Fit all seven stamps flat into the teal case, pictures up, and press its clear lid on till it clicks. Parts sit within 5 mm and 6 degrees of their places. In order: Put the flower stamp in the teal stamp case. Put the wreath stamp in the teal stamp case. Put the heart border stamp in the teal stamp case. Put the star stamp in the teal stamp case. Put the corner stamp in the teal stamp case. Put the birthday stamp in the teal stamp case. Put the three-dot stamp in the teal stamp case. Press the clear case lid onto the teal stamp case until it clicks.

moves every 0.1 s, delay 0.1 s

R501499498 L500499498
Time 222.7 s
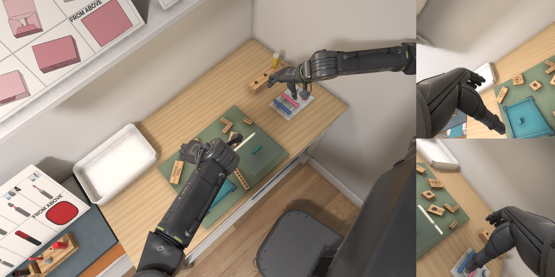C565 R535695378500600500420500560081t513490603i518589604m503589605r489590602l476588586e629649360 L467679313500600500580500440081t513510603i518411604m503411605r489410602l476412586e457622229

B501501496
B503504487
R500499499 B506508475
B509512462
B511515450
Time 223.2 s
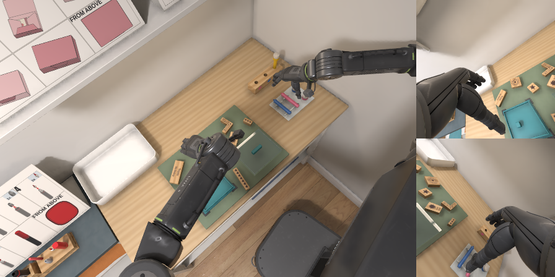C565 R540695379500600500423500564081t513490603i518589604m503589605r489590602l476588586e632649358 L468678318500600500577500436081t513510603i518411604m503411605r489410602l476412586e454622233

B514517441
B516520433
B517521427
B518522424
B519522424
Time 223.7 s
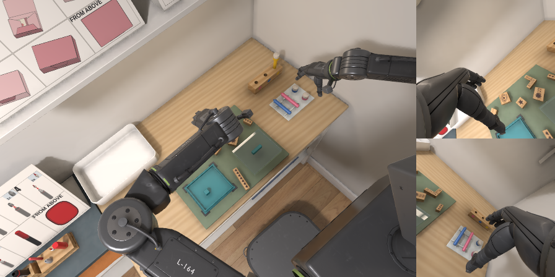C565 R560695382500600500441500581081t513490603i518589604m503589605r489590602l476588586e644649340 L476679340500600500559500419081t513510603i518411604m503411605r489410602l476412586e444622258

B518522425
L500500499 B517521428
B516520434
B514517442
B511514452
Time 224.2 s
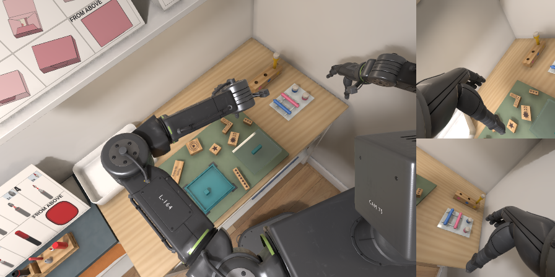C565 R583695379500600500464500593081t513490603i518589604m503589605r489590602l476588586e654649316 L491679360500600500536500407081t513510603i518411604m503411605r489410602l476412586e438622291

B508511463
B505508475
B503504488
hold
hold
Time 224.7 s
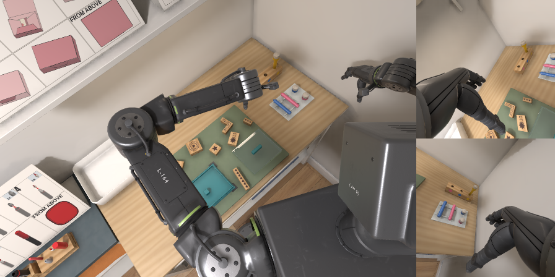C565 R592695376500600500474500596081t513490603i518589604m503589605r489590602l476588586e656649304 L498679367500600500527500404081t513510603i518411604m503411605r489410602l476412586e439622306

hold
hold
Li501500500r500513501l500504502
Li502500500m501500500r500537494l502524506
Lm502500500r502552471l505549493
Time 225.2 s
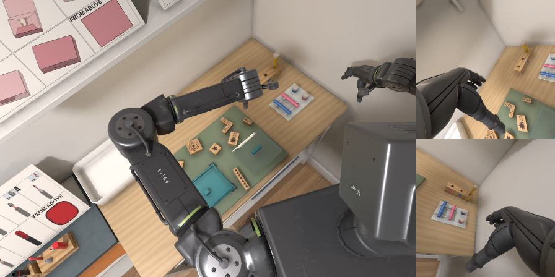C565 R592695376500600500473500596081t513490603i518589604m503589605r489590602l476588586e656649304 L498679367500600500527500404081t513510603i518411604m503411605r489419603l476415588e439622306

Lr502539456l506549469
Lr502518465l504527462
Ll501506472
Lr500500497l500500491
Lr500499496l500500496
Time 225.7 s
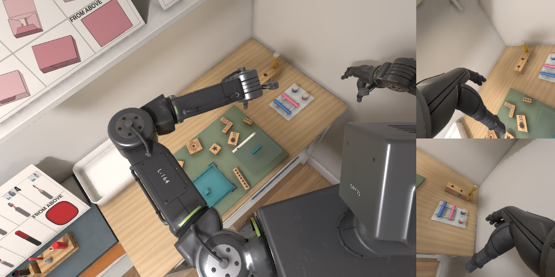C565 R592695376500600500473500596081t513490603i518589604m503589605r489590602l476588586e656649304 L498679367500600500527500404081t513511603i520411604m505411605r491467559l482468553e439622306

L501500499500501500500r500500498
L505503499500504499500r500500498l500499498e500509501
L511508500499508498500r500500499e502519503
Re499502501 L517513501499513497500e501533503
L522519503499517496500r500500499e501545501
L524524504500521494500e504557499
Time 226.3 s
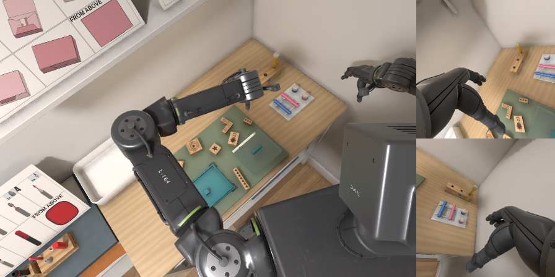C565 R592695376500600500473500596081t513490603i518589604m503589605r489590602l476588586e656650304 L502681367501600499519498402081t513511603i520411604m505411605r491466556l482467550e439627307

L523529505501522494500e506568494
L518533505502522494500e507574487
L509539505504520494500e510580478
L498545504505518496500e511581469
L486552501505515498500e513579461
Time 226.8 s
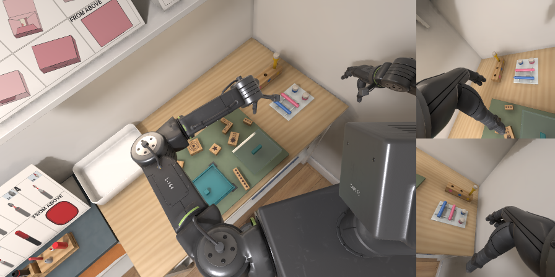C565 R592695376500600500473500596081t513490603i518589604m503589605r489590602l476588586e656649304 L511692369508600497490498401081t513511603i520411604m505411605r492466556l482467550e441653304

L475558497505511501500e515574455
L466563492504508503500e516566451
L461564486502505505500e516556450
L461561481501503507500e515545452
L464554479500502507500e514535458
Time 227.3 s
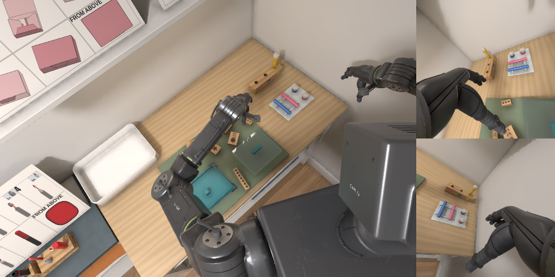C565 R592695376500600500473500596081t513490603i518589604m503589605r489590602l476588586e656649304 L502715369508600501473503404081t513511603i520411604m505411605r492466556l482467550e446681286

L471543480499502506500e511525467
L479530485499501505500e508516478
hold
hold
L498501498
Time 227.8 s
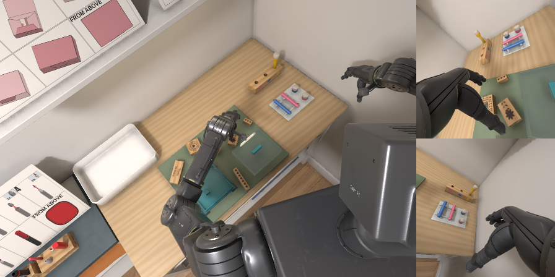C565 R592695376500600500473500596081t513490603i518589604m503589605r489590602l476588586e656649304 L490732363501600500471500404081t513511603i520411604m505411605r492466556l482467550e450692273

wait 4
L499499498
hold
hold
hold
L500507499t500496501i500504501m500504500
L500515499t500492502i500507502r500500499
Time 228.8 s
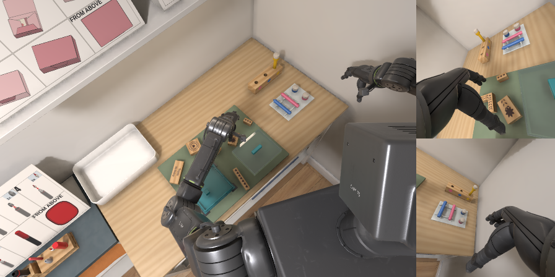C565 R592695376500600500473500596081t513490603i518589604m503589605r489590602l476588586e656649304 L490732362500600500471500404081t513511603i520411604m505411605r492466556l482467550e450692273

L500527499t500499500i500503501m500502500r500499500
L499535498t500499500m500501500r500499500
L500536498t500501500m500501500r500500501
L500532498
L500524498
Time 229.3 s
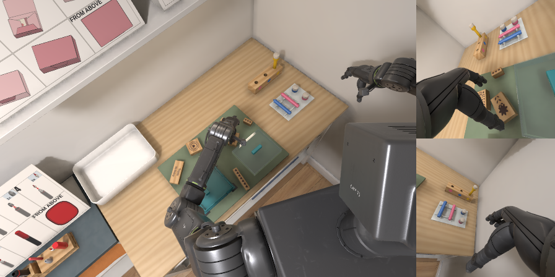C565 R592695376500600500473500596081t513490603i518589604m503589605r489590602l476588586e656649304 L490742362500600500471500404079t513506604i520415606m505414605r492466556l482467550e452694272

L499516498
L499509499r500500499
hold
hold
hold
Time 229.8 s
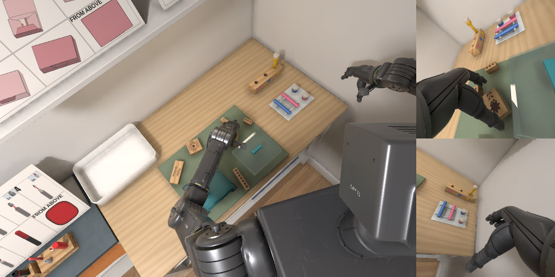C565 R592695376500600500473500596081t513490603i518589604m503589605r489590602l476588586e656649304 L490749362500600500471500404079t513506605i520415606m505415605r492466555l482467550e455695272

hold
L498500498t500495500i500504500m500505500
L496502497501499499500
L496508497i500503500m500505500
L497513498t500497500i500503500m500505500
L499513499t500497500i500503500
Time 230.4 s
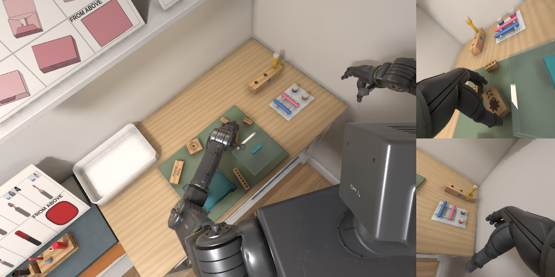C565 R592695376500600500473500596081t513490603i518589604m503589605r489590602l476588586e656649304 L489751362501600500472500404069t513501605i520419606m505420605r492466555l482467550e454695271

L500510499i500503500m500502500
Lt500496500i501500500m500502500
Lt500499500i500500499m501500500
L499501499t500498500i500500499m500501500
Lt500501500i500501500m500499500
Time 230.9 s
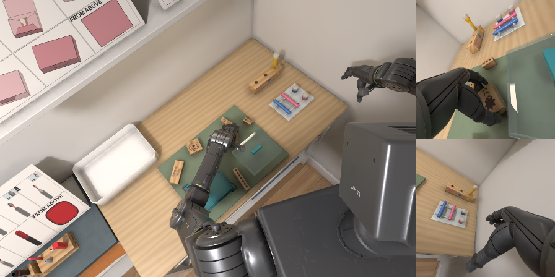C565 R592695376500600500473500596081t513490603i518589604m503589605r489590602l476588586e656649304 L489754362501600501472501404062t513497605i520422605m506424605r492466555l482467550e456695271

hold
hold
Lt501490500i498506500m498505500
Lt501490501i499505500m498502501
Lt500490501i501506501m498506500
Lt499489500i502506500m498506499
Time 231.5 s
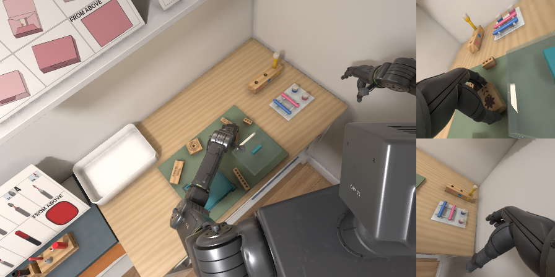C565 R592695376500600500473500596081t513490603i518589604m503589605r489590602l476588586e656649304 L489755362501600500472501404056t513494605i519425605m504425606r492466555l482467550e456696271

Lt498489500m498505499
Lt498489500
Li500505500
Lm500505500
hold
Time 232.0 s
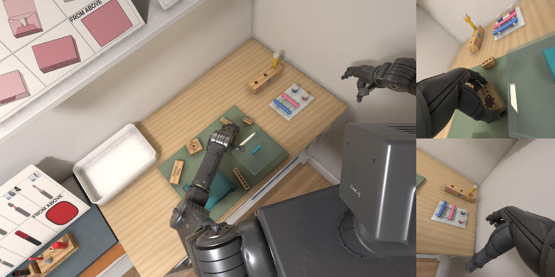C565 R592695376500600500473500596081t513490603i518589604m503589605r489590602l476588586e656649304 L489754362501600500472501404055t512493606i520426605m502426605r492466555l482467550e456695271

hold
L499495499
L499490498
L499481498
L499475497
L496475491500496500500
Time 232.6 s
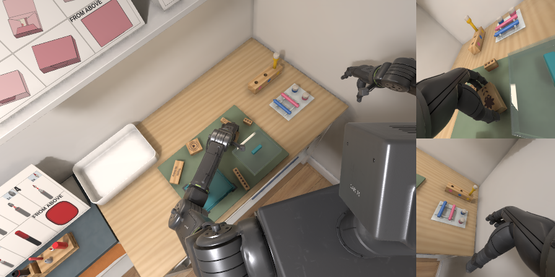C565 R592695376500600500473500596081t513490603i518589604m503589605r489590602l476588586e656649304 L489751362501600501472501404055t511493606i520426605m502426606r492466555l482467550e455695271

L492479482500491500500
L487487469500485500500
L482493459500481500500
L477498448500479500500
L474500441500478500500
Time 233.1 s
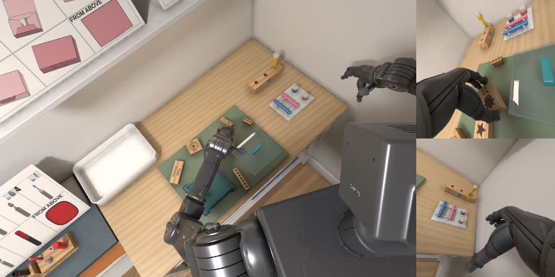C565 R592695376500600500473500596081t513490603i518589604m503589605r489590602l476588586e656649304 L485744352501600501488501401055t511493606i520426605m502426606r492466555l482467550e451696262

L472500437499477500500
L472500436499477500500
L471500435499477500500
L471500435499477501500
L471500435500477501500
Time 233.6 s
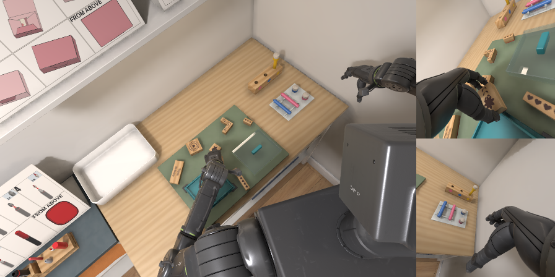C565 R592695376500600500473500596081t513490603i518589604m503589605r489590602l476588586e656649304 L473744328501600500520500402055t511493606i520426605m502426606r492466555l482467550e449696237

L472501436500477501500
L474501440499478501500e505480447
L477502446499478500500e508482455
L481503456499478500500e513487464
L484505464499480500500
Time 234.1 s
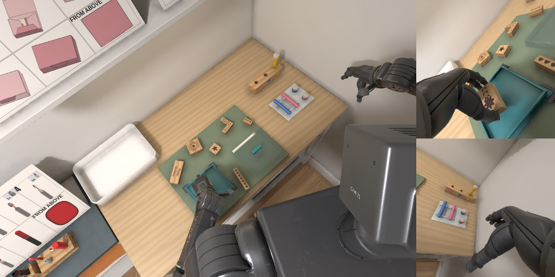C565 R591695376500600500473500596081t513490603i518589604m503589605r489590602l476588586e655650304 L462744304501600501549500413055t511493606i520426605m502426606r492466555l482467550e450689213

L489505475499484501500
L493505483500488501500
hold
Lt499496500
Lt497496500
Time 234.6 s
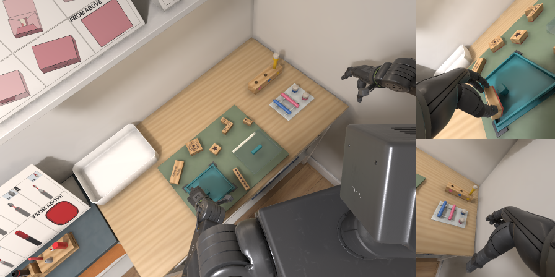C565 R592695376500600500473500596081t513490603i518589604m503589605r489590602l476588586e655650304 L458746296500600501565500424039t513482606i520431606m502431605r492466555l482467550e455687205

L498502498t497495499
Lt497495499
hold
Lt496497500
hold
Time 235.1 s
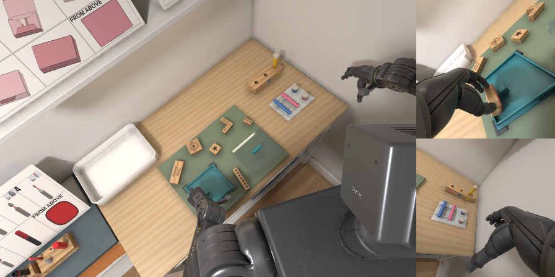C565 R592695376500600500473500596081t513490603i518589604m503589605r489590602l476588586e655650304 L458746296500600500565500424033t514477605i520431606m502431605r492466555l482467550e455687205

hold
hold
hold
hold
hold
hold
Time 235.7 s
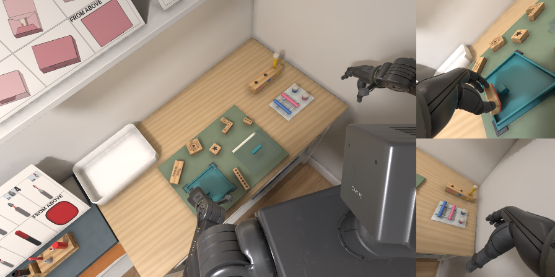C565 R592695376500600500473500596081t513490603i518589604m503589605r489590602l476588586e655650304 L458746296500600500565500424031t513474605i520431606m502431605r492466555l482467550e455687205

L499498498t499507500i499507500m503506500
L498493498500500499500t499518499i499501500m503501500
L497490498503501496500t500526498i500494500m503494500
L496488498506501492500t500526498i500486500m501487500
L493491497510501487500t500518499i500483500m500484500
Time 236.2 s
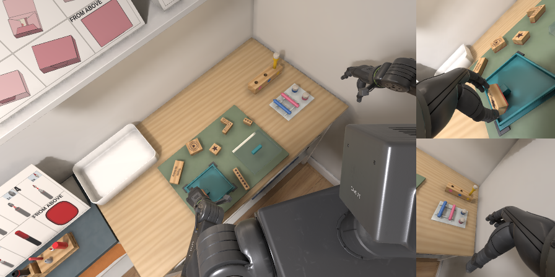C565 R591695376500600500473500596081t513490603i518589604m503589605r489590602l476588586e655650304 L457743296502600502565500424052t513494604i520429606m505429605r492466555l482467550e455686204

L490495496513501484500t500508501m500488500
L487499495515501481500
L486502494516501480500
L485504494517501480500
L486507495517500480500
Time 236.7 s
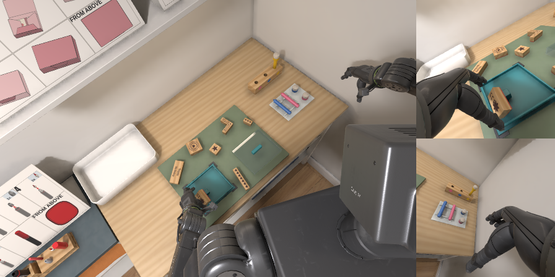C565 R591695376500600500473500596081t513490603i518589604m503589605r489590602l476588586e655650304 L454742295526595519563498423079t513506605i520415606m505415606r492466555l482467550e448676198

L487509495517500480500
L489511496516500480500
L491513496516501480500
L493513497515501481500
L494511497513501485500
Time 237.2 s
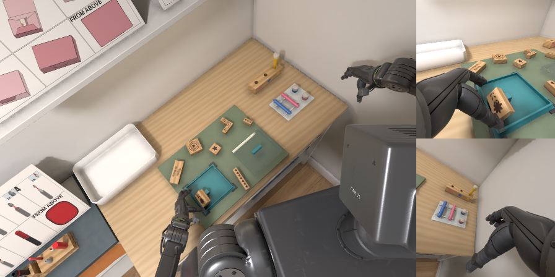C565 R591695376500600500473500596081t513490603i518589604m503589605r489590602l476588586e655650304 L450746294552577538562497421079t513506605i520415606m505415606r492466555l482467550e440669199

L496508498509500489500
L498505498505500493500
hold
L500501499501500499500
hold
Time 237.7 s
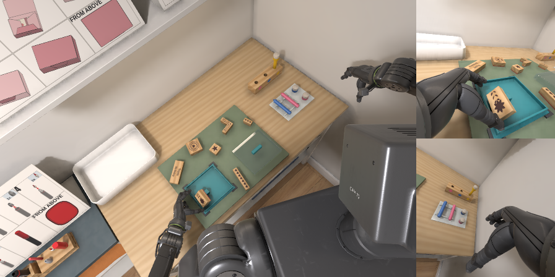C565 R591695376500600500473500596081t513490603i518589604m503589605r489590602l476588586e655650304 L449749294562565545561497421079t513506605i520415606m505415606r492466555l482467550e435669203

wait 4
L501500500
hold
hold
hold
L504498499501501502500t500497500m500502500
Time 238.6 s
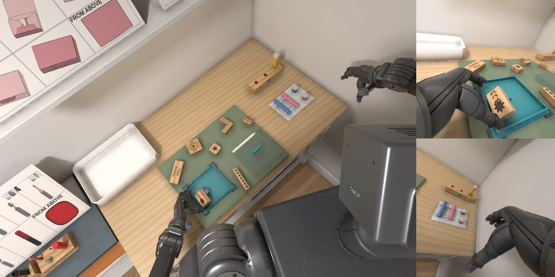C565 R591695376500600500473500596081t513490603i518589604m503589605r489590602l476588586e655650304 L450749294561565545561497421079t513506605i520415606m505415606r492466555l482467550e436669203

L508497500501501504500t500495500i500506500m500504500
L512502503501501504500i500508500m500504500
L514508507t500496500i500502499m500504500
L512510507t500497500i500502499m500504500
L508508505t500499500i500499500m500501500
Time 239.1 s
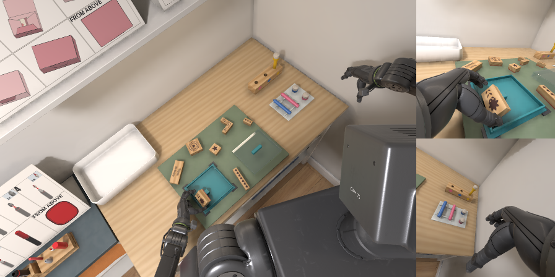C565 R591695376500600500473500596081t513490603i518589604m503589605r489590602l476588586e655650304 L453750296559567545560500420067t513500605i520421605m505420606r492466555l482467550e439671202

L504504503t500494501i500503501m500502500r500500499l500500499
Lt500499500i500501500m500501500r500500501l501500500
Lt500495500i500504500m500503500r500500499
L500500499t500492500i500505500m500505500r500500498l500500498
Lt500502500i500499500m500501500r500500501l500500501
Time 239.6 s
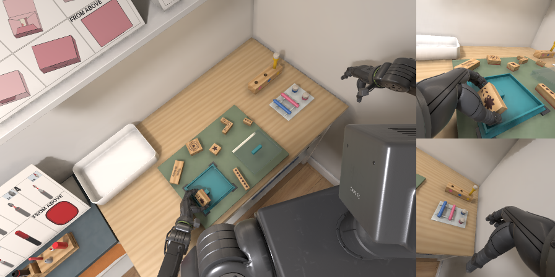C565 R591695376500600500473500596081t513490603i518589604m503589605r489590602l476588586e655650304 L455752297559567545560500420059t513495605i520424606m505423606r492466555l482467550e440674203

L500500499r500500501l500500501
Lt501492500i498506500m498505500
Lt501492500i500504500m498502501
Lt501490500i501506500m498506499
Lt500490500i502506500m498506499
hold
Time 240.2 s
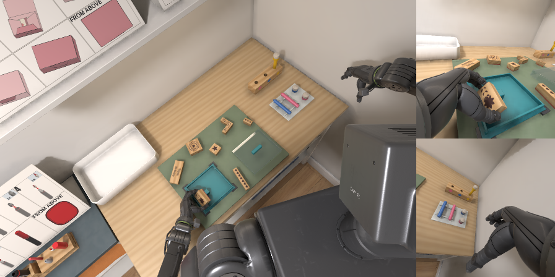C565 R591695376500600500473500596081t513490603i518589604m503589605r489590602l476588586e655650304 L455752297559567545560500420055t513494605i519426606m503425606r492466555l482467550e440674203

Lt500489500m499504500
Li500505500
hold
hold
hold
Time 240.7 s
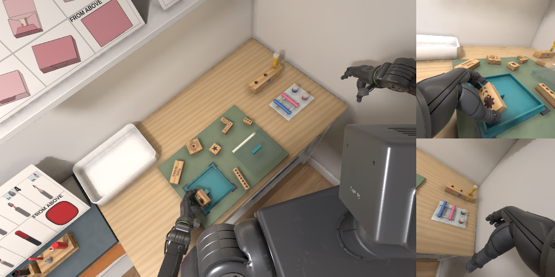C565 R591695376500600500473500596081t513490603i518589604m503589605r489590602l476588586e655650304 L455752297559567545560500420055t513493605i520426606m502426606r492466555l482467550e440674203

L500495499
L500490499
L500482499
L501477499500500501500
L501480499498500504500
L502487500495500507500
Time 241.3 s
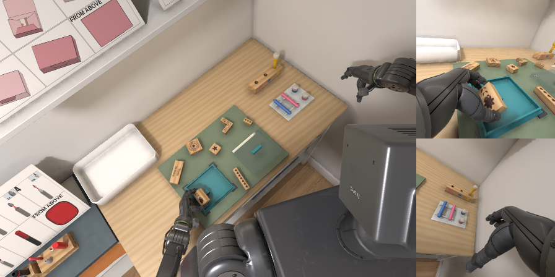C565 R591695376500600500473500596081t513490603i518589604m503589605r489590602l476588586e655650304 L455747297559567545560500420055t513493605i520426606m502426606r492466555l482467550e440672201

L503494500491499511500
L504497500489499514500
L504498499487498516500e519511493
L504498500487498517500e519512496
L504498500487498517500e518514499
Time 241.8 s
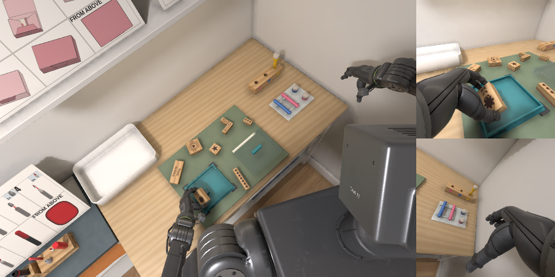C565 R591695376500600500473500596081t513490603i518589604m503589605r489590602l476588586e655650304 L456744296547580536561500421055t513493605i520426606m502426606r492466555l482467550e445673197

L504498500486498516500e519516501
L504499500486498516500e518518504
L505499500486499516500
L505500500486499516500
L504500500486499516500
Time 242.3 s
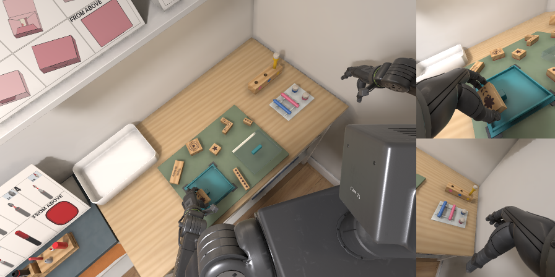C565 R591695376500600500473500596081t513490603i518589604m503589605r489590602l476588586e655650304 L457745296526594521563500422055t513493605i520426606m502426606r492466555l482467550e452679198

L504501500486498516500
L503502501488498515500
L503503501490499511500
L502504500493499508500
hold
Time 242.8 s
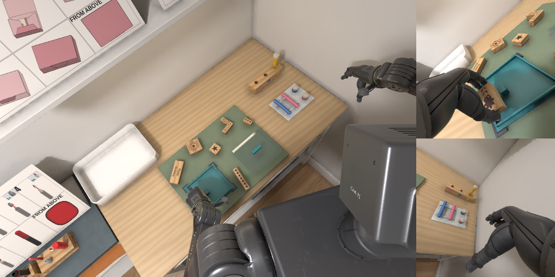C565 R592695376500600500473500596081t513490603i518589604m503589605r489590602l476588586e655650304 L457746296504600504565500424055t513493605i520426606m502426606r492466555l482467550e458687203

L500501499498500502500
hold
hold
hold
L499501499500501500500
L498502499500502499500
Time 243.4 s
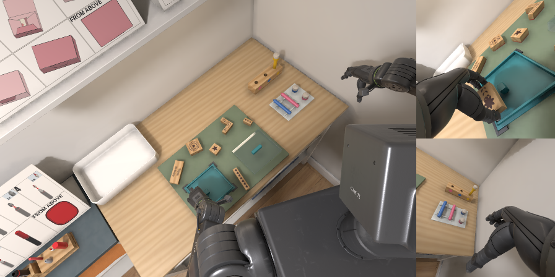C565 R592695376500600500473500596081t513490603i518589604m503589605r489590602l476588586e655650304 L458746296500600500565500424055t513493605i520426606m502426606r492466555l482467550e459689204

L499505499
L499508499
L500511499
L500512499
L500511499
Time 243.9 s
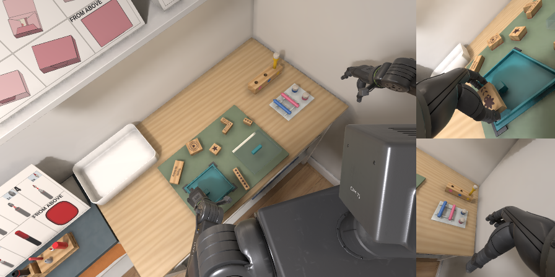C565 R591695376500600500473500596081t513490603i518589604m503589605r489590602l476588586e655650304 L457749296501600500563499423055t513493605i520426606m502426606r492466555l482467550e459688204

L500510499
L500508499
L500506498
L500504498
L500503498
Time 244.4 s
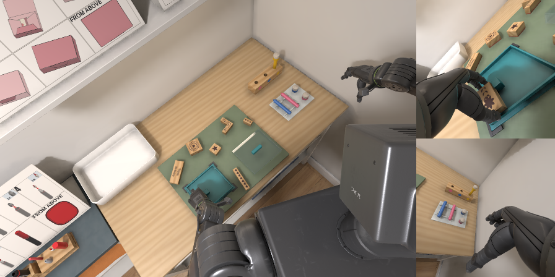C565 R592695376500600500473500596081t513490603i518589604m503589605r489590602l476588586e655650304 L457753296501600500563499423055t513493605i520426606m502426606r492466555l482467550e460689205

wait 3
L500500499
Lt500492500i500504500m500503500
Lt500497500i500501500m500501500
L500499499t500501500i500499500m500499500
L500498499t500502500i500499500m500499500
L500496499t500502500i500498500m500498500
L500491499t500502500i500498500m500497500
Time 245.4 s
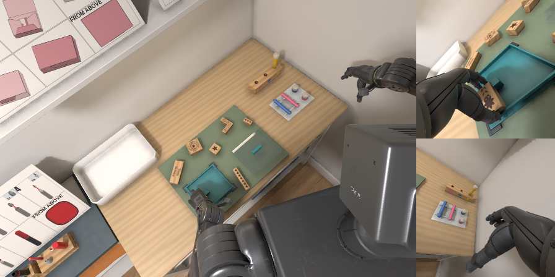C565 R592695376500600500473500596081t513490603i518589604m503589605r489590602l476588586e655650304 L458753295501600500563499423058t513495605i520425605m502425606r492466555l482467550e460689205

L499487500t500506500i500494500m500493500
L498486507500501500500t500508500i500493500m502492500e490499505
L495488517500503500500t500508500i500494500
L493493531500505500500m502497499
L490496542500506500500m502499499
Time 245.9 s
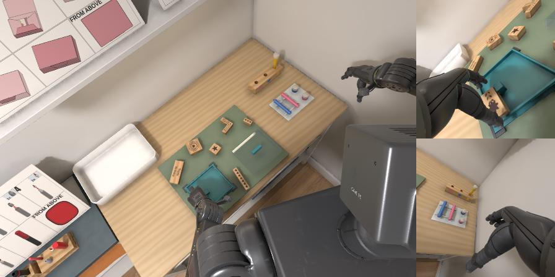C565 R592695376500600500473500596081t513490603i518589604m503589605r489590602l476588586e655650304 L457749298501600500563499422075t513504605i521416605m503416606r492466555l482467550e458689206

L488498552500506500500t500501500
L486499559501506500500
L485499563501506500500
L485499565501506500500
L485498565501506500500e489508562
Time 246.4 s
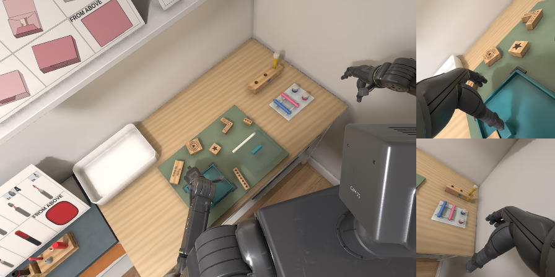C565 R591695376500600500473500596081t513490603i518589604m503589605r489590602l476588586e655650304 L453749318501600500556499417078t513506605i521416606m505415605r492466555l482467550e453696224

L485498565501507500500
L486498560501507501500
L487499554501507501500
L490501544501506500500
L492503534501505500500
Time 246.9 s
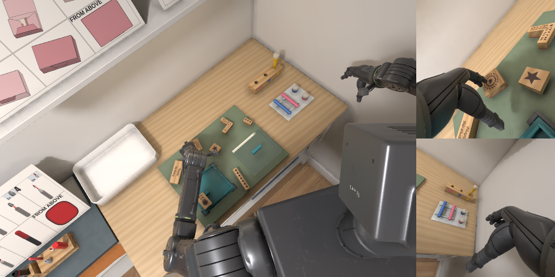C565 R591695376500600500473500596081t513490603i518589604m503589605r489590602l476588586e656650304 L448749344500600499548499412078t513506605i521416606m505415605r492466555l482467550e451698249

L494504523501504500500
L496504514
L498503507501502500500
hold
hold
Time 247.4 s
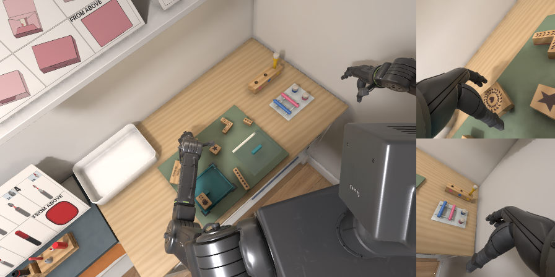C565 R592695376500600500473500596081t513490603i518589604m503589605r489590602l476588586e656649304 L446750355500600500543500410078t513506605i521416606m505415605r492466555l482467550e451697258

hold
L499505500t500498500i499502500m500503500
L499511500500500501500t500496500i499504500m500506500
L499512500t500496500i500504500
L500510499t500497500i500504500m500505501
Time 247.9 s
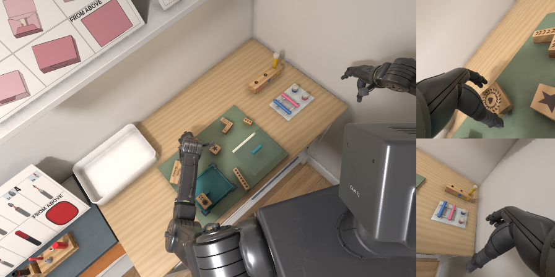C565 R592695376500600500473500596081t513490603i518589604m503589605r489590602l476588586e656649304 L446752355500600500543500410071t513503605i520419606m505419605r492466555l482467550e451697259

Lt500496500i500504500
Lt500497500i500501500m500502500
Lt500493500i500502500m500504499r500500498l500500498
Lt500501500i500499500m500500499r500499500l501500500
Lt500496500i500503500m500502500r500500499l501500500
Lt500502500i500500499m500498501r500500501l500500501
Lt501492500i498506500m498504500
Lt501490501i499504501m498502501
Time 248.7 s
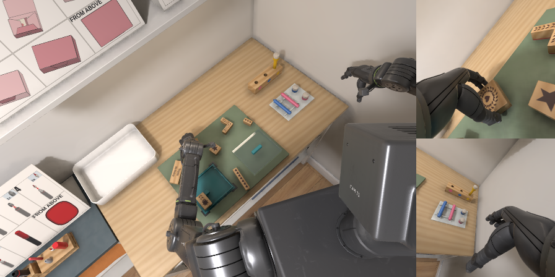C565 R592695376500600500473500596081t513490603i518589604m503589605r489590602l476588586e656649304 L446754355500600500543500410060t513497605i520424605m505424606r492466555l482467550e452697259

Lt500490500i501506500m498506499
Lt499489500i502506500m498506499
Lt498489500m498505499
hold
Li500505500m500504500
Lt500489500
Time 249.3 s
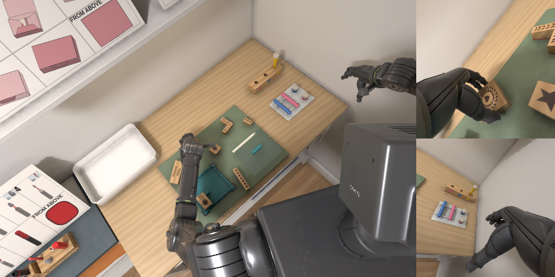C565 R592695376500600500473500596081t513490603i518589604m503589605r489590602l476588586e656649304 L446754355500600500543500410055t512494606i520426605m502426605r492466555l482467550e452697259

L499500499
hold
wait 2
L500496499
L500490499
L500481499
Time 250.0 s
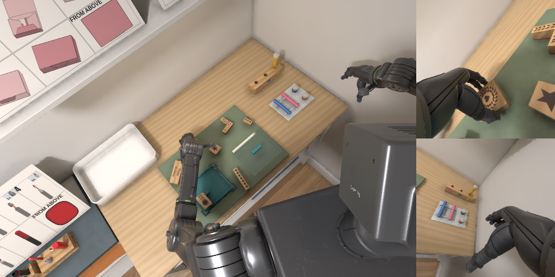C565 R592695376500600500473500596081t513490603i518589604m503589605r489590602l476588586e656649304 L446754355500600500543500410055t512493606i520426605m502426605r492466555l482467550e452697259

L500475498500501500500
L500475495500505500500
L501479490500510500500
L501487483500515499500
L502493477500520499500
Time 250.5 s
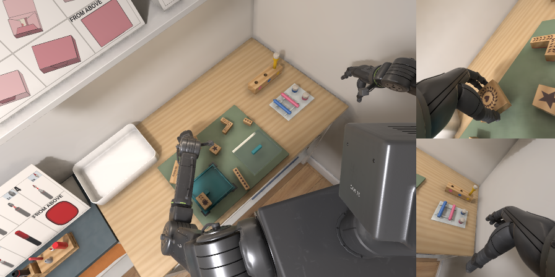C565 R592695376500600500473500596081t513490603i518589604m503589605r489590602l476588586e656649304 L446745353499600500537500407055t512493606i520426605m502426605r492466555l482467550e449696257

L503498472500522499500
L503499469500523500500
L504500466500523500500
L504500466500524499500
L504500465500524499500
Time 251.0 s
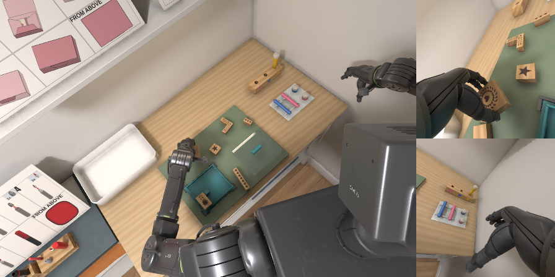C565 R591695376500600500473500596081t513490603i518589604m503589605r489590602l476588586e656649304 L447744342499600500507501400055t512493606i520426605m502426605r492466555l482467550e439690246

L503500465500524499500
L504500465500524499500
L504499466500524499500
L504500465499524499500
L504500465499524499500
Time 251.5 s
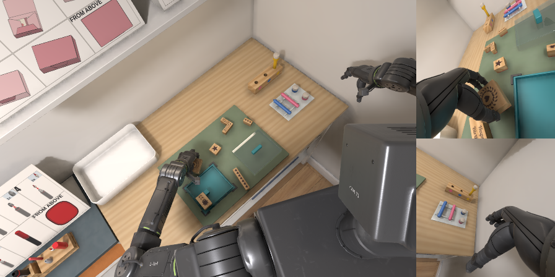C565 R591695376500600500473500596081t513490603i518589604m503589605r489590602l476588586e656650304 L448744329500600501473501404055t512493606i520426605m502426605r492466555l482467550e427679238

L503500465499524500500
L503499466500523500500
L503499469500523500500
L503500472500523499500
L503502476500523499500
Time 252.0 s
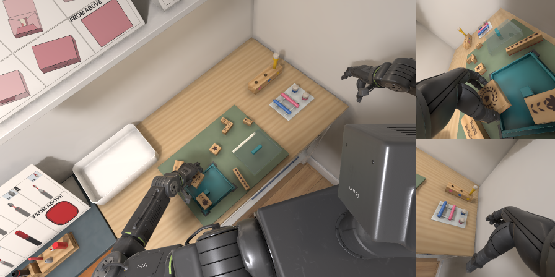C565 R591695376500600500473500596081t513490603i518589604m503589605r489590602l476588586e656650304 L449744315499600500443500418055t512493606i520426605m502426605r492466555l482467550e420666234

L502503481500521499500
L501504487500517499500
L501504491500512500500
hold
hold
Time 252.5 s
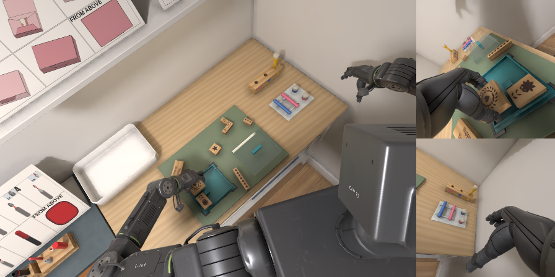C565 R591695376500600500473500596081t513490603i518589604m503589605r489590602l476588586e656650304 L450746309500600500425500434055t512493606i520426605m502426605r492466555l482467550e418663234

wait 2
L500500498
L500501497501500501500
L500504497
L501506498
L501509499
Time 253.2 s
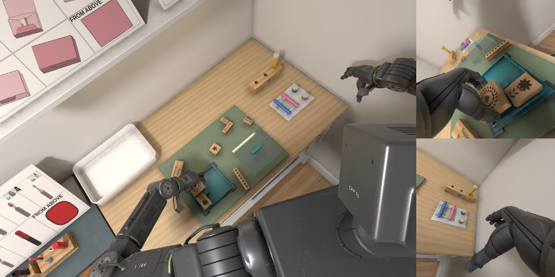C565 R591695376500600500473500596081t513490603i518589604m503589605r489590602l476588586e656650304 L450747308499600501424500435055t512493606i520426605m502426605r492466555l482467550e418664233

L501510499
L500511499
L500510499
L499509498
L499506498
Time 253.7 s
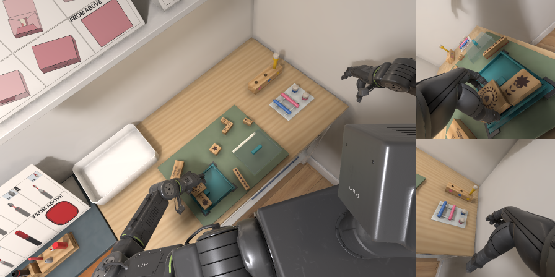C565 R591695376500600500473500596081t513490603i518589604m503589605r489590602l476588586e656650304 L450751308499600501424500435055t512493606i520426605m502426605r492466555l482467550e420667234

L499504498
hold
L499502499
L500501499
L500500499
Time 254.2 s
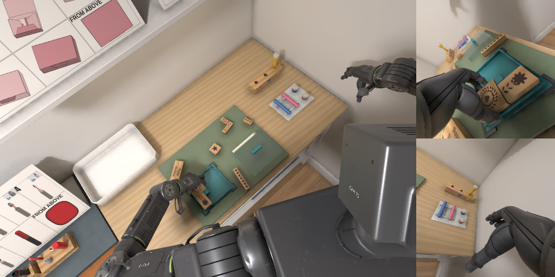C565 R591695376500600500473500596081t513490603i518589604m503589605r489590602l476588586e656650304 L450753308499600501424500435055t512493606i520426605m502426605r492466555l482467550e421668234

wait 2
Lt500495500i500503500m500502500
L500499499t500501500i500501500m500501500
L500497499i500499500m500499500
L500495499t500501500i500498500m500498500
L500491499
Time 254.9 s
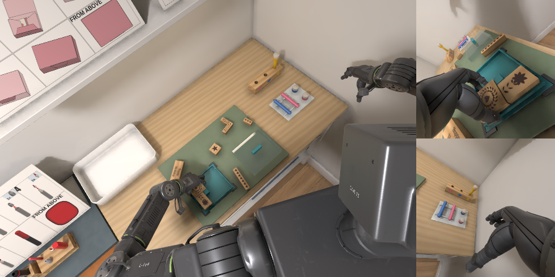C565 R591695376500600500473500596081t513490603i518589604m503589605r489590602l476588586e656650304 L450753308499600501424500435058t512495606i520425605m502425606r492466555l482467550e420668234

L500487499
L501489499
Lt500502500i500497500m501498500
Lt501503499m502498500
Lt501504499m502498500
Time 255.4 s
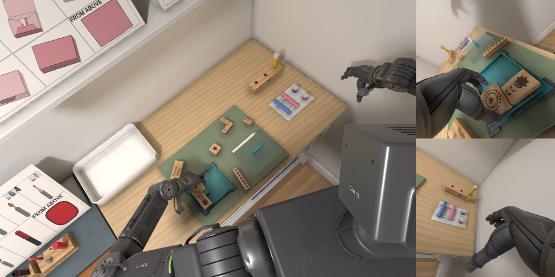C565 R591695376500600500473500596081t513490603i518589604m503589605r489590602l476588586e656650304 L450749308499600501424500435061t512496606i520422605m503423606r492466555l482467550e419665233

Lm502499500
hold
L504498500t500496500i499505500m501505500
L511496502500501500500t500490500i499511500m500511500
L523496504500503500500t500489500i500511500m500512500
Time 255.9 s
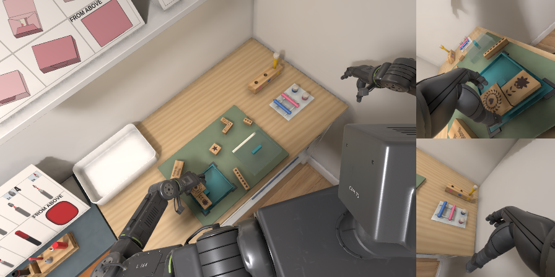C565 R591695376500600500473500596081t513490603i518589604m503589605r489590602l476588586e656650304 L450749308499600501424500435060t513497605i520424605m505424606r492466555l482467550e419665233

L534497507500504500500t500499500i500501500m500501500
L545498510500505500500t500494500i500502500m500503499r500500499l500500499
L554499512500505500500t500497500i500504500m500503500r499500500l501500500
L559499512500505500500i500504500r500500501
L561499513500505499500t500498500i500501500m500501500r500500501
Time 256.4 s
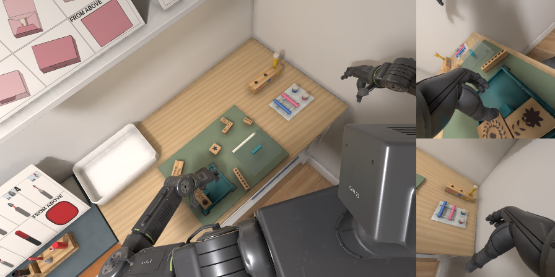C565 R591695376500600500473500596081t513490603i518589604m503589605r489590602l476588586e656650304 L466748311499600501420500440041t513487605i520433606m505434605r491466555l482467550e422671236

L559499513500506499500t500493499i500503499m500504499r500500499l500500499
L555499512500506499500t500499500i500502500m500502500r500500499l499500500
L547500510500505500500i500501500m501500500
L538502507500505500500m500498500r500500501l500500501
L528504505500504500500
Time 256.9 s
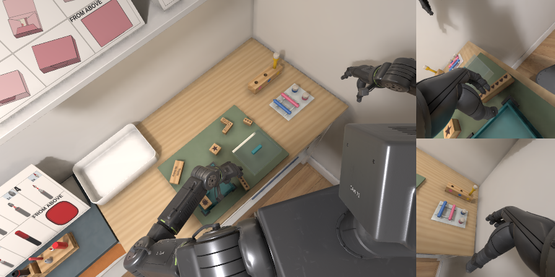C565 R591695376500600500473500596081t513490603i518589604m503589605r489590602l476588586e656650304 L489749316500600500416500446037t513485605i520436605m505436605r492466555l482467550e431683244

L519504503500503499500
L511504501500502499500
hold
hold
hold
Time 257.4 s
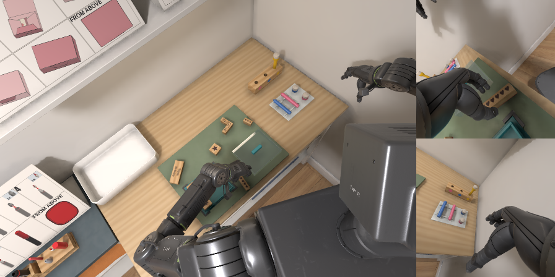C565 R592695376500600500473500596081t513490603i518589604m503589605r489590602l476588586e656650304 L495750317500600500414500449038t513486605i520436605m505435605r492466556l482467550e435687247

hold
L500506499t500494500i500505500m500505500
L500512498501500501500
L500513498t500494500i500505500m500505500
L500510498i500504500m500505500
Lt500496499i500502500m500502500r500500499l500500499
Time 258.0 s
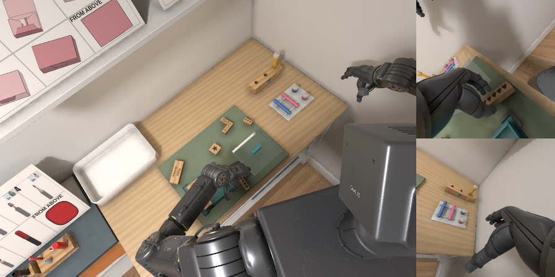C565 R592695376500600500473500596081t513490603i518589604m503589605r489590602l476588586e656650304 L495753317500600500414500449027t513480605i520441605m505440605r492466556l482467550e436688247

Lt500499500i500502500m500501500
L499501499m500501500
Ll501500500
hold
L500500499
Lt500494500i500505500m500504500
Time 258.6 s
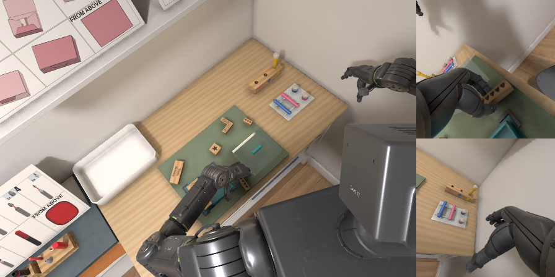C565 R592695376500600500473500596081t513490603i518589604m503589605r489590602l476588586e656650304 L495754317500600501414500449023t513479605i520443605m505443605r492466555l482467550e437689247

hold
Lt500494500i500505500m500505500
Lt500499500i500501500m500505500
Lt500494498i500503499m500501499
Lt501489496i499505498m500502498r500500498l500500499
Lt501485495i499506498m500504498l500500498
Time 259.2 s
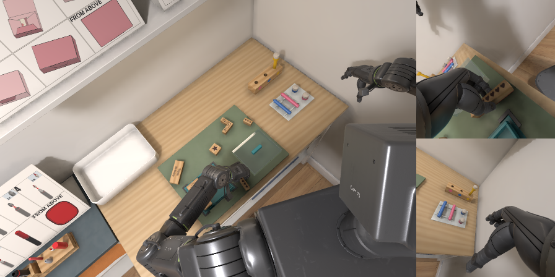C565 R592695376500600500473500596081t513490603i518589604m503589605r489590602l476588586e656650304 L495754317500600501414500449016t513476605i520447606m505447606r492466555l482467550e437689247

Lt501487496i499507498m500505498r500500497
Lm500506498l501500498
Lr500500498l501500498
Lr500500498l501501499
Ll501501499
hold
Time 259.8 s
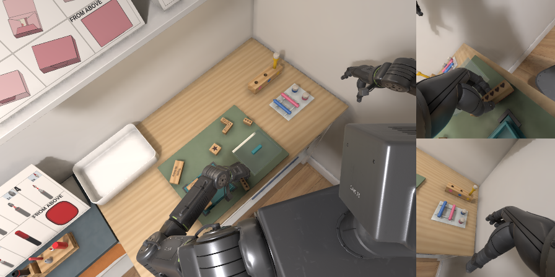C565 R592695376500600500473500596081t513490603i518589604m503589605r489590602l476588586e656650304 L495755317500600501414500449014t512474604i520447605m505446605r492467551l483468546e437689247

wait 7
L500495499
L500490499
L500481499
L499475499
L498475498500495500500
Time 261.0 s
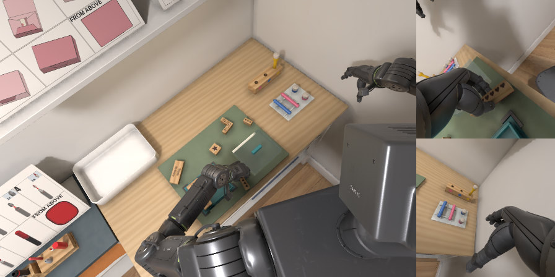C565 R592695376500600500473500596081t513490603i518589604m503589605r489590602l476588586e656650304 L495751317500600501414500449014t512474604i520447605m506446605r492467550l483468546e436688247

L496479497500490500500
L494487495500484499500
L493493494500480499500
L491497493500477500500
L490499492500476500500
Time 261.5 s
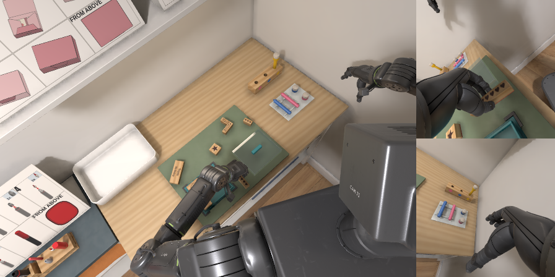C565 R592695376500600500473500596081t513490603i518589604m503589605r489590602l476588586e656650304 L493744316500600500424500435014t512474604i520447605m506446605r492467550l483468546e434686242

L489500492500476500500
L489500492500476500500
L489500492500476500500
L489500491500476500500
L489500491500476501500
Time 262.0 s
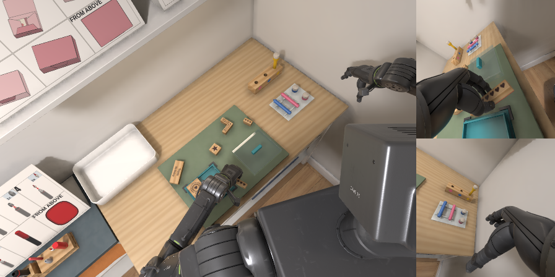C565 R591695376500600500473500596081t513490603i518589604m503589605r489590602l476588586e656650304 L489744313501600500450500413014t512474604i520447605m506446605r492467550l483468546e438688231

L489500491500476501500
L489500491500476501500
L489499492500476500500
L489500491500476500500
L489500492500476501500
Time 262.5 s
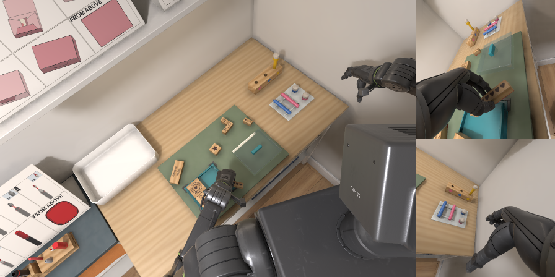C565 R592695376500600500473500596081t513490603i518589604m503589605r489590602l476588586e655650304 L484744310501600500482500402014t512474604i520447605m506446605r492467550l483468546e447691221

L489500491500476501500
L489500491500476501500
L488500491500476500500
L488500491500476500500
L489500491500476501500
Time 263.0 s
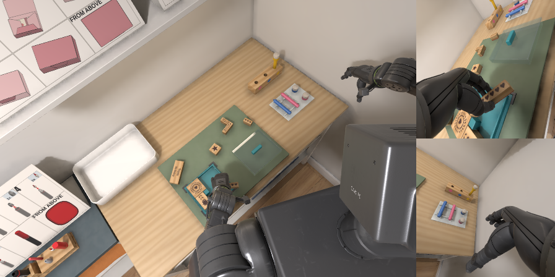C565 R592695376500600500473500596081t513490603i518589604m503589605r489590602l476588586e655650304 L480744307501600500516500401014t512474604i520447605m506446605r492467550l483468546e459694213

L489500491500476501500
L490500492500476501500
L491501493500476500500e535505497
L493502495500477500500e534505501
L495504495500479500500e531505503
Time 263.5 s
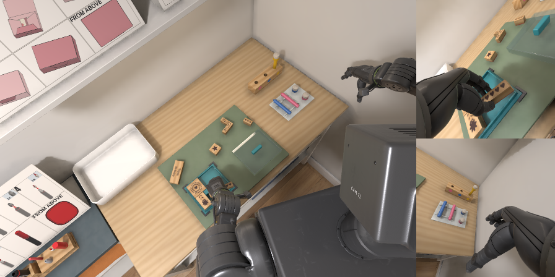C565 R592695376500600500473500596081t513490603i518589604m503589605r489590602l476588586e655650304 L475744304501600500548500412014t512474604i520447605m506446605r492467550l483468546e474696209

L496505496500483500500e522504504
L497504497500488501500e512503504
L498502498500493501500e504502503
L499501499
hold
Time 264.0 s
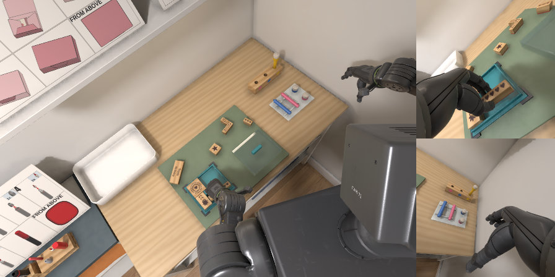C565 R592695376500600500473500596081t513490603i518589604m503589605r489590602l476588586e655650304 L474746303500600500564500423014t512474604i520447605m506446605r492467550l483468546e482697209

hold
hold
L499501498502499499500
L499502497504499499500
L499505497
L499508498
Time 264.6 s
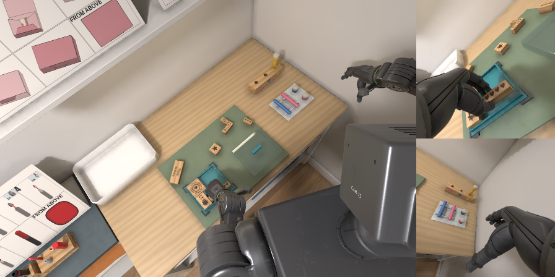C565 R592695376500600500473500596081t513490603i518589604m503589605r489590602l476588586e655650304 L474746303501600502565501424014t512474604i520447605m506446605r492467550l483468546e482697209

L499510499
L499512499
L499512499
L499511499
L500508498e497500501
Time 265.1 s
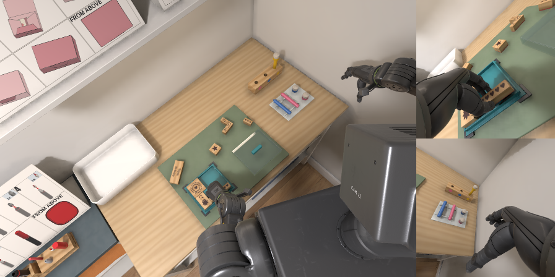C565 R592695376500600500473500596081t513490603i518589604m503589605r489590602l476588586e655650304 L474751303501600503565502424014t512474604i520447605m506446605r492467550l483468546e482697208

L501506497e494499500
L501504498e494499500
L500503498e496500500
L500502499e498500500
hold
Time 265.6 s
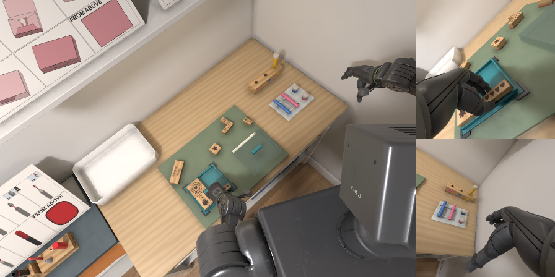C565 R592695376500600500473500596081t513490603i518589604m503589605r489590602l476588586e655650304 L474753303501600503565502424014t513474604i520447606m505446605r492467550l483468546e481697209

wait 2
Lt500494498i499504499m500503499l499500500
L500499499t500501500i500501500m500501500l500500501
L500498499i500499500m500499500l501500500
L500496498t500501500i500498500m500498500l501500500
L500491498t500501500i500497500m500497500
L499487500t500502500i500497500m500497500
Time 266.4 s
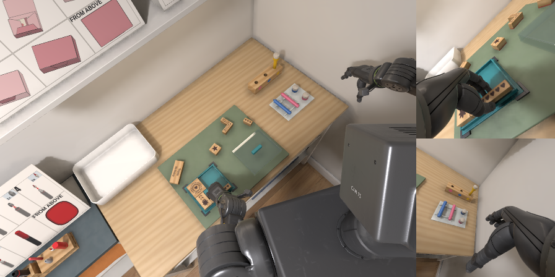C565 R592695376500600500473500596081t513490603i518589604m503589605r489590602l476588586e655650304 L474753303501600503565502424018t513476605i520445606m506445605r492467550l483468546e481697209

L498486507500498500500t500508500i500492500m500492500r500500502l500500501
L497488517500497500500t500513500i500488500m500487500r500500503
L496492531499496500500t500517500i500484500m500484500l500500501e492515533
L494496542499495500500t500514500r500499503l500500501e488519546
L492498552499494500500t500508500r500500502l500500501e491520557
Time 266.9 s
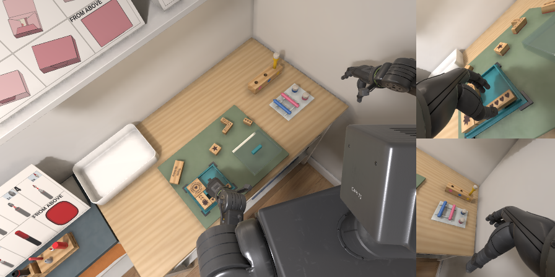C565 R592695376500600500473500596081t513490603i518589604m503589605r489590602l476588586e655650304 L474748307501600503567502426044t512488605i520432606m506431605r492467553l482468547e481699213

L491499559499494500500l500500501
L491499563499494500500r500500501l500500501
L492499564500494500500l500500501
L493499559500494500500
L493499553500494500500l500499501
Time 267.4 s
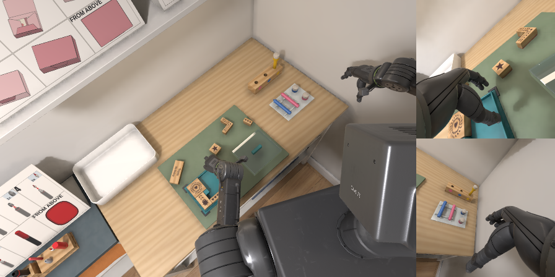C565 R592695376500600500473500596081t513490603i518589604m503589605r489590602l476588586e655650304 L471748331500600501573500432058t512496605i520426606m506425605r492466555l482468549e481706238

L494501543500495500500
L495502534500495500500
L497504523500496500500
L498503515
hold
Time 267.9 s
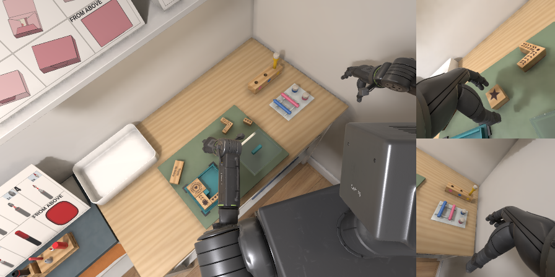C565 R592695376500600500473500596081t513490603i518589604m503589605r489590602l476588586e656649304 L470749349500600500578500438058t512496605i520426606m506425605r492466555l482467550e484706257

L499501502500499500500
hold
hold
hold
L498506499500501500500t500496500i500503500m500505500
L498512499
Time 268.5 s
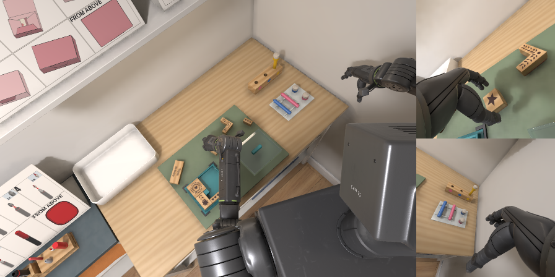C565 R592695376500600500473500596081t513490603i518589604m503589605r489590602l476588586e656649304 L469750351500600500579500439058t512496605i520426606m506425605r492466555l482467550e484705260

L497514499t500496500m500505500
L498511499500501500500t500496500i500503500m500504500e495500500
Lt500496500i500503500
Li500503500
Lt500499500i499500500m500501500
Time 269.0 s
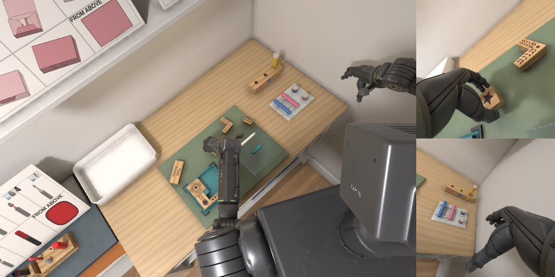C565 R592695376500600500473500596081t513490603i518589604m503589605r489590602l476588586e656650304 L469754351500600500578500438046t513490605i520430606m506432605r492466555l482467550e483705260

Lt500494499i499503499m500504499r500500499
Lt500499500i500501500m500501500r499500500
Lt500494500i500504500m500502500r500500499
Lt500496500i500505500m500504500r500500501
Lt500496500i500505500m500505500
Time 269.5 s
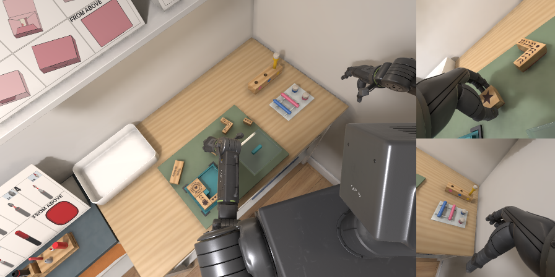C565 R592695376500600500473500596081t513490603i518589604m503589605r489590602l476588586e656650304 L469754351500600500578500438040t513486604i520433606m506435605r491466555l482467550e483705260

Lt500501500m499500500
Lt500495499m500501499
Lt501490498i500503499m500503499r500500498l500500499
Lt501486498i499505499m500505499l501500498
Lt501488498m500506499r500500497
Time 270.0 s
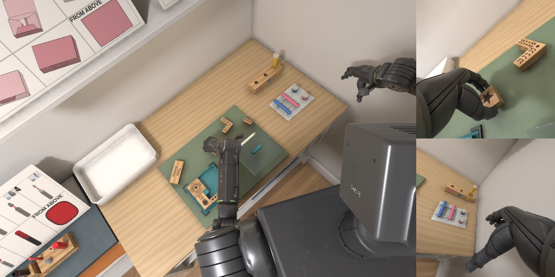C565 R592695376500600500473500596081t513490603i518589604m503589605r489590602l476588586e656650304 L469754351500600500578500438035t513484604i520436606m505436605r492466555l482467549e483705260

Lt501488498i499507499m500507499l501500498
L500497499r500500498l500500498
L500493499r500500498l500500498
L500486499
L499478499i500506499r500500498l500499498
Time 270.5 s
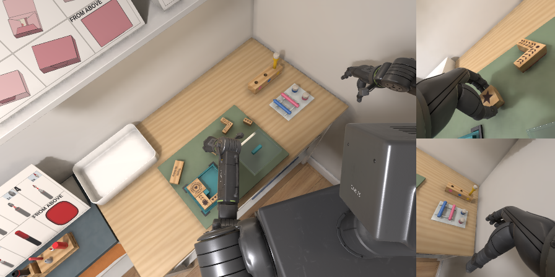C565 R592695376500600500473500596081t513490603i518589604m503589605r489590602l476588586e656650304 L469754351500600500578500438034t513483604i520436605m506437605r492466552l482467546e483705260

L498475495500501500500
L496476488500502500500r500500498l500499498
L493483477500504500500
L489490467500505500500
L486496457500507500500m499506498r500499499l500499499
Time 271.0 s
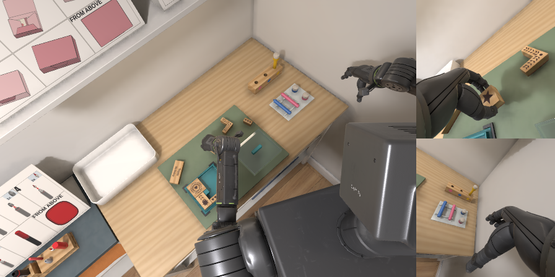C565 R592695376500600500473500596081t513490603i518589604m503589605r489590602l476588586e656650304 L468745348500600500577500436034t513483604i520436605m506437605r492466549l482466544e482706257

L484499450500507500500
L483500448500507500500e479495446
L484500450500507500500
L486501457500507500500r499499499
L489503465500507500500
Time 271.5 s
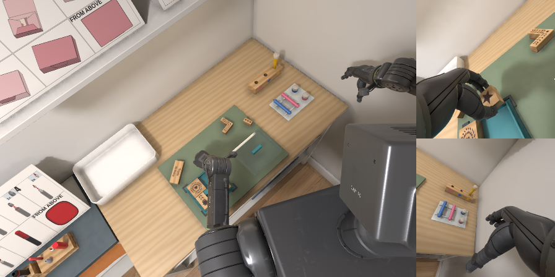C565 R592695376500600500473500596081t513490603i518589604m503589605r489590602l476588586e656650304 L461744329500600500571500429034t513484604i520436605m505437605r492466548l482465543e474705237

L492504474500506500500
L494504482
L497504489500503500500
L498502494
hold
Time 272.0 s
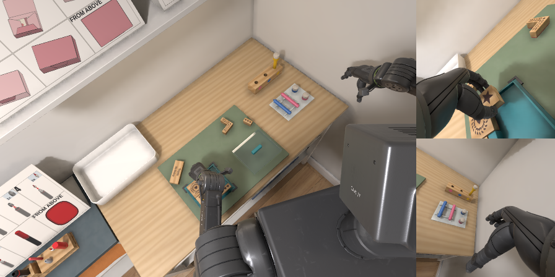C565 R592695376500600500473500596081t513490603i518589604m503589605r489590602l476588586e655650304 L458746319500600501565500424034t513484604i520436605m505437605r491465547l482465543e469702225

hold
hold
L500501498499501500500
L500502497499501501500
L500504497
L499507497
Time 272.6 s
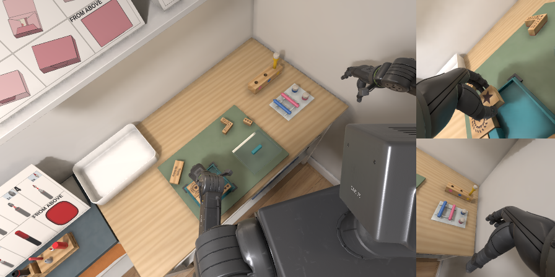C565 R592695376500600500473500596081t513490603i518589604m503589605r489590602l476588586e655650304 L458747318499600500564500423034t513484604i520436605m505437605r491465547l482465543e469702224

L500510498
L500512498
L500512499
L499511499
L498508499
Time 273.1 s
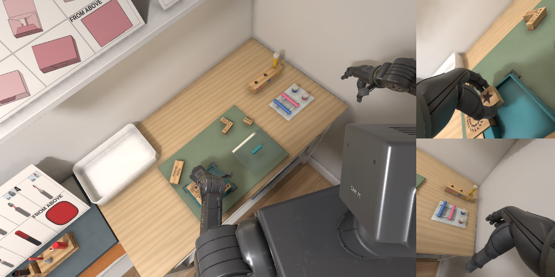C565 R592695376500600500473500596081t513490603i518589604m503589605r489590602l476588586e655650304 L458751318499600499564500423034t513484604i520436605m505437605r491465547l482465543e469702224

L497506500
L497504499
L498503499
hold
hold
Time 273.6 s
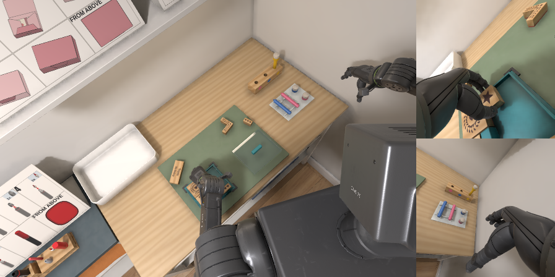C565 R592695376500600500473500596081t513490603i518589604m503589605r489590602l476588586e655650304 L457753318499600499564500423034t513484604i520437605m505437605r491465547l482465543e470702225

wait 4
L499500498
hold
hold
Lt500494499i499503499m500503499
L499499499t499500500i500501500m500501500
L499498499t500501500i500499500m500499500
L499496499t500501500i500498500m500498500
L499491499t500502500i500497500m500498500
L500487499t500503500i500497500m500497500
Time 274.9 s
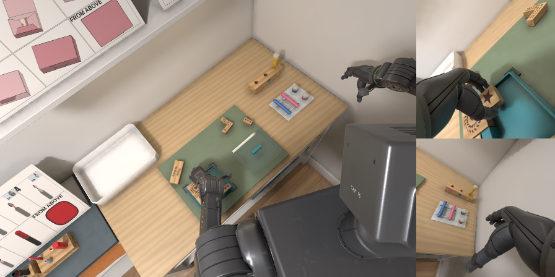C565 R592695376500600500473500596081t513490603i518589604m503589605r489590602l476588586e655650304 L457753318499600499564500423038t513485604i520434605m505435605r491465547l482465543e469702224

L500489499t500505500i500497500m500497500r500501503l500501503
hold
Lr501502504l501502505
L499499499r500500505l500501503
Ll500500502
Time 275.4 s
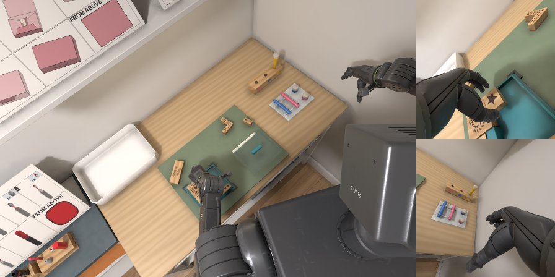C565 R592695376500600500473500596081t513490603i518589604m503589605r489590602l476588586e655650304 L457750318499600499564500423046t513490605i520431605m505432605r492467551l482467547e469701224

Ll500500501
Lr500500502l500500501
L500499500500501500500t500497500i500503500m500503500l501501502
L502497505500505500500t500496500i500502500m500501500
L504495512500511500500t500492500i500504500m500504500r500500498l501500500
L507496521500516500500t500499500i500501500m500501500r500500499l500500501
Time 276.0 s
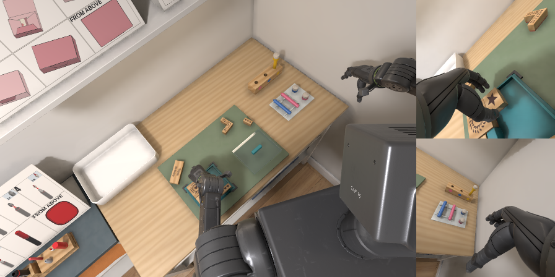C565 R592695376500600500473500596081t513490603i518589604m503589605r489590602l476588586e655650304 L457749318499600499563500422043t513488605i520433605m505433605r492466556l482467550e468701224

L510497529500521500500t500496500i500503500m500503500l500500499
L513498536500523500500t500501500i500501500m500501500r500500501l500500501
L515499541501524499500t500501500
L516499544501524499500m500499500
L517499546501524499500
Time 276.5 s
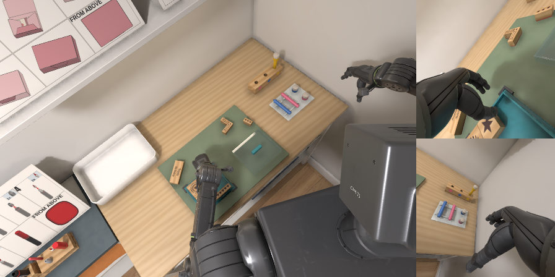C565 R591695376500600500473500596081t513490603i518589604m503589605r489590602l476588586e655650304 L462748330498600499539500408037t513485605i520436605m505436605r492466555l482467550e461702234

L517498546501525499500
L517498546501525499500
L516498546501525499500
L516498546501524499500
L516498546500524499500
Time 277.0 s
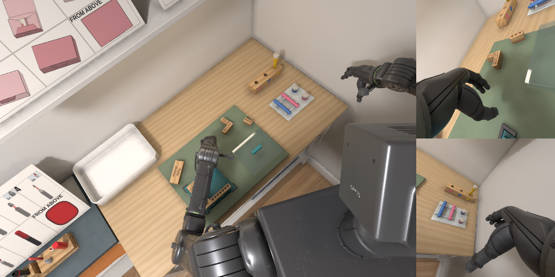C565 R592695376500600500473500596081t513490603i518589604m503589605r489590602l476588586e656650304 L469748349499600500506500400038t513486605i520436605m505435605r492466555l482467551e455700253

L517499546500524499500
L517499547500524499500
L517499546501524499500
L516498543501525499500
L514499538501524499500
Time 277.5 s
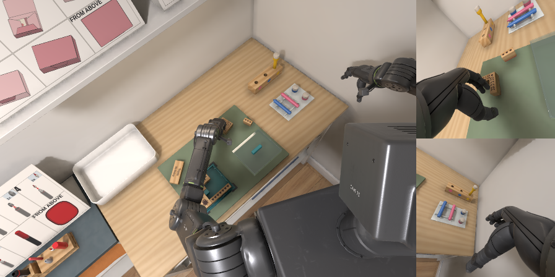C565 R592695376500600500473500596081t513490603i518589604m503589605r489590602l476588586e656649304 L477749368500600499472499404038t513486605i520436605m505435605r492466555l482467551e455694274

L511500531501523500500
L509501525501521500500
L506502517501517500500
L504502510501512500500
L502502504
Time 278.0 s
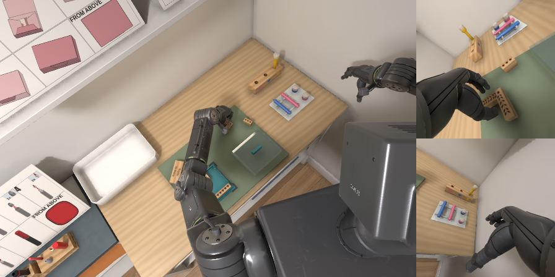C565 R592695376500600500473500596081t513490603i518589604m503589605r489590602l476588586e656649304 L482749381500600500444500417038t513486605i520436605m505435605r492466555l482467551e460686292

L501500501500503500500
hold
hold
hold
hold
hold
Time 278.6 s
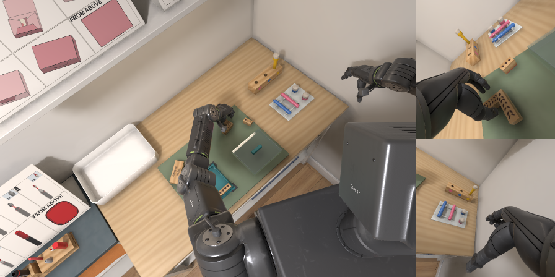C565 R592695376500600500473500596081t513490603i518589604m503589605r489590602l476588586e656649304 L482750383500600500439500421038t513486605i520436605m505435605r492466555l482467551e462684295

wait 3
L499505498t500495500i500505500m500505500
L498511498500501499500
L499513499t500495500i500505500m500505500
L499510499t500495500i500504500m500505500
Li500502500m500502500l500500499
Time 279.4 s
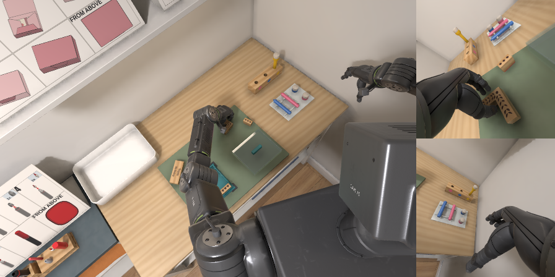C565 R592695376500600500473500596081t513490603i518589604m503589605r489590602l476588586e656649304 L482753383501600500438500421028t513481605i520441605m505440605r492466555l482467551e464683296

Lt500499500i500502500m500502500
Lt500497500i500502500m500502500
Lt500499500i500501500m500501500
hold
Lt500501500i500499500
Lt500495500i500505500m500505500
hold
Lt500494500i500505500m500505500
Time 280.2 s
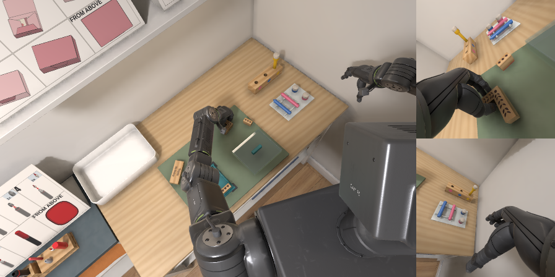C565 R592695376500600500473500596081t513490603i518589604m503589605r489590602l476588586e656649304 L482754383501600500438500421020t513477605i520444605m505444605r492466555l482467550e465683297

Lt500497499i500501499m500501499
Lt500492498i499503499m500503499r500500499
Lt501488496i499505498m500505498r500500497l501500498
Lt501487496i499506498m500506498
Lt501487496i499507498m500507497l501500498
Lr500500498l501500498
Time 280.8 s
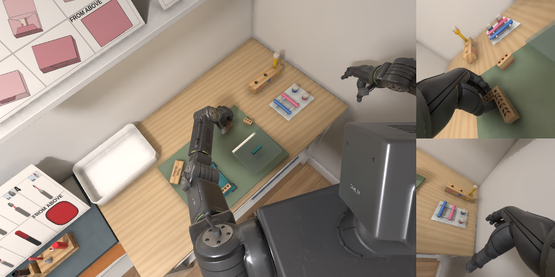C565 R592695376500600500473500596081t513490603i518589604m503589605r489590602l476588586e656649304 L482754383501600500438500421014t513474605i520447605m505447605r492466553l482467548e465683297

Lr500500498
Lr500500498l500500498
hold
Lr500500498l501501500
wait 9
L499495498
L499489498
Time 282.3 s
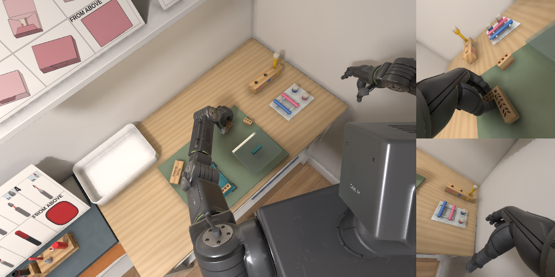C565 R592695376500600500473500596081t513490603i518589604m503589605r489590602l476588586e656649304 L482754383501600500438500421014t513474605i520447605m506447605r492467550l483468546e465683297

L499481498
L499475497
L498475490501501500500
L497479480500502500500
L494487466500503500500
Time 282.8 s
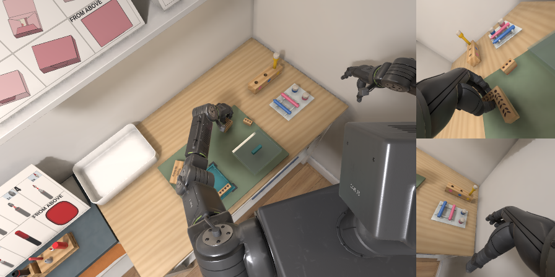C565 R592695376500600500473500596081t513490603i518589604m503589605r489590602l476588586e656649304 L482747382500600500438500421014t513474605i520447605m506447605r492467550l483468546e460684294

L492493455500504500500e469511459
L490497444500505499500
L489499436500505499500
L489500432499505499500
L488500430499505500500
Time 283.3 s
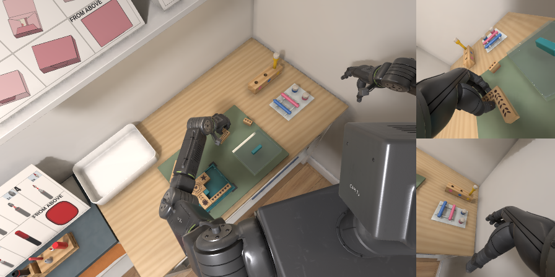C565 R592695376500600500473500596081t513490603i518589604m503589605r489590602l476588586e656649304 L478744365500600501434501425014t513474605i520447605m506447605r492467550l483468546e447689276

L488500430499505500500
L488500430499505499500
L488500431499505499500
L489501431499505499500
L489501436499505500500
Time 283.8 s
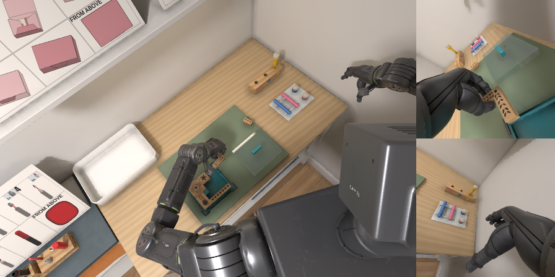C565 R592695376500600500473500596081t513490603i518589604m503589605r489590602l476588586e656649304 L473744337500600501430500429014t513474605i520447605m506447605r492467550l483468546e435686252

L490501442499505500500
L492503452499505500500
L494504462500504499500
L495504474500503499500
L497504483
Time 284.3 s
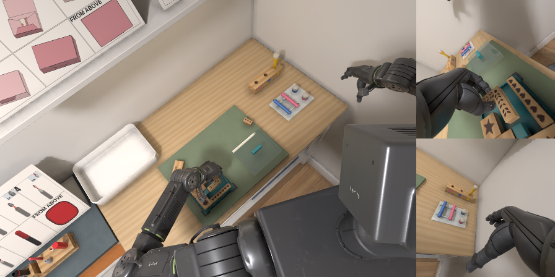C565 R591695376500600500473500596081t513490603i518589604m503589605r489590602l476588586e656650304 L469745315500600500425500434014t513474605i520447605m506447605r492467550l483468546e426677236

L498503491499502500500
hold
hold
L500499499500500500500
hold
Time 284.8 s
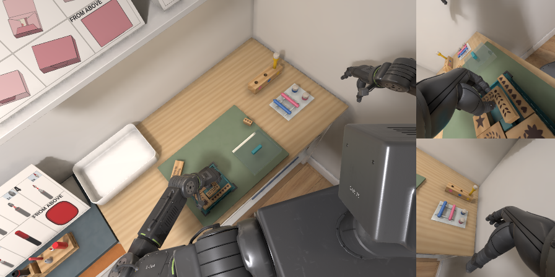C565 R591695376500600500473500596081t513490603i518589604m503589605r489590602l476588586e656650304 L468746311500600500423500436014t513474605i520447605m506447605r492467550l483468546e425675233

hold
L500501498
L500502498499499499500
L500505498
L500507499
L500509499
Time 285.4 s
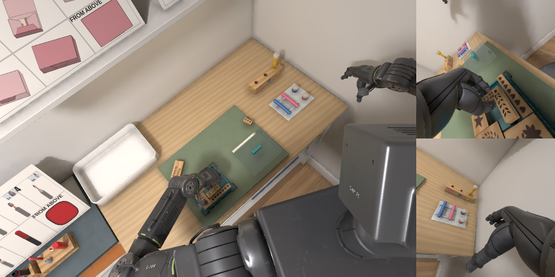C565 R591695376500600500473500596081t513490603i518589604m503589605r489590602l476588586e656650304 L468747311501600499424500435014t513474605i520447605m506447605r492467550l483468546e425675233

L500511499
L500511499
L500511499
L500509499
L499506498
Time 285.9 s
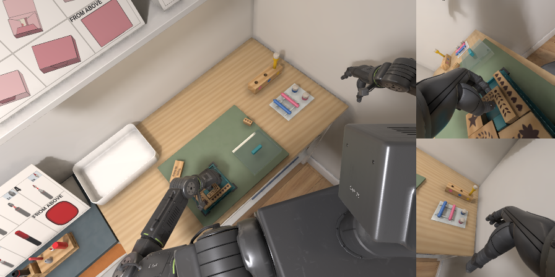C565 R591695376500600500473500596081t513490603i518589604m503589605r489590602l476588586e656650304 L468752311501600499424500435014t513474605i520447605m506447605r492467550l483468546e427677234

L499504498
L499503498
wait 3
L500499499t500494498i499503499m500503499l499500500
Lt501500500i500501500m500501500l500500501
L500497499t500501500i500499500m500499500l501500500
L500495499t500501500i500498500m500498500l501500500
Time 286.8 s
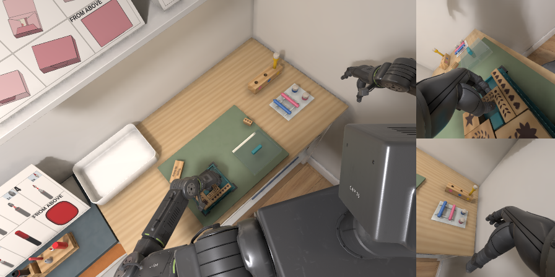C565 R591695376500600500473500596081t513490603i518589604m503589605r489590602l476588586e656650304 L468753310501600499424500435016t513475605i520447605m506447605r492467549l482468546e427678234

L500491499t500501500i500497500m500497500
L499487499500501500500t500502500i500497500m500497500
L495487501500505500500t500508500i500492500m500492500r500500502l500500501
L488489504500510500500t500513500i500487500m500488500r500500503
L479494507500516500500t500516500i500484500m500484500l500499503
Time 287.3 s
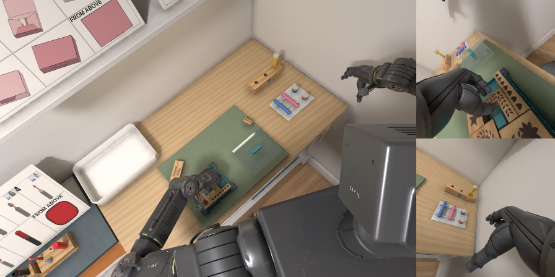C565 R591695376500600500473500596081t513490603i518589604m503589605r489590602l476588586e656650304 L467750310501600499423500436024t513479605i520442605m506442605r492467550l483468546e426676234

L471497510500520500500t500513500i500488500m500488500
L464499513500523500500r500500502l500499502
L459498516501524500500
L456498517501524500500r500500502l500500501
L456498516501524500500l500500501
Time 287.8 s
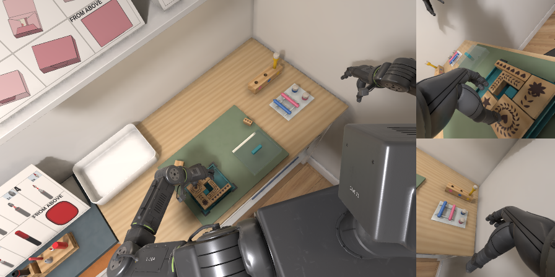C565 R591695376500600500473500596081t513490603i518589604m503589605r489590602l476588586e656650304 L456748315500600499409500459058t513496605i520426605m506426605r492467553l482467549e424675242

L456499516501524500500r500500501
L457499516501524500500r500500501e502497544
L460500515500524501500e501492547
L463500513500523501500e502489548
L470501511500522501500e502486547
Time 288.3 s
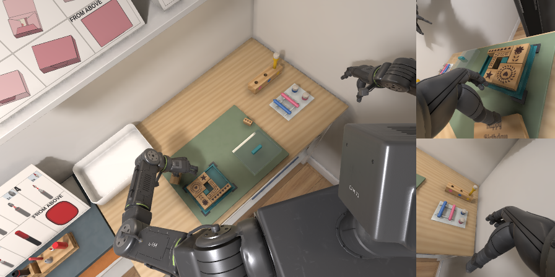C565 R591695376500600500473500596081t513490603i518589604m503589605r489590602l476588586e656649304 L438748322501600500400501492058t513496605i520425605m506426605r492467555l482467550e425675257

L476502508501521501500e501483545
L483503506501517501500e502483537
L488503503500512501500e503486528
L493501501500507501500
L496500500
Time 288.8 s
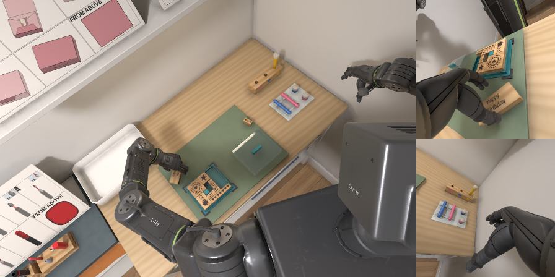C565 R591695376500600500473500596081t513490603i518589604m503589605r489590602l476588586e656649304 L429750326501600500402501519058t513496605i520425605m506426605r492467555l482467550e427669273

hold
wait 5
L501500499
hold
hold
L501505499500499501500t500497500i500504500m499505500
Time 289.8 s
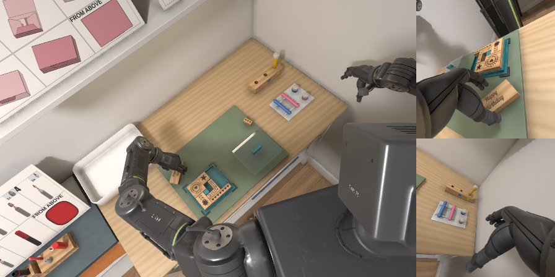C565 R591695376500600500473500596081t513490603i518589604m503589605r489590602l476588586e656649304 L428750327500600500402500522058t513496605i520425605m506426605r492467555l482467550e427669275

L501511498e505502507
L501512498i500504500m500505500e505501509
L500509498t500497500i500504500m500504500e505500509
L500505499t500497500i500504500e503500506
hold
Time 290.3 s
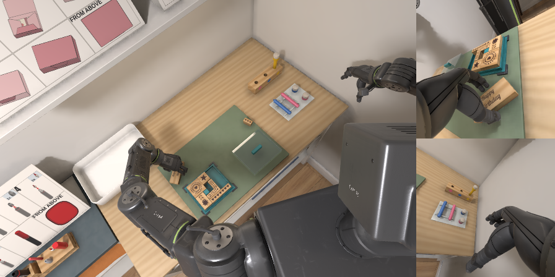C565 R591695376500600500473500596081t513490603i518589604m503589605r489590602l476588586e656649304 L428753326500600500402500521050t513493605i520430605m505431606r492467555l482467550e428669277

Lt500497500
Lt500501500
Lt500496499i500503499m500503499r500500499l500500499
Lt500499500i500500499m500500499r500499500l501500500
Lt501490500i498502501m498503501l500500501
Lt499493501i500502501m498504500r500500501l500500501
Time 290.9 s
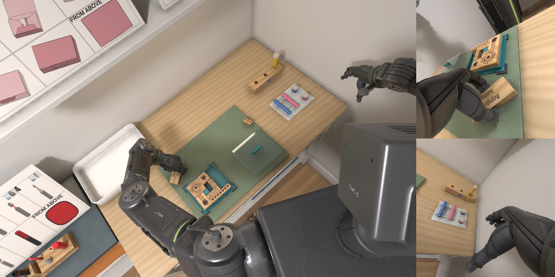C565 R591695376500600500473500596081t513490603i518589604m503589605r489590602l476588586e656649304 L428754326500600500402500521042t513489605i520434605m505434605r492466555l482467550e428669278

Lt500490500i500505500m498505499
Lt500490499i500506499m499505498
Lt499489499i500506499m499505498
Lt498489499m499505499
hold
hold
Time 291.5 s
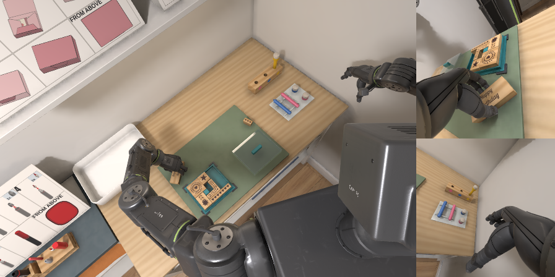C565 R591695376500600500473500596081t513490603i518589604m503589605r489590602l476588586e656649304 L428754326500600500402500521035t512484606i519437605m502436605r492466556l482467551e428669278

Lm500506498
L500500499
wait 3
L500495499
L500490499
L500481499
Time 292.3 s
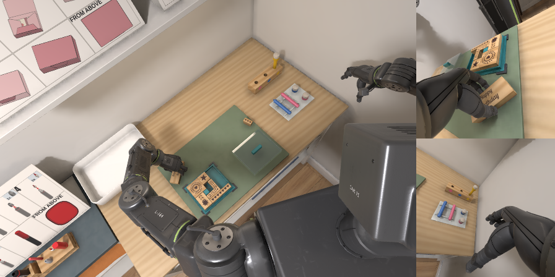C565 R591695376500600500473500596081t513490603i518589604m503589605r489590602l476588586e656649304 L428754326500600500402500521035t512484606i519437605m501437605r492466556l482467551e428669278

L501475498500499500500e485484489
L506475498500495500500
L513479497500490500500
L522487496500484499500
L531493494500480499500
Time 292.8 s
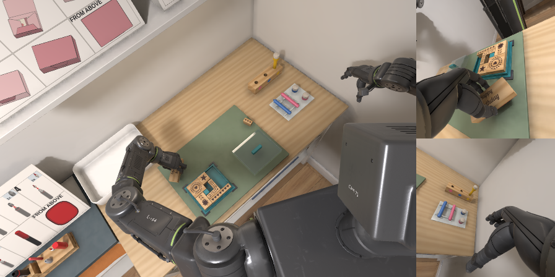C565 R591695376500600500473500596081t513490603i518589604m503589605r489590602l476588586e656649304 L429746326499600500401499516035t511484606i519437605m501437605r492466556l482467551e422663272

L538497493500478499500
L544498492500477499500
L547498492501476499500
L548498492501476499500
L548499492501476499500e495494485
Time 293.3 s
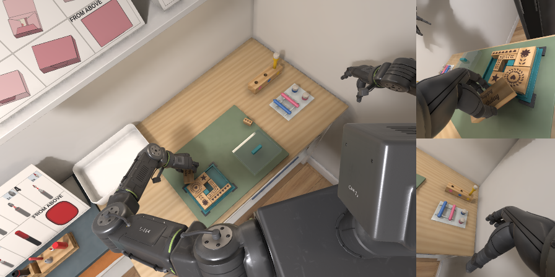C565 R591695376500600500473500596081t513490603i518589604m503589605r489590602l476588586e656649304 L444744324499600500401499487035t511484606i520437605m501437605r492466556l482467551e418661261

L547499492500476499500
L545500492500476499500
L540500493501476499500
L534501494501477499500
L527502495501479498500
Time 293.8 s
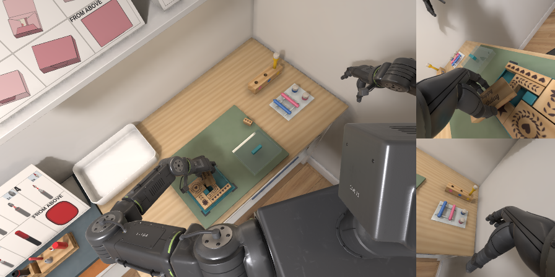C565 R591695376500600500473500596081t513490603i518589604m503589605r489590602l476588586e656649304 L462745320498600499411498454035t511484606i520437605m501437605r492466556l482467551e416659257

L520503496501484498500
L513503497501489499500
L507502499501494499500
hold
hold
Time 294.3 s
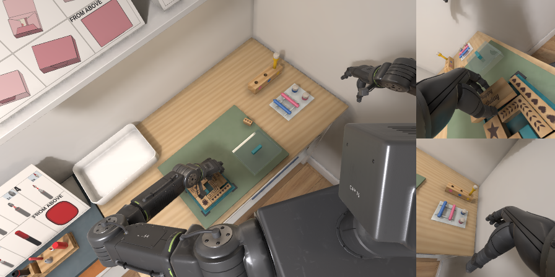C565 R591695376500600500473500596081t513490603i518589604m503589605r489590602l476588586e656649304 L470746319500600500423500436035t511484606i520437605m501437604r492466556l482467551e416660255

L500499499500499500500
hold
hold
hold
hold
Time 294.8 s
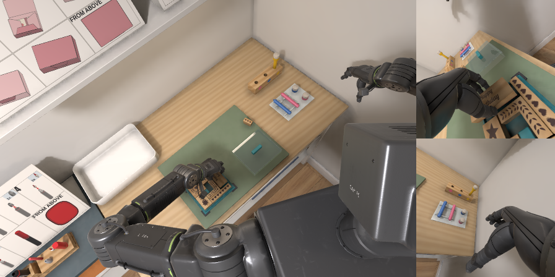C565 R591695376500600500473500596081t513490603i518589604m503589605r489590602l476588586e656649304 L470746319500600500424500435035t511484606i520437605m501437604r492466556l482467551e416661255

L501500499497500501500
L502501499495499501500
L502503500
L501505500
L500507499
L500508499
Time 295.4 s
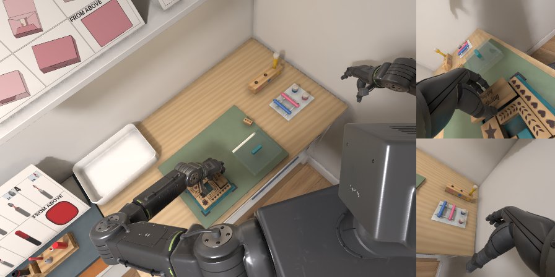C565 R591695376500600500473500596081t513490603i518589604m503589605r489590602l476588586e656649304 L471747319499600496424497435035t511484606i520437605m501437604r492466556l482467551e417661256

L500508499
L500506499
L500504499
L500502499
hold
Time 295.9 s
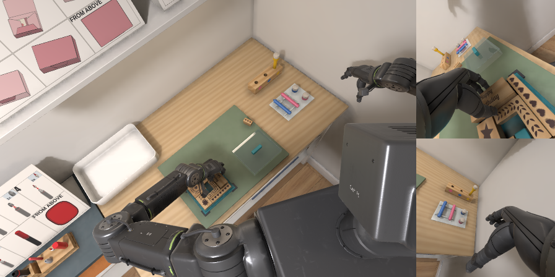C565 R591695376500600500473500596081t513490603i518589604m503589605r489590602l476588586e656649304 L471750319499600496424497435035t511484606i520437605m501437604r492466556l482467551e418663257

hold
hold
Lt500494499i500502499m500503499
Lt501500500i500501500m500501500
L500499499t500501500i500499500m500499500
L500498499t500501500i500498500m500498500
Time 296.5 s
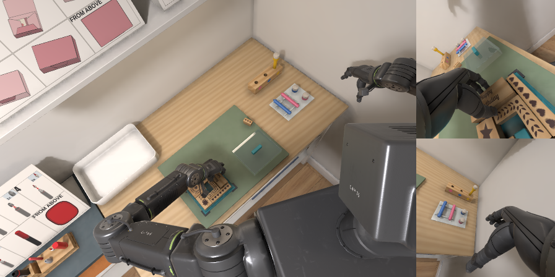C565 R591695376500600500473500596081t513490603i518589604m503589605r489590602l476588586e656649304 L471750319499600496424497435036t511485606i520437605m501437605r492466556l482467551e418663257

L500496499t500502500i500497500m500497500
L500494499t500503499i500497500m500497500
L500492499t501508499i500493500m501492500
L500490499t501505499i500496500m503494501
L500491499t501502499i500499500m503497500
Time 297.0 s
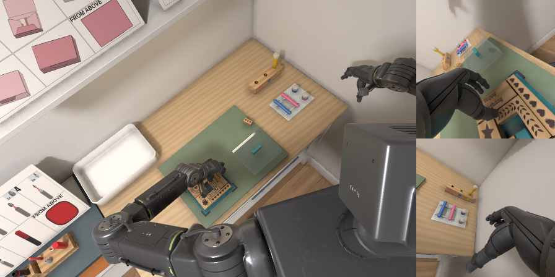C565 R591695376500600500473500596081t513490603i518589604m503589605r489590602l476588586e656649304 L471749319499600496424497435045t512489605i520432605m501432605r492466556l482467551e418662257

Lm503502500
Lt500499500
Lt500499500
hold
hold
L505500507500499500500t500495500i500504500m500505500
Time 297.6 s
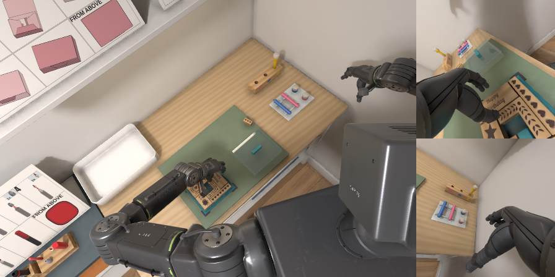C565 R591695376500600500473500596081t513490603i518589604m503589605r489590602l476588586e656649304 L471747319499600496424497435048t512491604i520431605m505430605r492466556l482467551e417661256

L509500516500497500500i500502500m500502500r500500499l500500499
L516500528500496500500t500499500
L521500538501495500500t500499500i500501500m500501500e514515530
L526500547501494500500t500494500i500504500m500504500
L529500554502494500500t500499500i500501500m500501500r500500501
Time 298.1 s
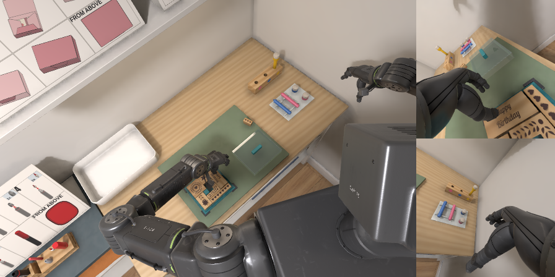C565 R591695376500600500473500596081t513490603i518589604m503589605r489590602l476588586e656649304 L476747328500600495427497431041t512487605i520433605m505434605r492466555l482467550e420665262

L531500557502494500500t500494500i500503500m500503500r499500500
L532500559502494500500t500502500i501500500m500499500r500500501
L532500559502494500500
L532500559502494500500i500499500m500499500
L532500559502494500500
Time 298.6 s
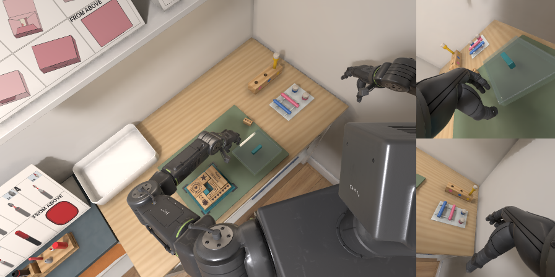C565 R591695376500600500473500596081t513490603i518589604m503589605r489590602l476588586e656649304 L489748352500600497433498426038t512485605i520436605m505435605r492466556l482467550e432673279

L532500558502494501500
L530500554502494501500
L527500548502494501500
L522502539502494500500
L517503531502494500500
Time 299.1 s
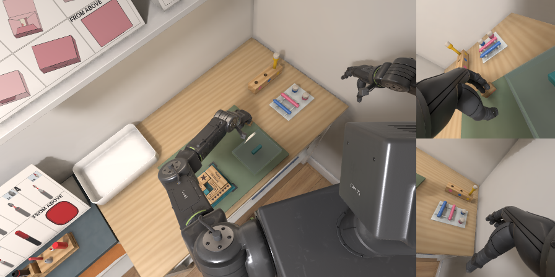C565 R592695376500600500473500596081t513490603i518589604m503589605r489590602l476588586e656649304 L502748374500600498440499420039t512486605i520435605m505435605r492466556l482467550e451676296

L511504521502495500500
L507504513
hold
hold
hold
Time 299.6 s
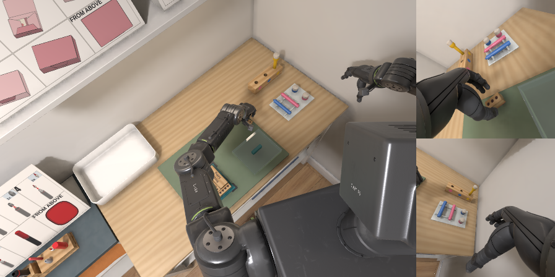C565 R592695376500600500473500596081t513490603i518589604m503589605r489590602l476588586e656649304 L506750382501600499444500417039t512486605i520435605m505435605r492466556l482467550e462676302

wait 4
L499499498
hold
hold
hold
L499505499t500497500i500503500m500502500
L498511499501499500500t500495500i500505500m500505500
L498513499t500495500i500505500
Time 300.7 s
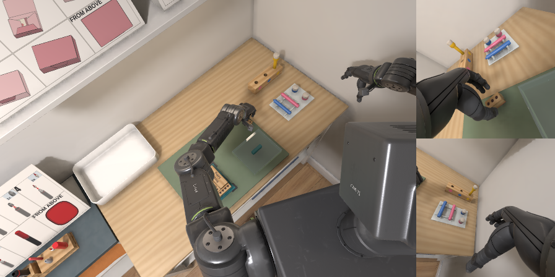C565 R592695376500600500473500596081t513490603i518589604m503589605r489590602l476588586e656649304 L506750382500600500444500417038t512486605i520436605m505435605r492466556l482467550e462677302

L499510498t500495500i500505500m500505500
Lt500499500i500501500m500501500
Lt500494499i500503500m500502500r500500499
Lt500498500i500502500m500502500
Lt500497500
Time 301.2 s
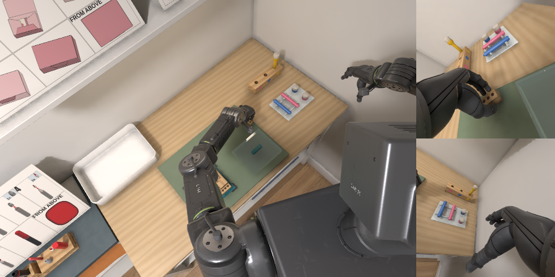C565 R592695376500600500473500596081t513490603i518589604m503589605r489590602l476588586e656649304 L506754382500600500444501417026t513480604i520442605m505441605r492466556l482467550e465678302

Lt501493498i500504499m500504499r500500498l500500499
Lt500501500i500499500m500501500r499500500l500500501
Lt500497500i500505500m500504500l500500501
Lt500503501i500499501r500500501
Li500499500m500504500
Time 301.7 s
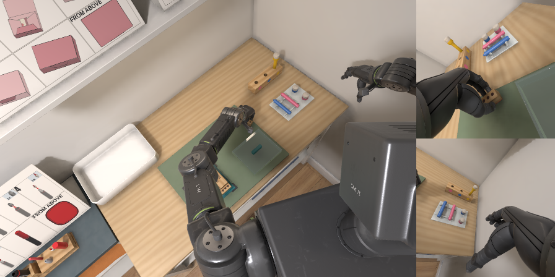C565 R592695376500600500473500596081t513490603i518589604m503589605r489590602l476588586e656649304 L506754382500600500444501417019t513476604i520445605m505444605r491467555l482467550e465678302

Lt500499500i500502500m500499500
Lt500494499i500505499m500501499l501500499
Lt500489497i499507498m500503498r500500498l501500498
Lt501488496i499507498m500505498
Lt501489497r500500497l500500498
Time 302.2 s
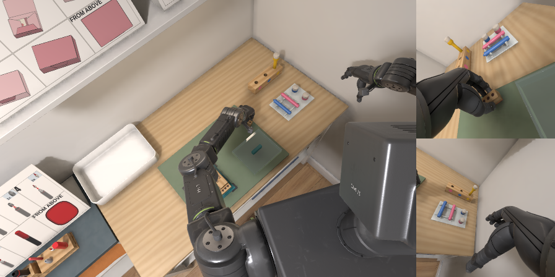C565 R592695376500600500473500596081t513490603i518589604m503589605r489590602l476588586e656649304 L506754382500600500444501417015t513475604i520447605m505446605r492466555l482467549e465678302

Ll501500498
hold
Ll501501499
Ll501501499
hold
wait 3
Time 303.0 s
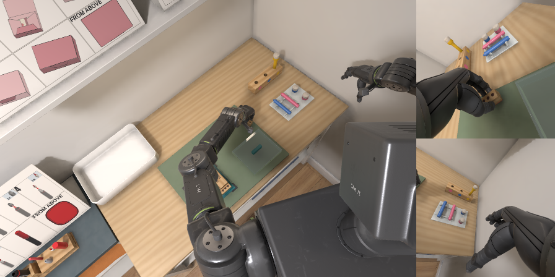C565 R592695376500600500473500596081t513490603i518589604m503589605r489590602l476588586e656649304 L506754382500600500444501417015t512474604i520447605m506447604r492467552l483468546e465678302

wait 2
L500495499
L500490499
L499481499
L498475497500501500500e482489501
L495474490
L490479482500503500500
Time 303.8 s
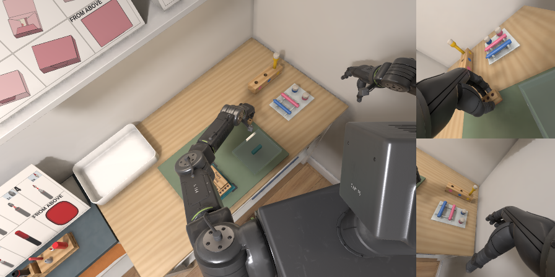C565 R592695376500600500473500596081t513490603i518589604m503589605r489590602l476588586e656649304 L506749382500600501444501417015t512474604i520447605m506447604r492467552l483468546e461676302

L483486470500504500500
L478493459500505500500
L472497449499505500500
L469499443499505499500
L466500439499506499500
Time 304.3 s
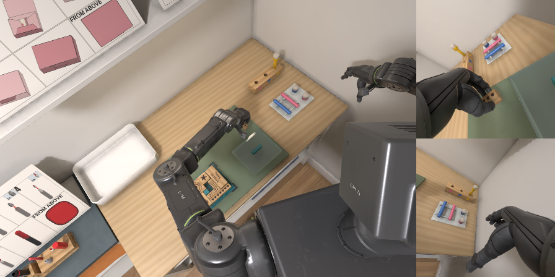C565 R592695376500600500473500596081t513490603i518589604m503589605r489590602l476588586e656649304 L499744371500600501440501420015t512474604i520448605m506447604r492467552l483468546e446674293

L466500438499506499500
L466501437499506500500
L466500437499506500500
L465500437499506500500
L465500437499506499500
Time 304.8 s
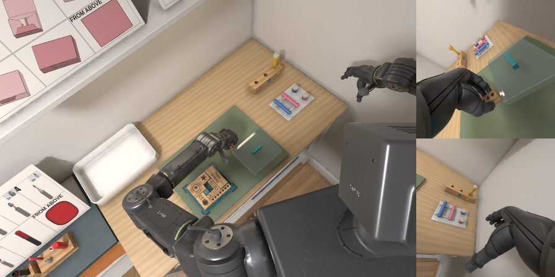C565 R592695376500600500473500596081t513490603i518589604m503589605r489590602l476588586e656649304 L485744347500600501434501425015t512474604i520448605m506447604r492467552l483468546e428671274

L465500437499506499500
L466501438499506499500
L469501443499506500500e480470463
L472502448499505500500
L477503457499505500500
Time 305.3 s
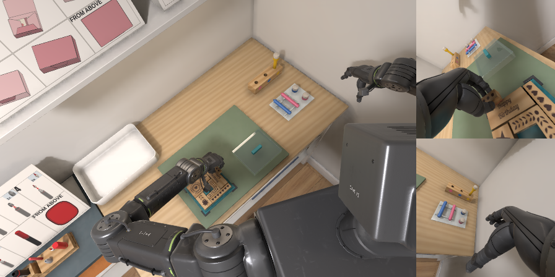C565 R591695376500600500473500596081t513490603i518589604m503589605r489590602l476588586e656649304 L470744323500600501428501431015t512474604i520448605m506447604r492467552l483468546e417661256

L481504466500505500500
L487504477
L492504485500503500500
hold
L498501496499501500500
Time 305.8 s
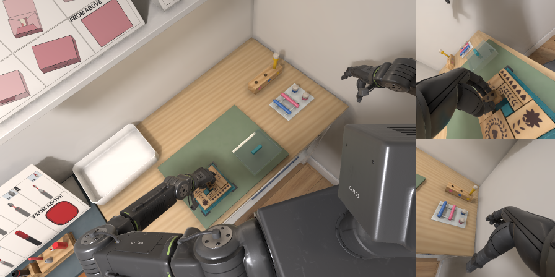C565 R591695376500600500473500596081t513490603i518589604m503589605r489590602l476588586e656650304 L462745310500600501424501435015t512474604i520448605m506447604r492467552l483468546e413654248

hold
L500500498
hold
hold
L501500499500498500500
L501502500500497499500
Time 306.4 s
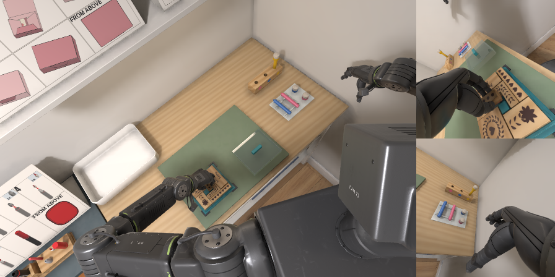C565 R591695376500600500473500596081t513490603i518589604m503589605r489590602l476588586e656650304 L462746309500600500424500436015t512474604i520448605m506447604r492467552l483468546e413654248

L501504500500497499500
L501506499
L501507499
L500508499
L500507499
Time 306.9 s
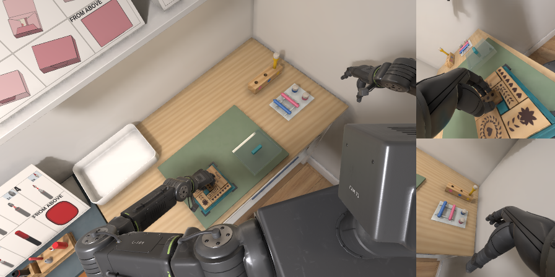C565 R591695376500600500473500596081t513490603i518589604m503589605r489590602l476588586e656650304 L462748309501600500425501433015t512474604i520448605m506447604r492467552l483468546e414655248

L500506499
L500504499
L500503499
hold
hold
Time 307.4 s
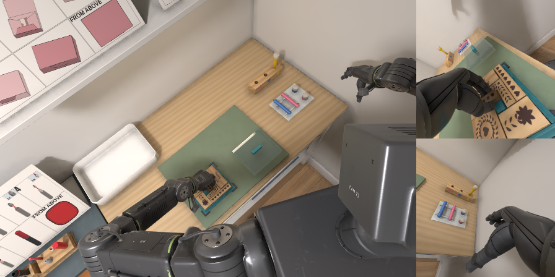C565 R591695376500600500473500596081t513490603i518589604m503589605r489590602l476588586e656650304 L462750309501600500426501433015t512474604i520448605m506447604r492467552l483468546e414656249

hold
Lt501495499i500503499m500502499l499500500
L501499499t500501500i500501500m500501500l500500499
Li500499500m500499500l501500500
L500498499t500501500i500498500m500498500l501500500
L500497499t500502500i500497500m500497500
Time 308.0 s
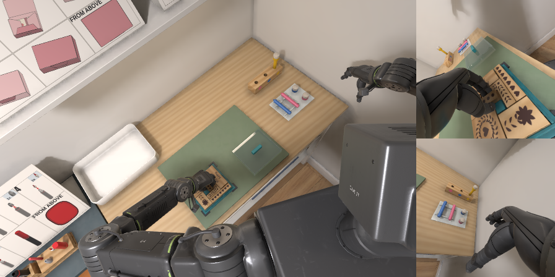C565 R591695376500600500473500596081t513490603i518589604m503589605r489590602l476588586e656650304 L462750309501600500425500433017t512476604i520447605m506446605r492467552l483468546e414656249

L500494499t500503500i500497500m500497500
L501491499i500496500r500500501l500500501
L500489499t500502500r500500502l500500502
L500492499m500499500l500500502
L500495499t500501500r500500502l500499502
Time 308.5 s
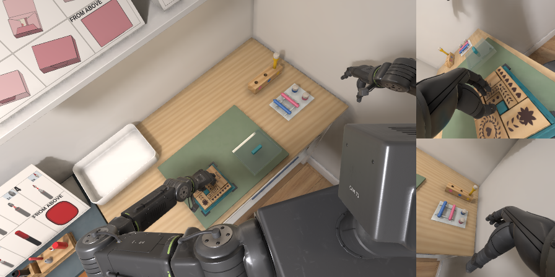C565 R591695376500600500473500596081t513490603i518589604m503589605r489590602l476588586e656650304 L462747309501600500426500433024t512479604i520442605m506442605r492467553l483468547e414655248

Ll500499502
Lm500499501r500500501l500500501
Lr500500501l500500501
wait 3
L501500500
hold
hold
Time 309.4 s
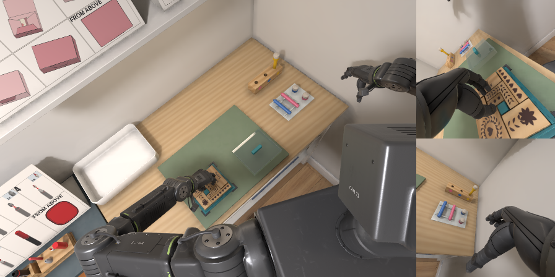C565 R591695376500600500473500596081t513490603i518589604m503589605r489590602l476588586e656650304 L462747309501600500425501433026t512480604i520441605m506441606r492467555l482468550e413654248

hold
hold
Le498494508
Le497489514
Le496484519
Le497484521
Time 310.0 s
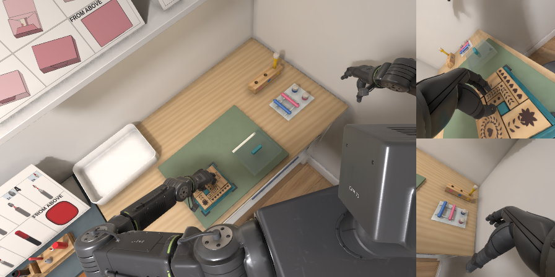C565 R591695376500600500473500596081t513490603i518589604m503589605r489590602l476588586e656650304 L463747309501600500425501433026t512480604i520441605m506441606r492467555l482468550e413653250

Le498485522
Le498484521
Le499487519
Le500490516
Le500491513
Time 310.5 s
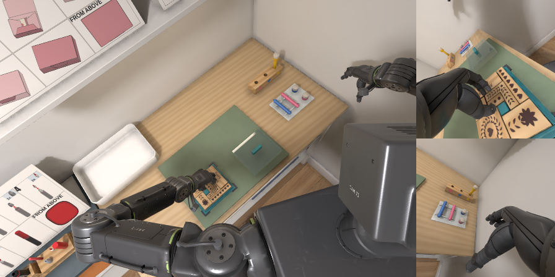C565 R591695376500600500473500596081t513490603i518589604m503589605r489590602l476588586e656649304 L462747309501600500426501433026t512480604i520441605m506441606r492467555l482468550e412647258

Le501494512
Lt501501500e501496509
L504496501500497500500t501504500i500496500m500497500e500500500
L508489504500492500500e499505487
L513488508500486500500t500503500e500516477
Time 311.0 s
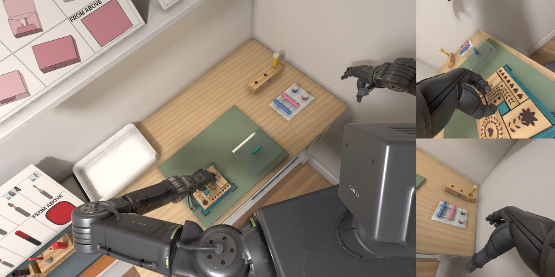C565 R591695376500600500473500596081t513490603i518589604m503589605r489590602l476588586e656649304 L463747309501600500426501433028t513481604i520440605m506440606r492467555l482468550e413645261

L518490512500480501500e504526477
L522495517500477501500e508534484
L526497521501475501500e511536493
L529499524501474500500
L531499525501474500500
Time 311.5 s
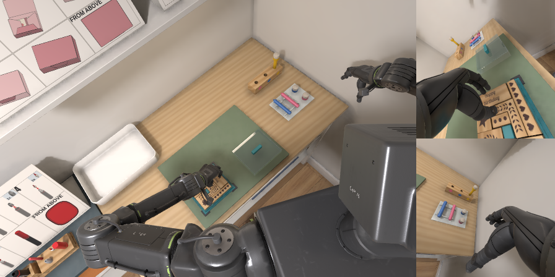C565 R591695376500600500473500596081t513490603i518589604m503589605r489590602l476588586e656649304 L470744315500600499445499416033t513484604i520437605m506438606r492467555l482468550e414654255

L532499524501474500500
L532499524501474500500
L533499523501474500500
L533499523501474500500
L533499523501475500500e532535526
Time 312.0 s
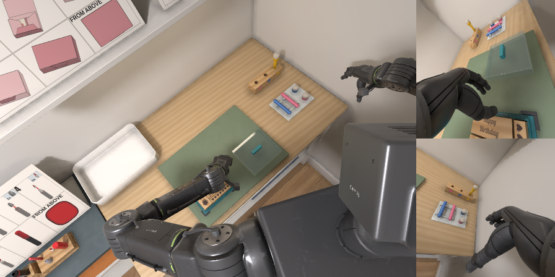C565 R591695376500600500473500596081t513490603i518589604m503589605r489590602l476588586e656649304 L483743325501600499478500402033t513484604i520437605m506438606r492467555l482468550e422669260

L533499523500475501500e536534528
L533500523500475501500e540532529
L533500523500475501500e543530529
L530499521500477500500
L528499517500481499500e532511533
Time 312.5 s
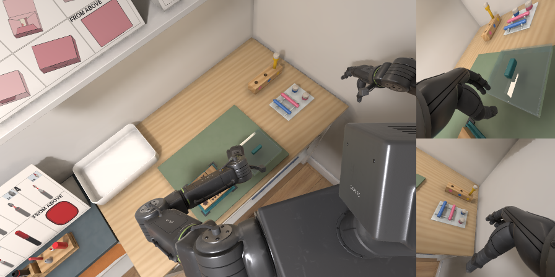C565 R592695376500600500473500596081t513490603i518589604m503589605r489590602l476588586e656649304 L496743334500600500514500401033t513484604i520437605m506438606r492467555l482467550e437683270

L527498513500485499500e519480558
L524499511500488499500e516440592
L515500513500485501500e525423601
L509500516499480503500e542424591
L506499516499476503500e551440568
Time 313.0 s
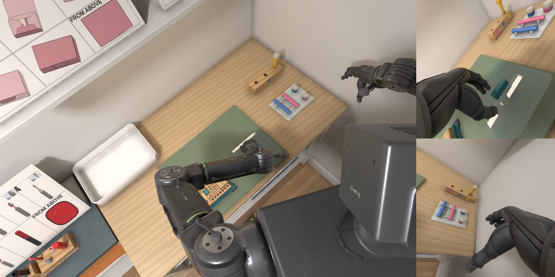C565 R592695376500600500473500596081t513490603i518589604m503589605r489590602l476588586e656649304 L509743340503600500536499407034t513484604i520437605m506438606r492467555l482468550e448674296

L509498514499476502500e552456548
L508498509500480501500e542471530
L506499506500486501500e531483518
L503499503500491501500e518491509
hold
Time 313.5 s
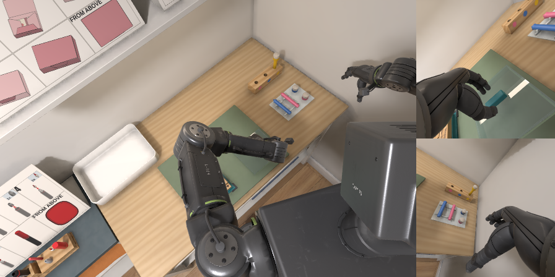C565 R592695376500600500473500596081t513490603i518589604m503589605r489590602l476588586e656649304 L512744346501600501562500421034t513484604i520437605m506438606r492467555l482468550e466656315

L500499500499498500500
hold
hold
hold
hold
hold
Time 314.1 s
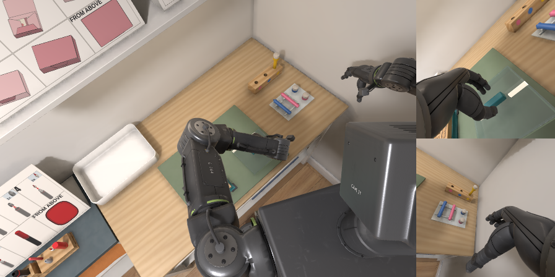C565 R592695376500600500473500596081t513490603i518589604m503589605r489590602l476588586e656649304 L513744346500600500565500424034t513484604i520437605m506438606r492467555l482468550e468655316

L499500498
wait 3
L499509498t500499500i500502500m500502500
L498517499t500495500i500506500m500506500
L498518499
L499513499t500496500i500506500m500505500
Lt500496500
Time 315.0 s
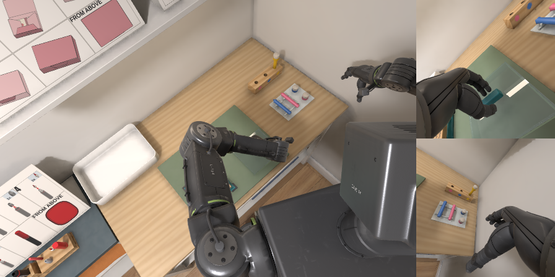C565 R592695376500600500473500596081t513490603i518589604m503589605r489590602l476588586e656649304 L513748346500600500565500424024t513480604i520443605m506443606r492467555l482468550e469658315

L499503498t500501500i500501500
Lt500496499i499503499m499503499r500499499
Lt500499500i500501500m500501500r499500500
Lt500498500i500502500m500501499
Lt500494499i500503499m500503499r500500499l500499499
Lt500497500i500504500m500505500r500500501l500499500
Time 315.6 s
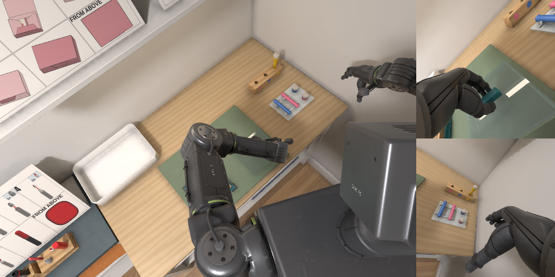C565 R592695376500600500473500596081t513490603i518589604m503589605r489590602l476588586e656649304 L512750346500600500565500424017t513477604i520447605m505446605r491467555l482467550e469660315

L500499499t500497500i500504500r500500501
Lt500502500i500499500m500499500l500500501
Lt500496499i499500499m500500499r500500499l500501500
Lt501491498i499502499m500502498r500500497l500500498
Lt501489497i499505499m500505498l501500498
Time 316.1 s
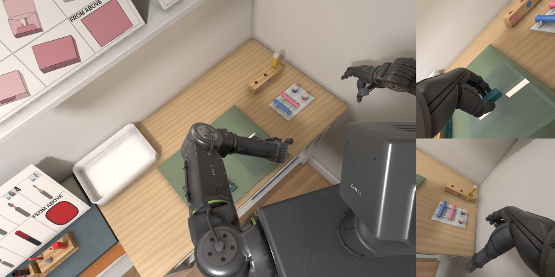C565 R592695376500600500473500596081t513490603i518589604m503589605r489590602l476588586e656649304 L513749346500600500565500424012t513474604i520449605m505449605r492467555l482467550e469660315

Lr500500497l501500498
Li499506498m499506498l501500498
Lr500500498
Lr500500498l500500498
Lr500500498l500500498
hold
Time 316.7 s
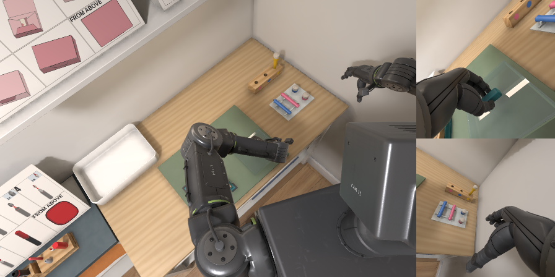C565 R592695376500600500473500596081t513490603i518589604m503589605r489590602l476588586e656649304 L513750346500600500565500424010t513472604i519450605m505450605r492467551l482467546e469660315

Lt500490497r500499498l500499498
hold
hold
hold
Lr500499499l501501501
hold
hold
Ll501501501
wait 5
L499495499
L499489499
L499479499e496484506
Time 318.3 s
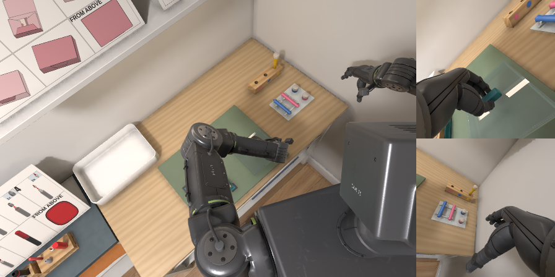C565 R592695376500600500473500596081t513490603i518589604m503589605r489590602l476588586e656649304 L513749346500600500565500424010t512472604i519450605m505450605r492465548l483468545e469659315

L498472497e497475509
L493473494e494473508
L485480487e488476504
L474489479e479483498
L463495472500500500500e470486493
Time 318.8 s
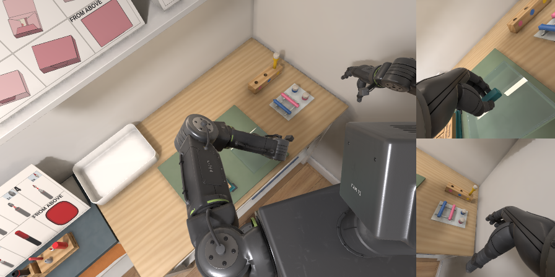C565 R592695376500600500473500596081t513490603i518589604m503589605r489590602l476588586e656649304 L511741345500600500564500424010t512472604i519450605m505450605r492465548l483468545e466651317

L454498465e464490488
L449499460e459489484
L446500457e457490480
L445500457e457490477
L445500456e452494469
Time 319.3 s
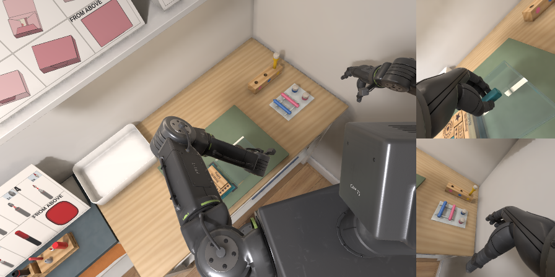C565 R591695376500600500473500596081t513490603i518589604m503589605r489590602l476588586e656649304 L493739332500600501564500423010t512472604i519450605m505450605r492465548l483468545e452646312

L446500457e447500458
L449500460e446503450
L454501463e450507444
L462502469e459507447
L470502475e468506453
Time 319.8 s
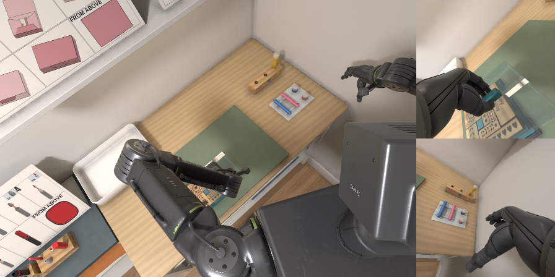C565 R592695376500600500473500596081t513490603i518589604m503589605r489590602l476588586e656649304 L471740316500600500564500423010t512472604i519450605m505450605r492465548l483468545e431646296

L479502483e479505465
L487502489e487504476
L493502494e493503486
hold
hold
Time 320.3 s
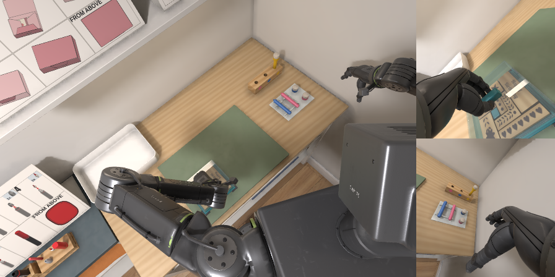C565 R591695376500600500473500596081t513490603i518589604m503589605r489590602l476588586e656649304 L462741309500600500564500424010t512472604i519450605m505450605r492465548l483468545e421648282

hold
L500501499
L499503500e499505495
L500506500e499509493
L499508499e499510492
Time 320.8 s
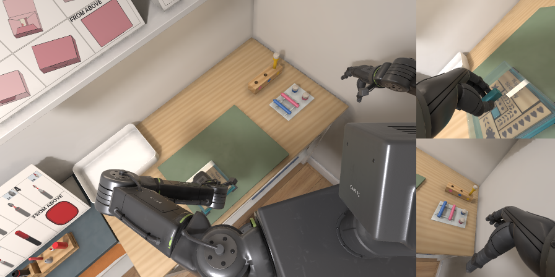C565 R591695376500600500473500596081t513490603i518589604m503589605r489590602l476588586e656649304 L462741309500600500564500424010t512472604i519450605m505450605r492465548l483468545e421648281

L499508499e500510493
L500507499e500509494
L500506499e500509494
L500505499e500508494
L500505499e499508492
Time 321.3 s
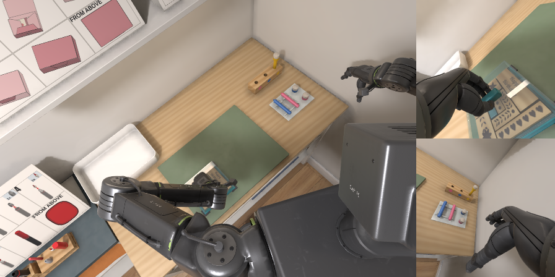C565 R591695376500600500473500596081t513490603i518589604m503589605r489590602l476588586e656649304 L462745309500600500564500424010t512472604i519450605m505450605r492465548l483468545e421652279

L500505499e500508492
L500506498e500508493
L500505499e500508493
L500505499e500507494
Le500506493
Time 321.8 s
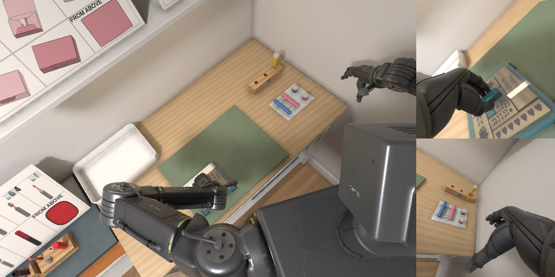C565 R591695376500600500473500596081t513490603i518589604m503589605r489590602l476588586e656649304 L462747309500600500564500424010t512472604i519450605m505450605r492465548l483468545e420656276

L500502499
hold
hold
hold
L500502499
L500504499e500505496
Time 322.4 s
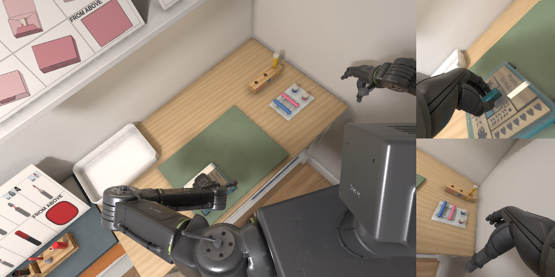C565 R591695376500600500473500596081t513490603i518589604m503589605r489590602l476588586e656649304 L462748309500600500564500424010t512472604i519450605m505450605r492465548l483468545e420657274

L500506499e501508494
L499508499e501509493
L499509499
L499510499
L499510499
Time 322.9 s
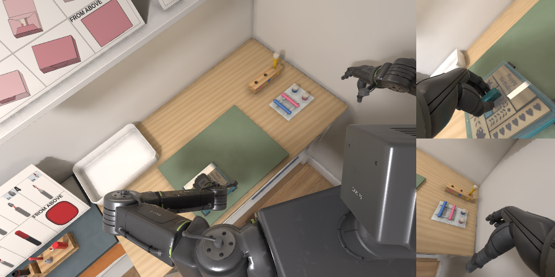C565 R592695376500600500473500596081t513490603i518589604m503589605r489590602l476588586e656649304 L462749309500600500565500424009t512473604i519451604m505451604r492465548l483468545e420659272

L499508498
L499504498t501494499l500501501
L499500498m500503499
L499497499
L499496498
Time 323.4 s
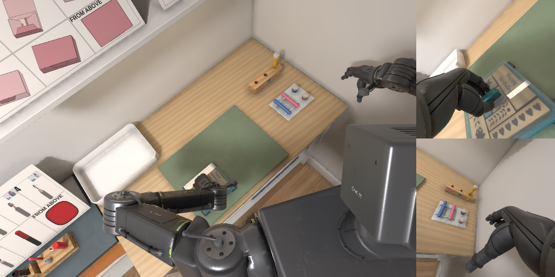C565 R592695376500600500473500596081t513490603i518589604m503589605r489590602l476588586e655650304 L462749310500600500564500424010t512473604i519451604m505451604r492465548l483469546e420660271

L500495498t500492498
L500495498
hold
hold
hold
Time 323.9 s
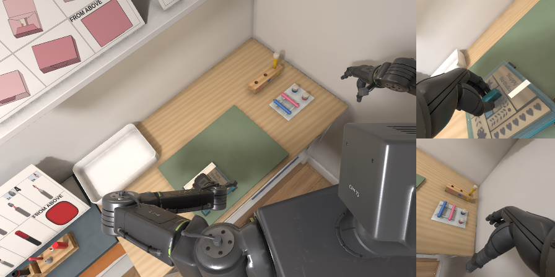C565 R591695376500600500473500596081t513490603i518589604m503589605r489590602l476588586e656649304 L462748309500600500565500424010t512473604i519450605m505450604r492465548l482469546e420659271

hold
L500501499t500496499i500502499m500502499
L500503499t501500500i500500501m500501500
Lt500501500i500499500m500499500
L500500499t500502500i500498500m500498500
L500495499t499502500m500497500
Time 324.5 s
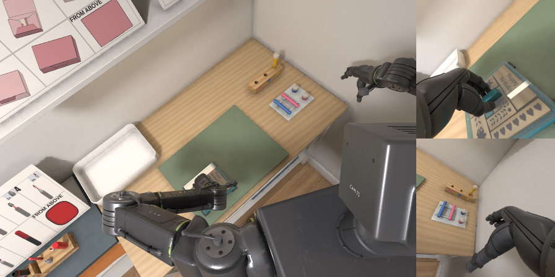C565 R592695376500600500473500596081t513490603i518589604m503589605r489590602l476588586e656649304 L462749309500600500564500424013t512475604i519449605m505449605r492465548l482469546e420659271

L500490499t500503500i500497500m500497500
L500482499t500508500i500491500m500491500r500500501l500500501
L499476498t500508500i500490500m500490500r500501505l500499502e493486496
L497467497i500492500l500500502e490480492
L494461494t500503500e489467500
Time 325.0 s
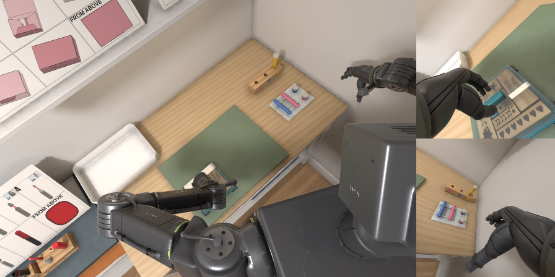C565 R591695376500600500473500596081t513490603i518589604m503589605r489590602l476588586e656649304 L462743309500600500564500424031t512483604i519439605m505439605r492466551l482468547e419657270

L489456490r500500502l500500501e486463489
L485456485e484467471
L482459482r500500502e484476450
L480465480l500499501e488484440
L478471479r500500502e492485439
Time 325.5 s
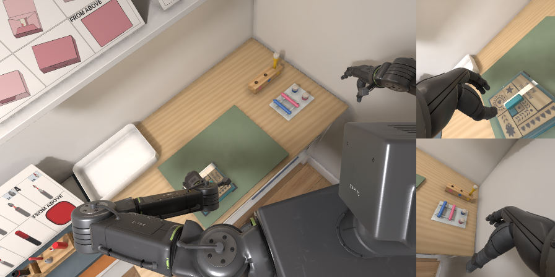C565 R591695376500600500473500596081t513490603i518589604m503589605r489590602l476588586e656649304 L457726305500600500564500424035t512485604i519437605m505437605r492466554l482468549e413645262

L478478480
L481485484l500500501
L485492489
L491496493
hold
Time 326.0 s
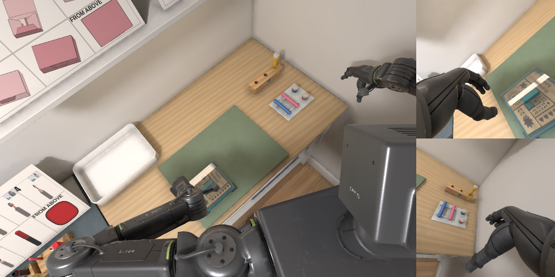C565 R591695376500600500473500596081t513490603i518589604m503589605r489590602l476588586e656650304 L449719299500600500564500424035t512485604i519437605m505437605r492466556l482468550e410639241

L498499498
hold
L500500499
hold
hold
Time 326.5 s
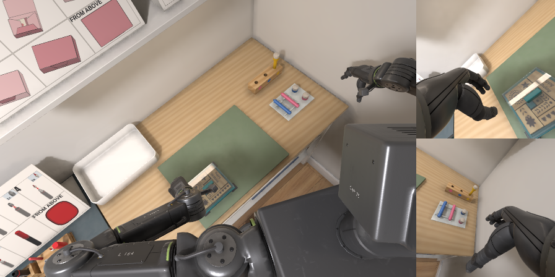C565 R591695376500600500473500596081t513490603i518589604m503589605r489590602l476588586e656650304 L448718298500600500564500424035t512485604i519437605m505437605r492466556l482468550e410638239

hold
hold
hold
hold
hold
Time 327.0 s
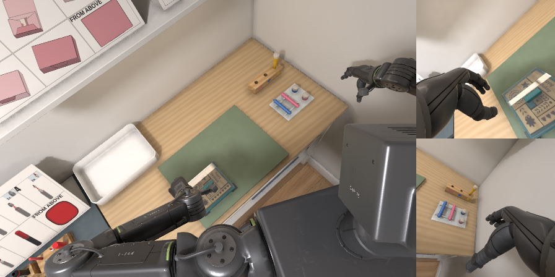C565 R591695376500600500473500596081t513490603i518589604m503589605r489590602l476588586e656650304 L448718298500600500564500424035t512485604i519437605m505437605r492466556l482468550e410639239

done
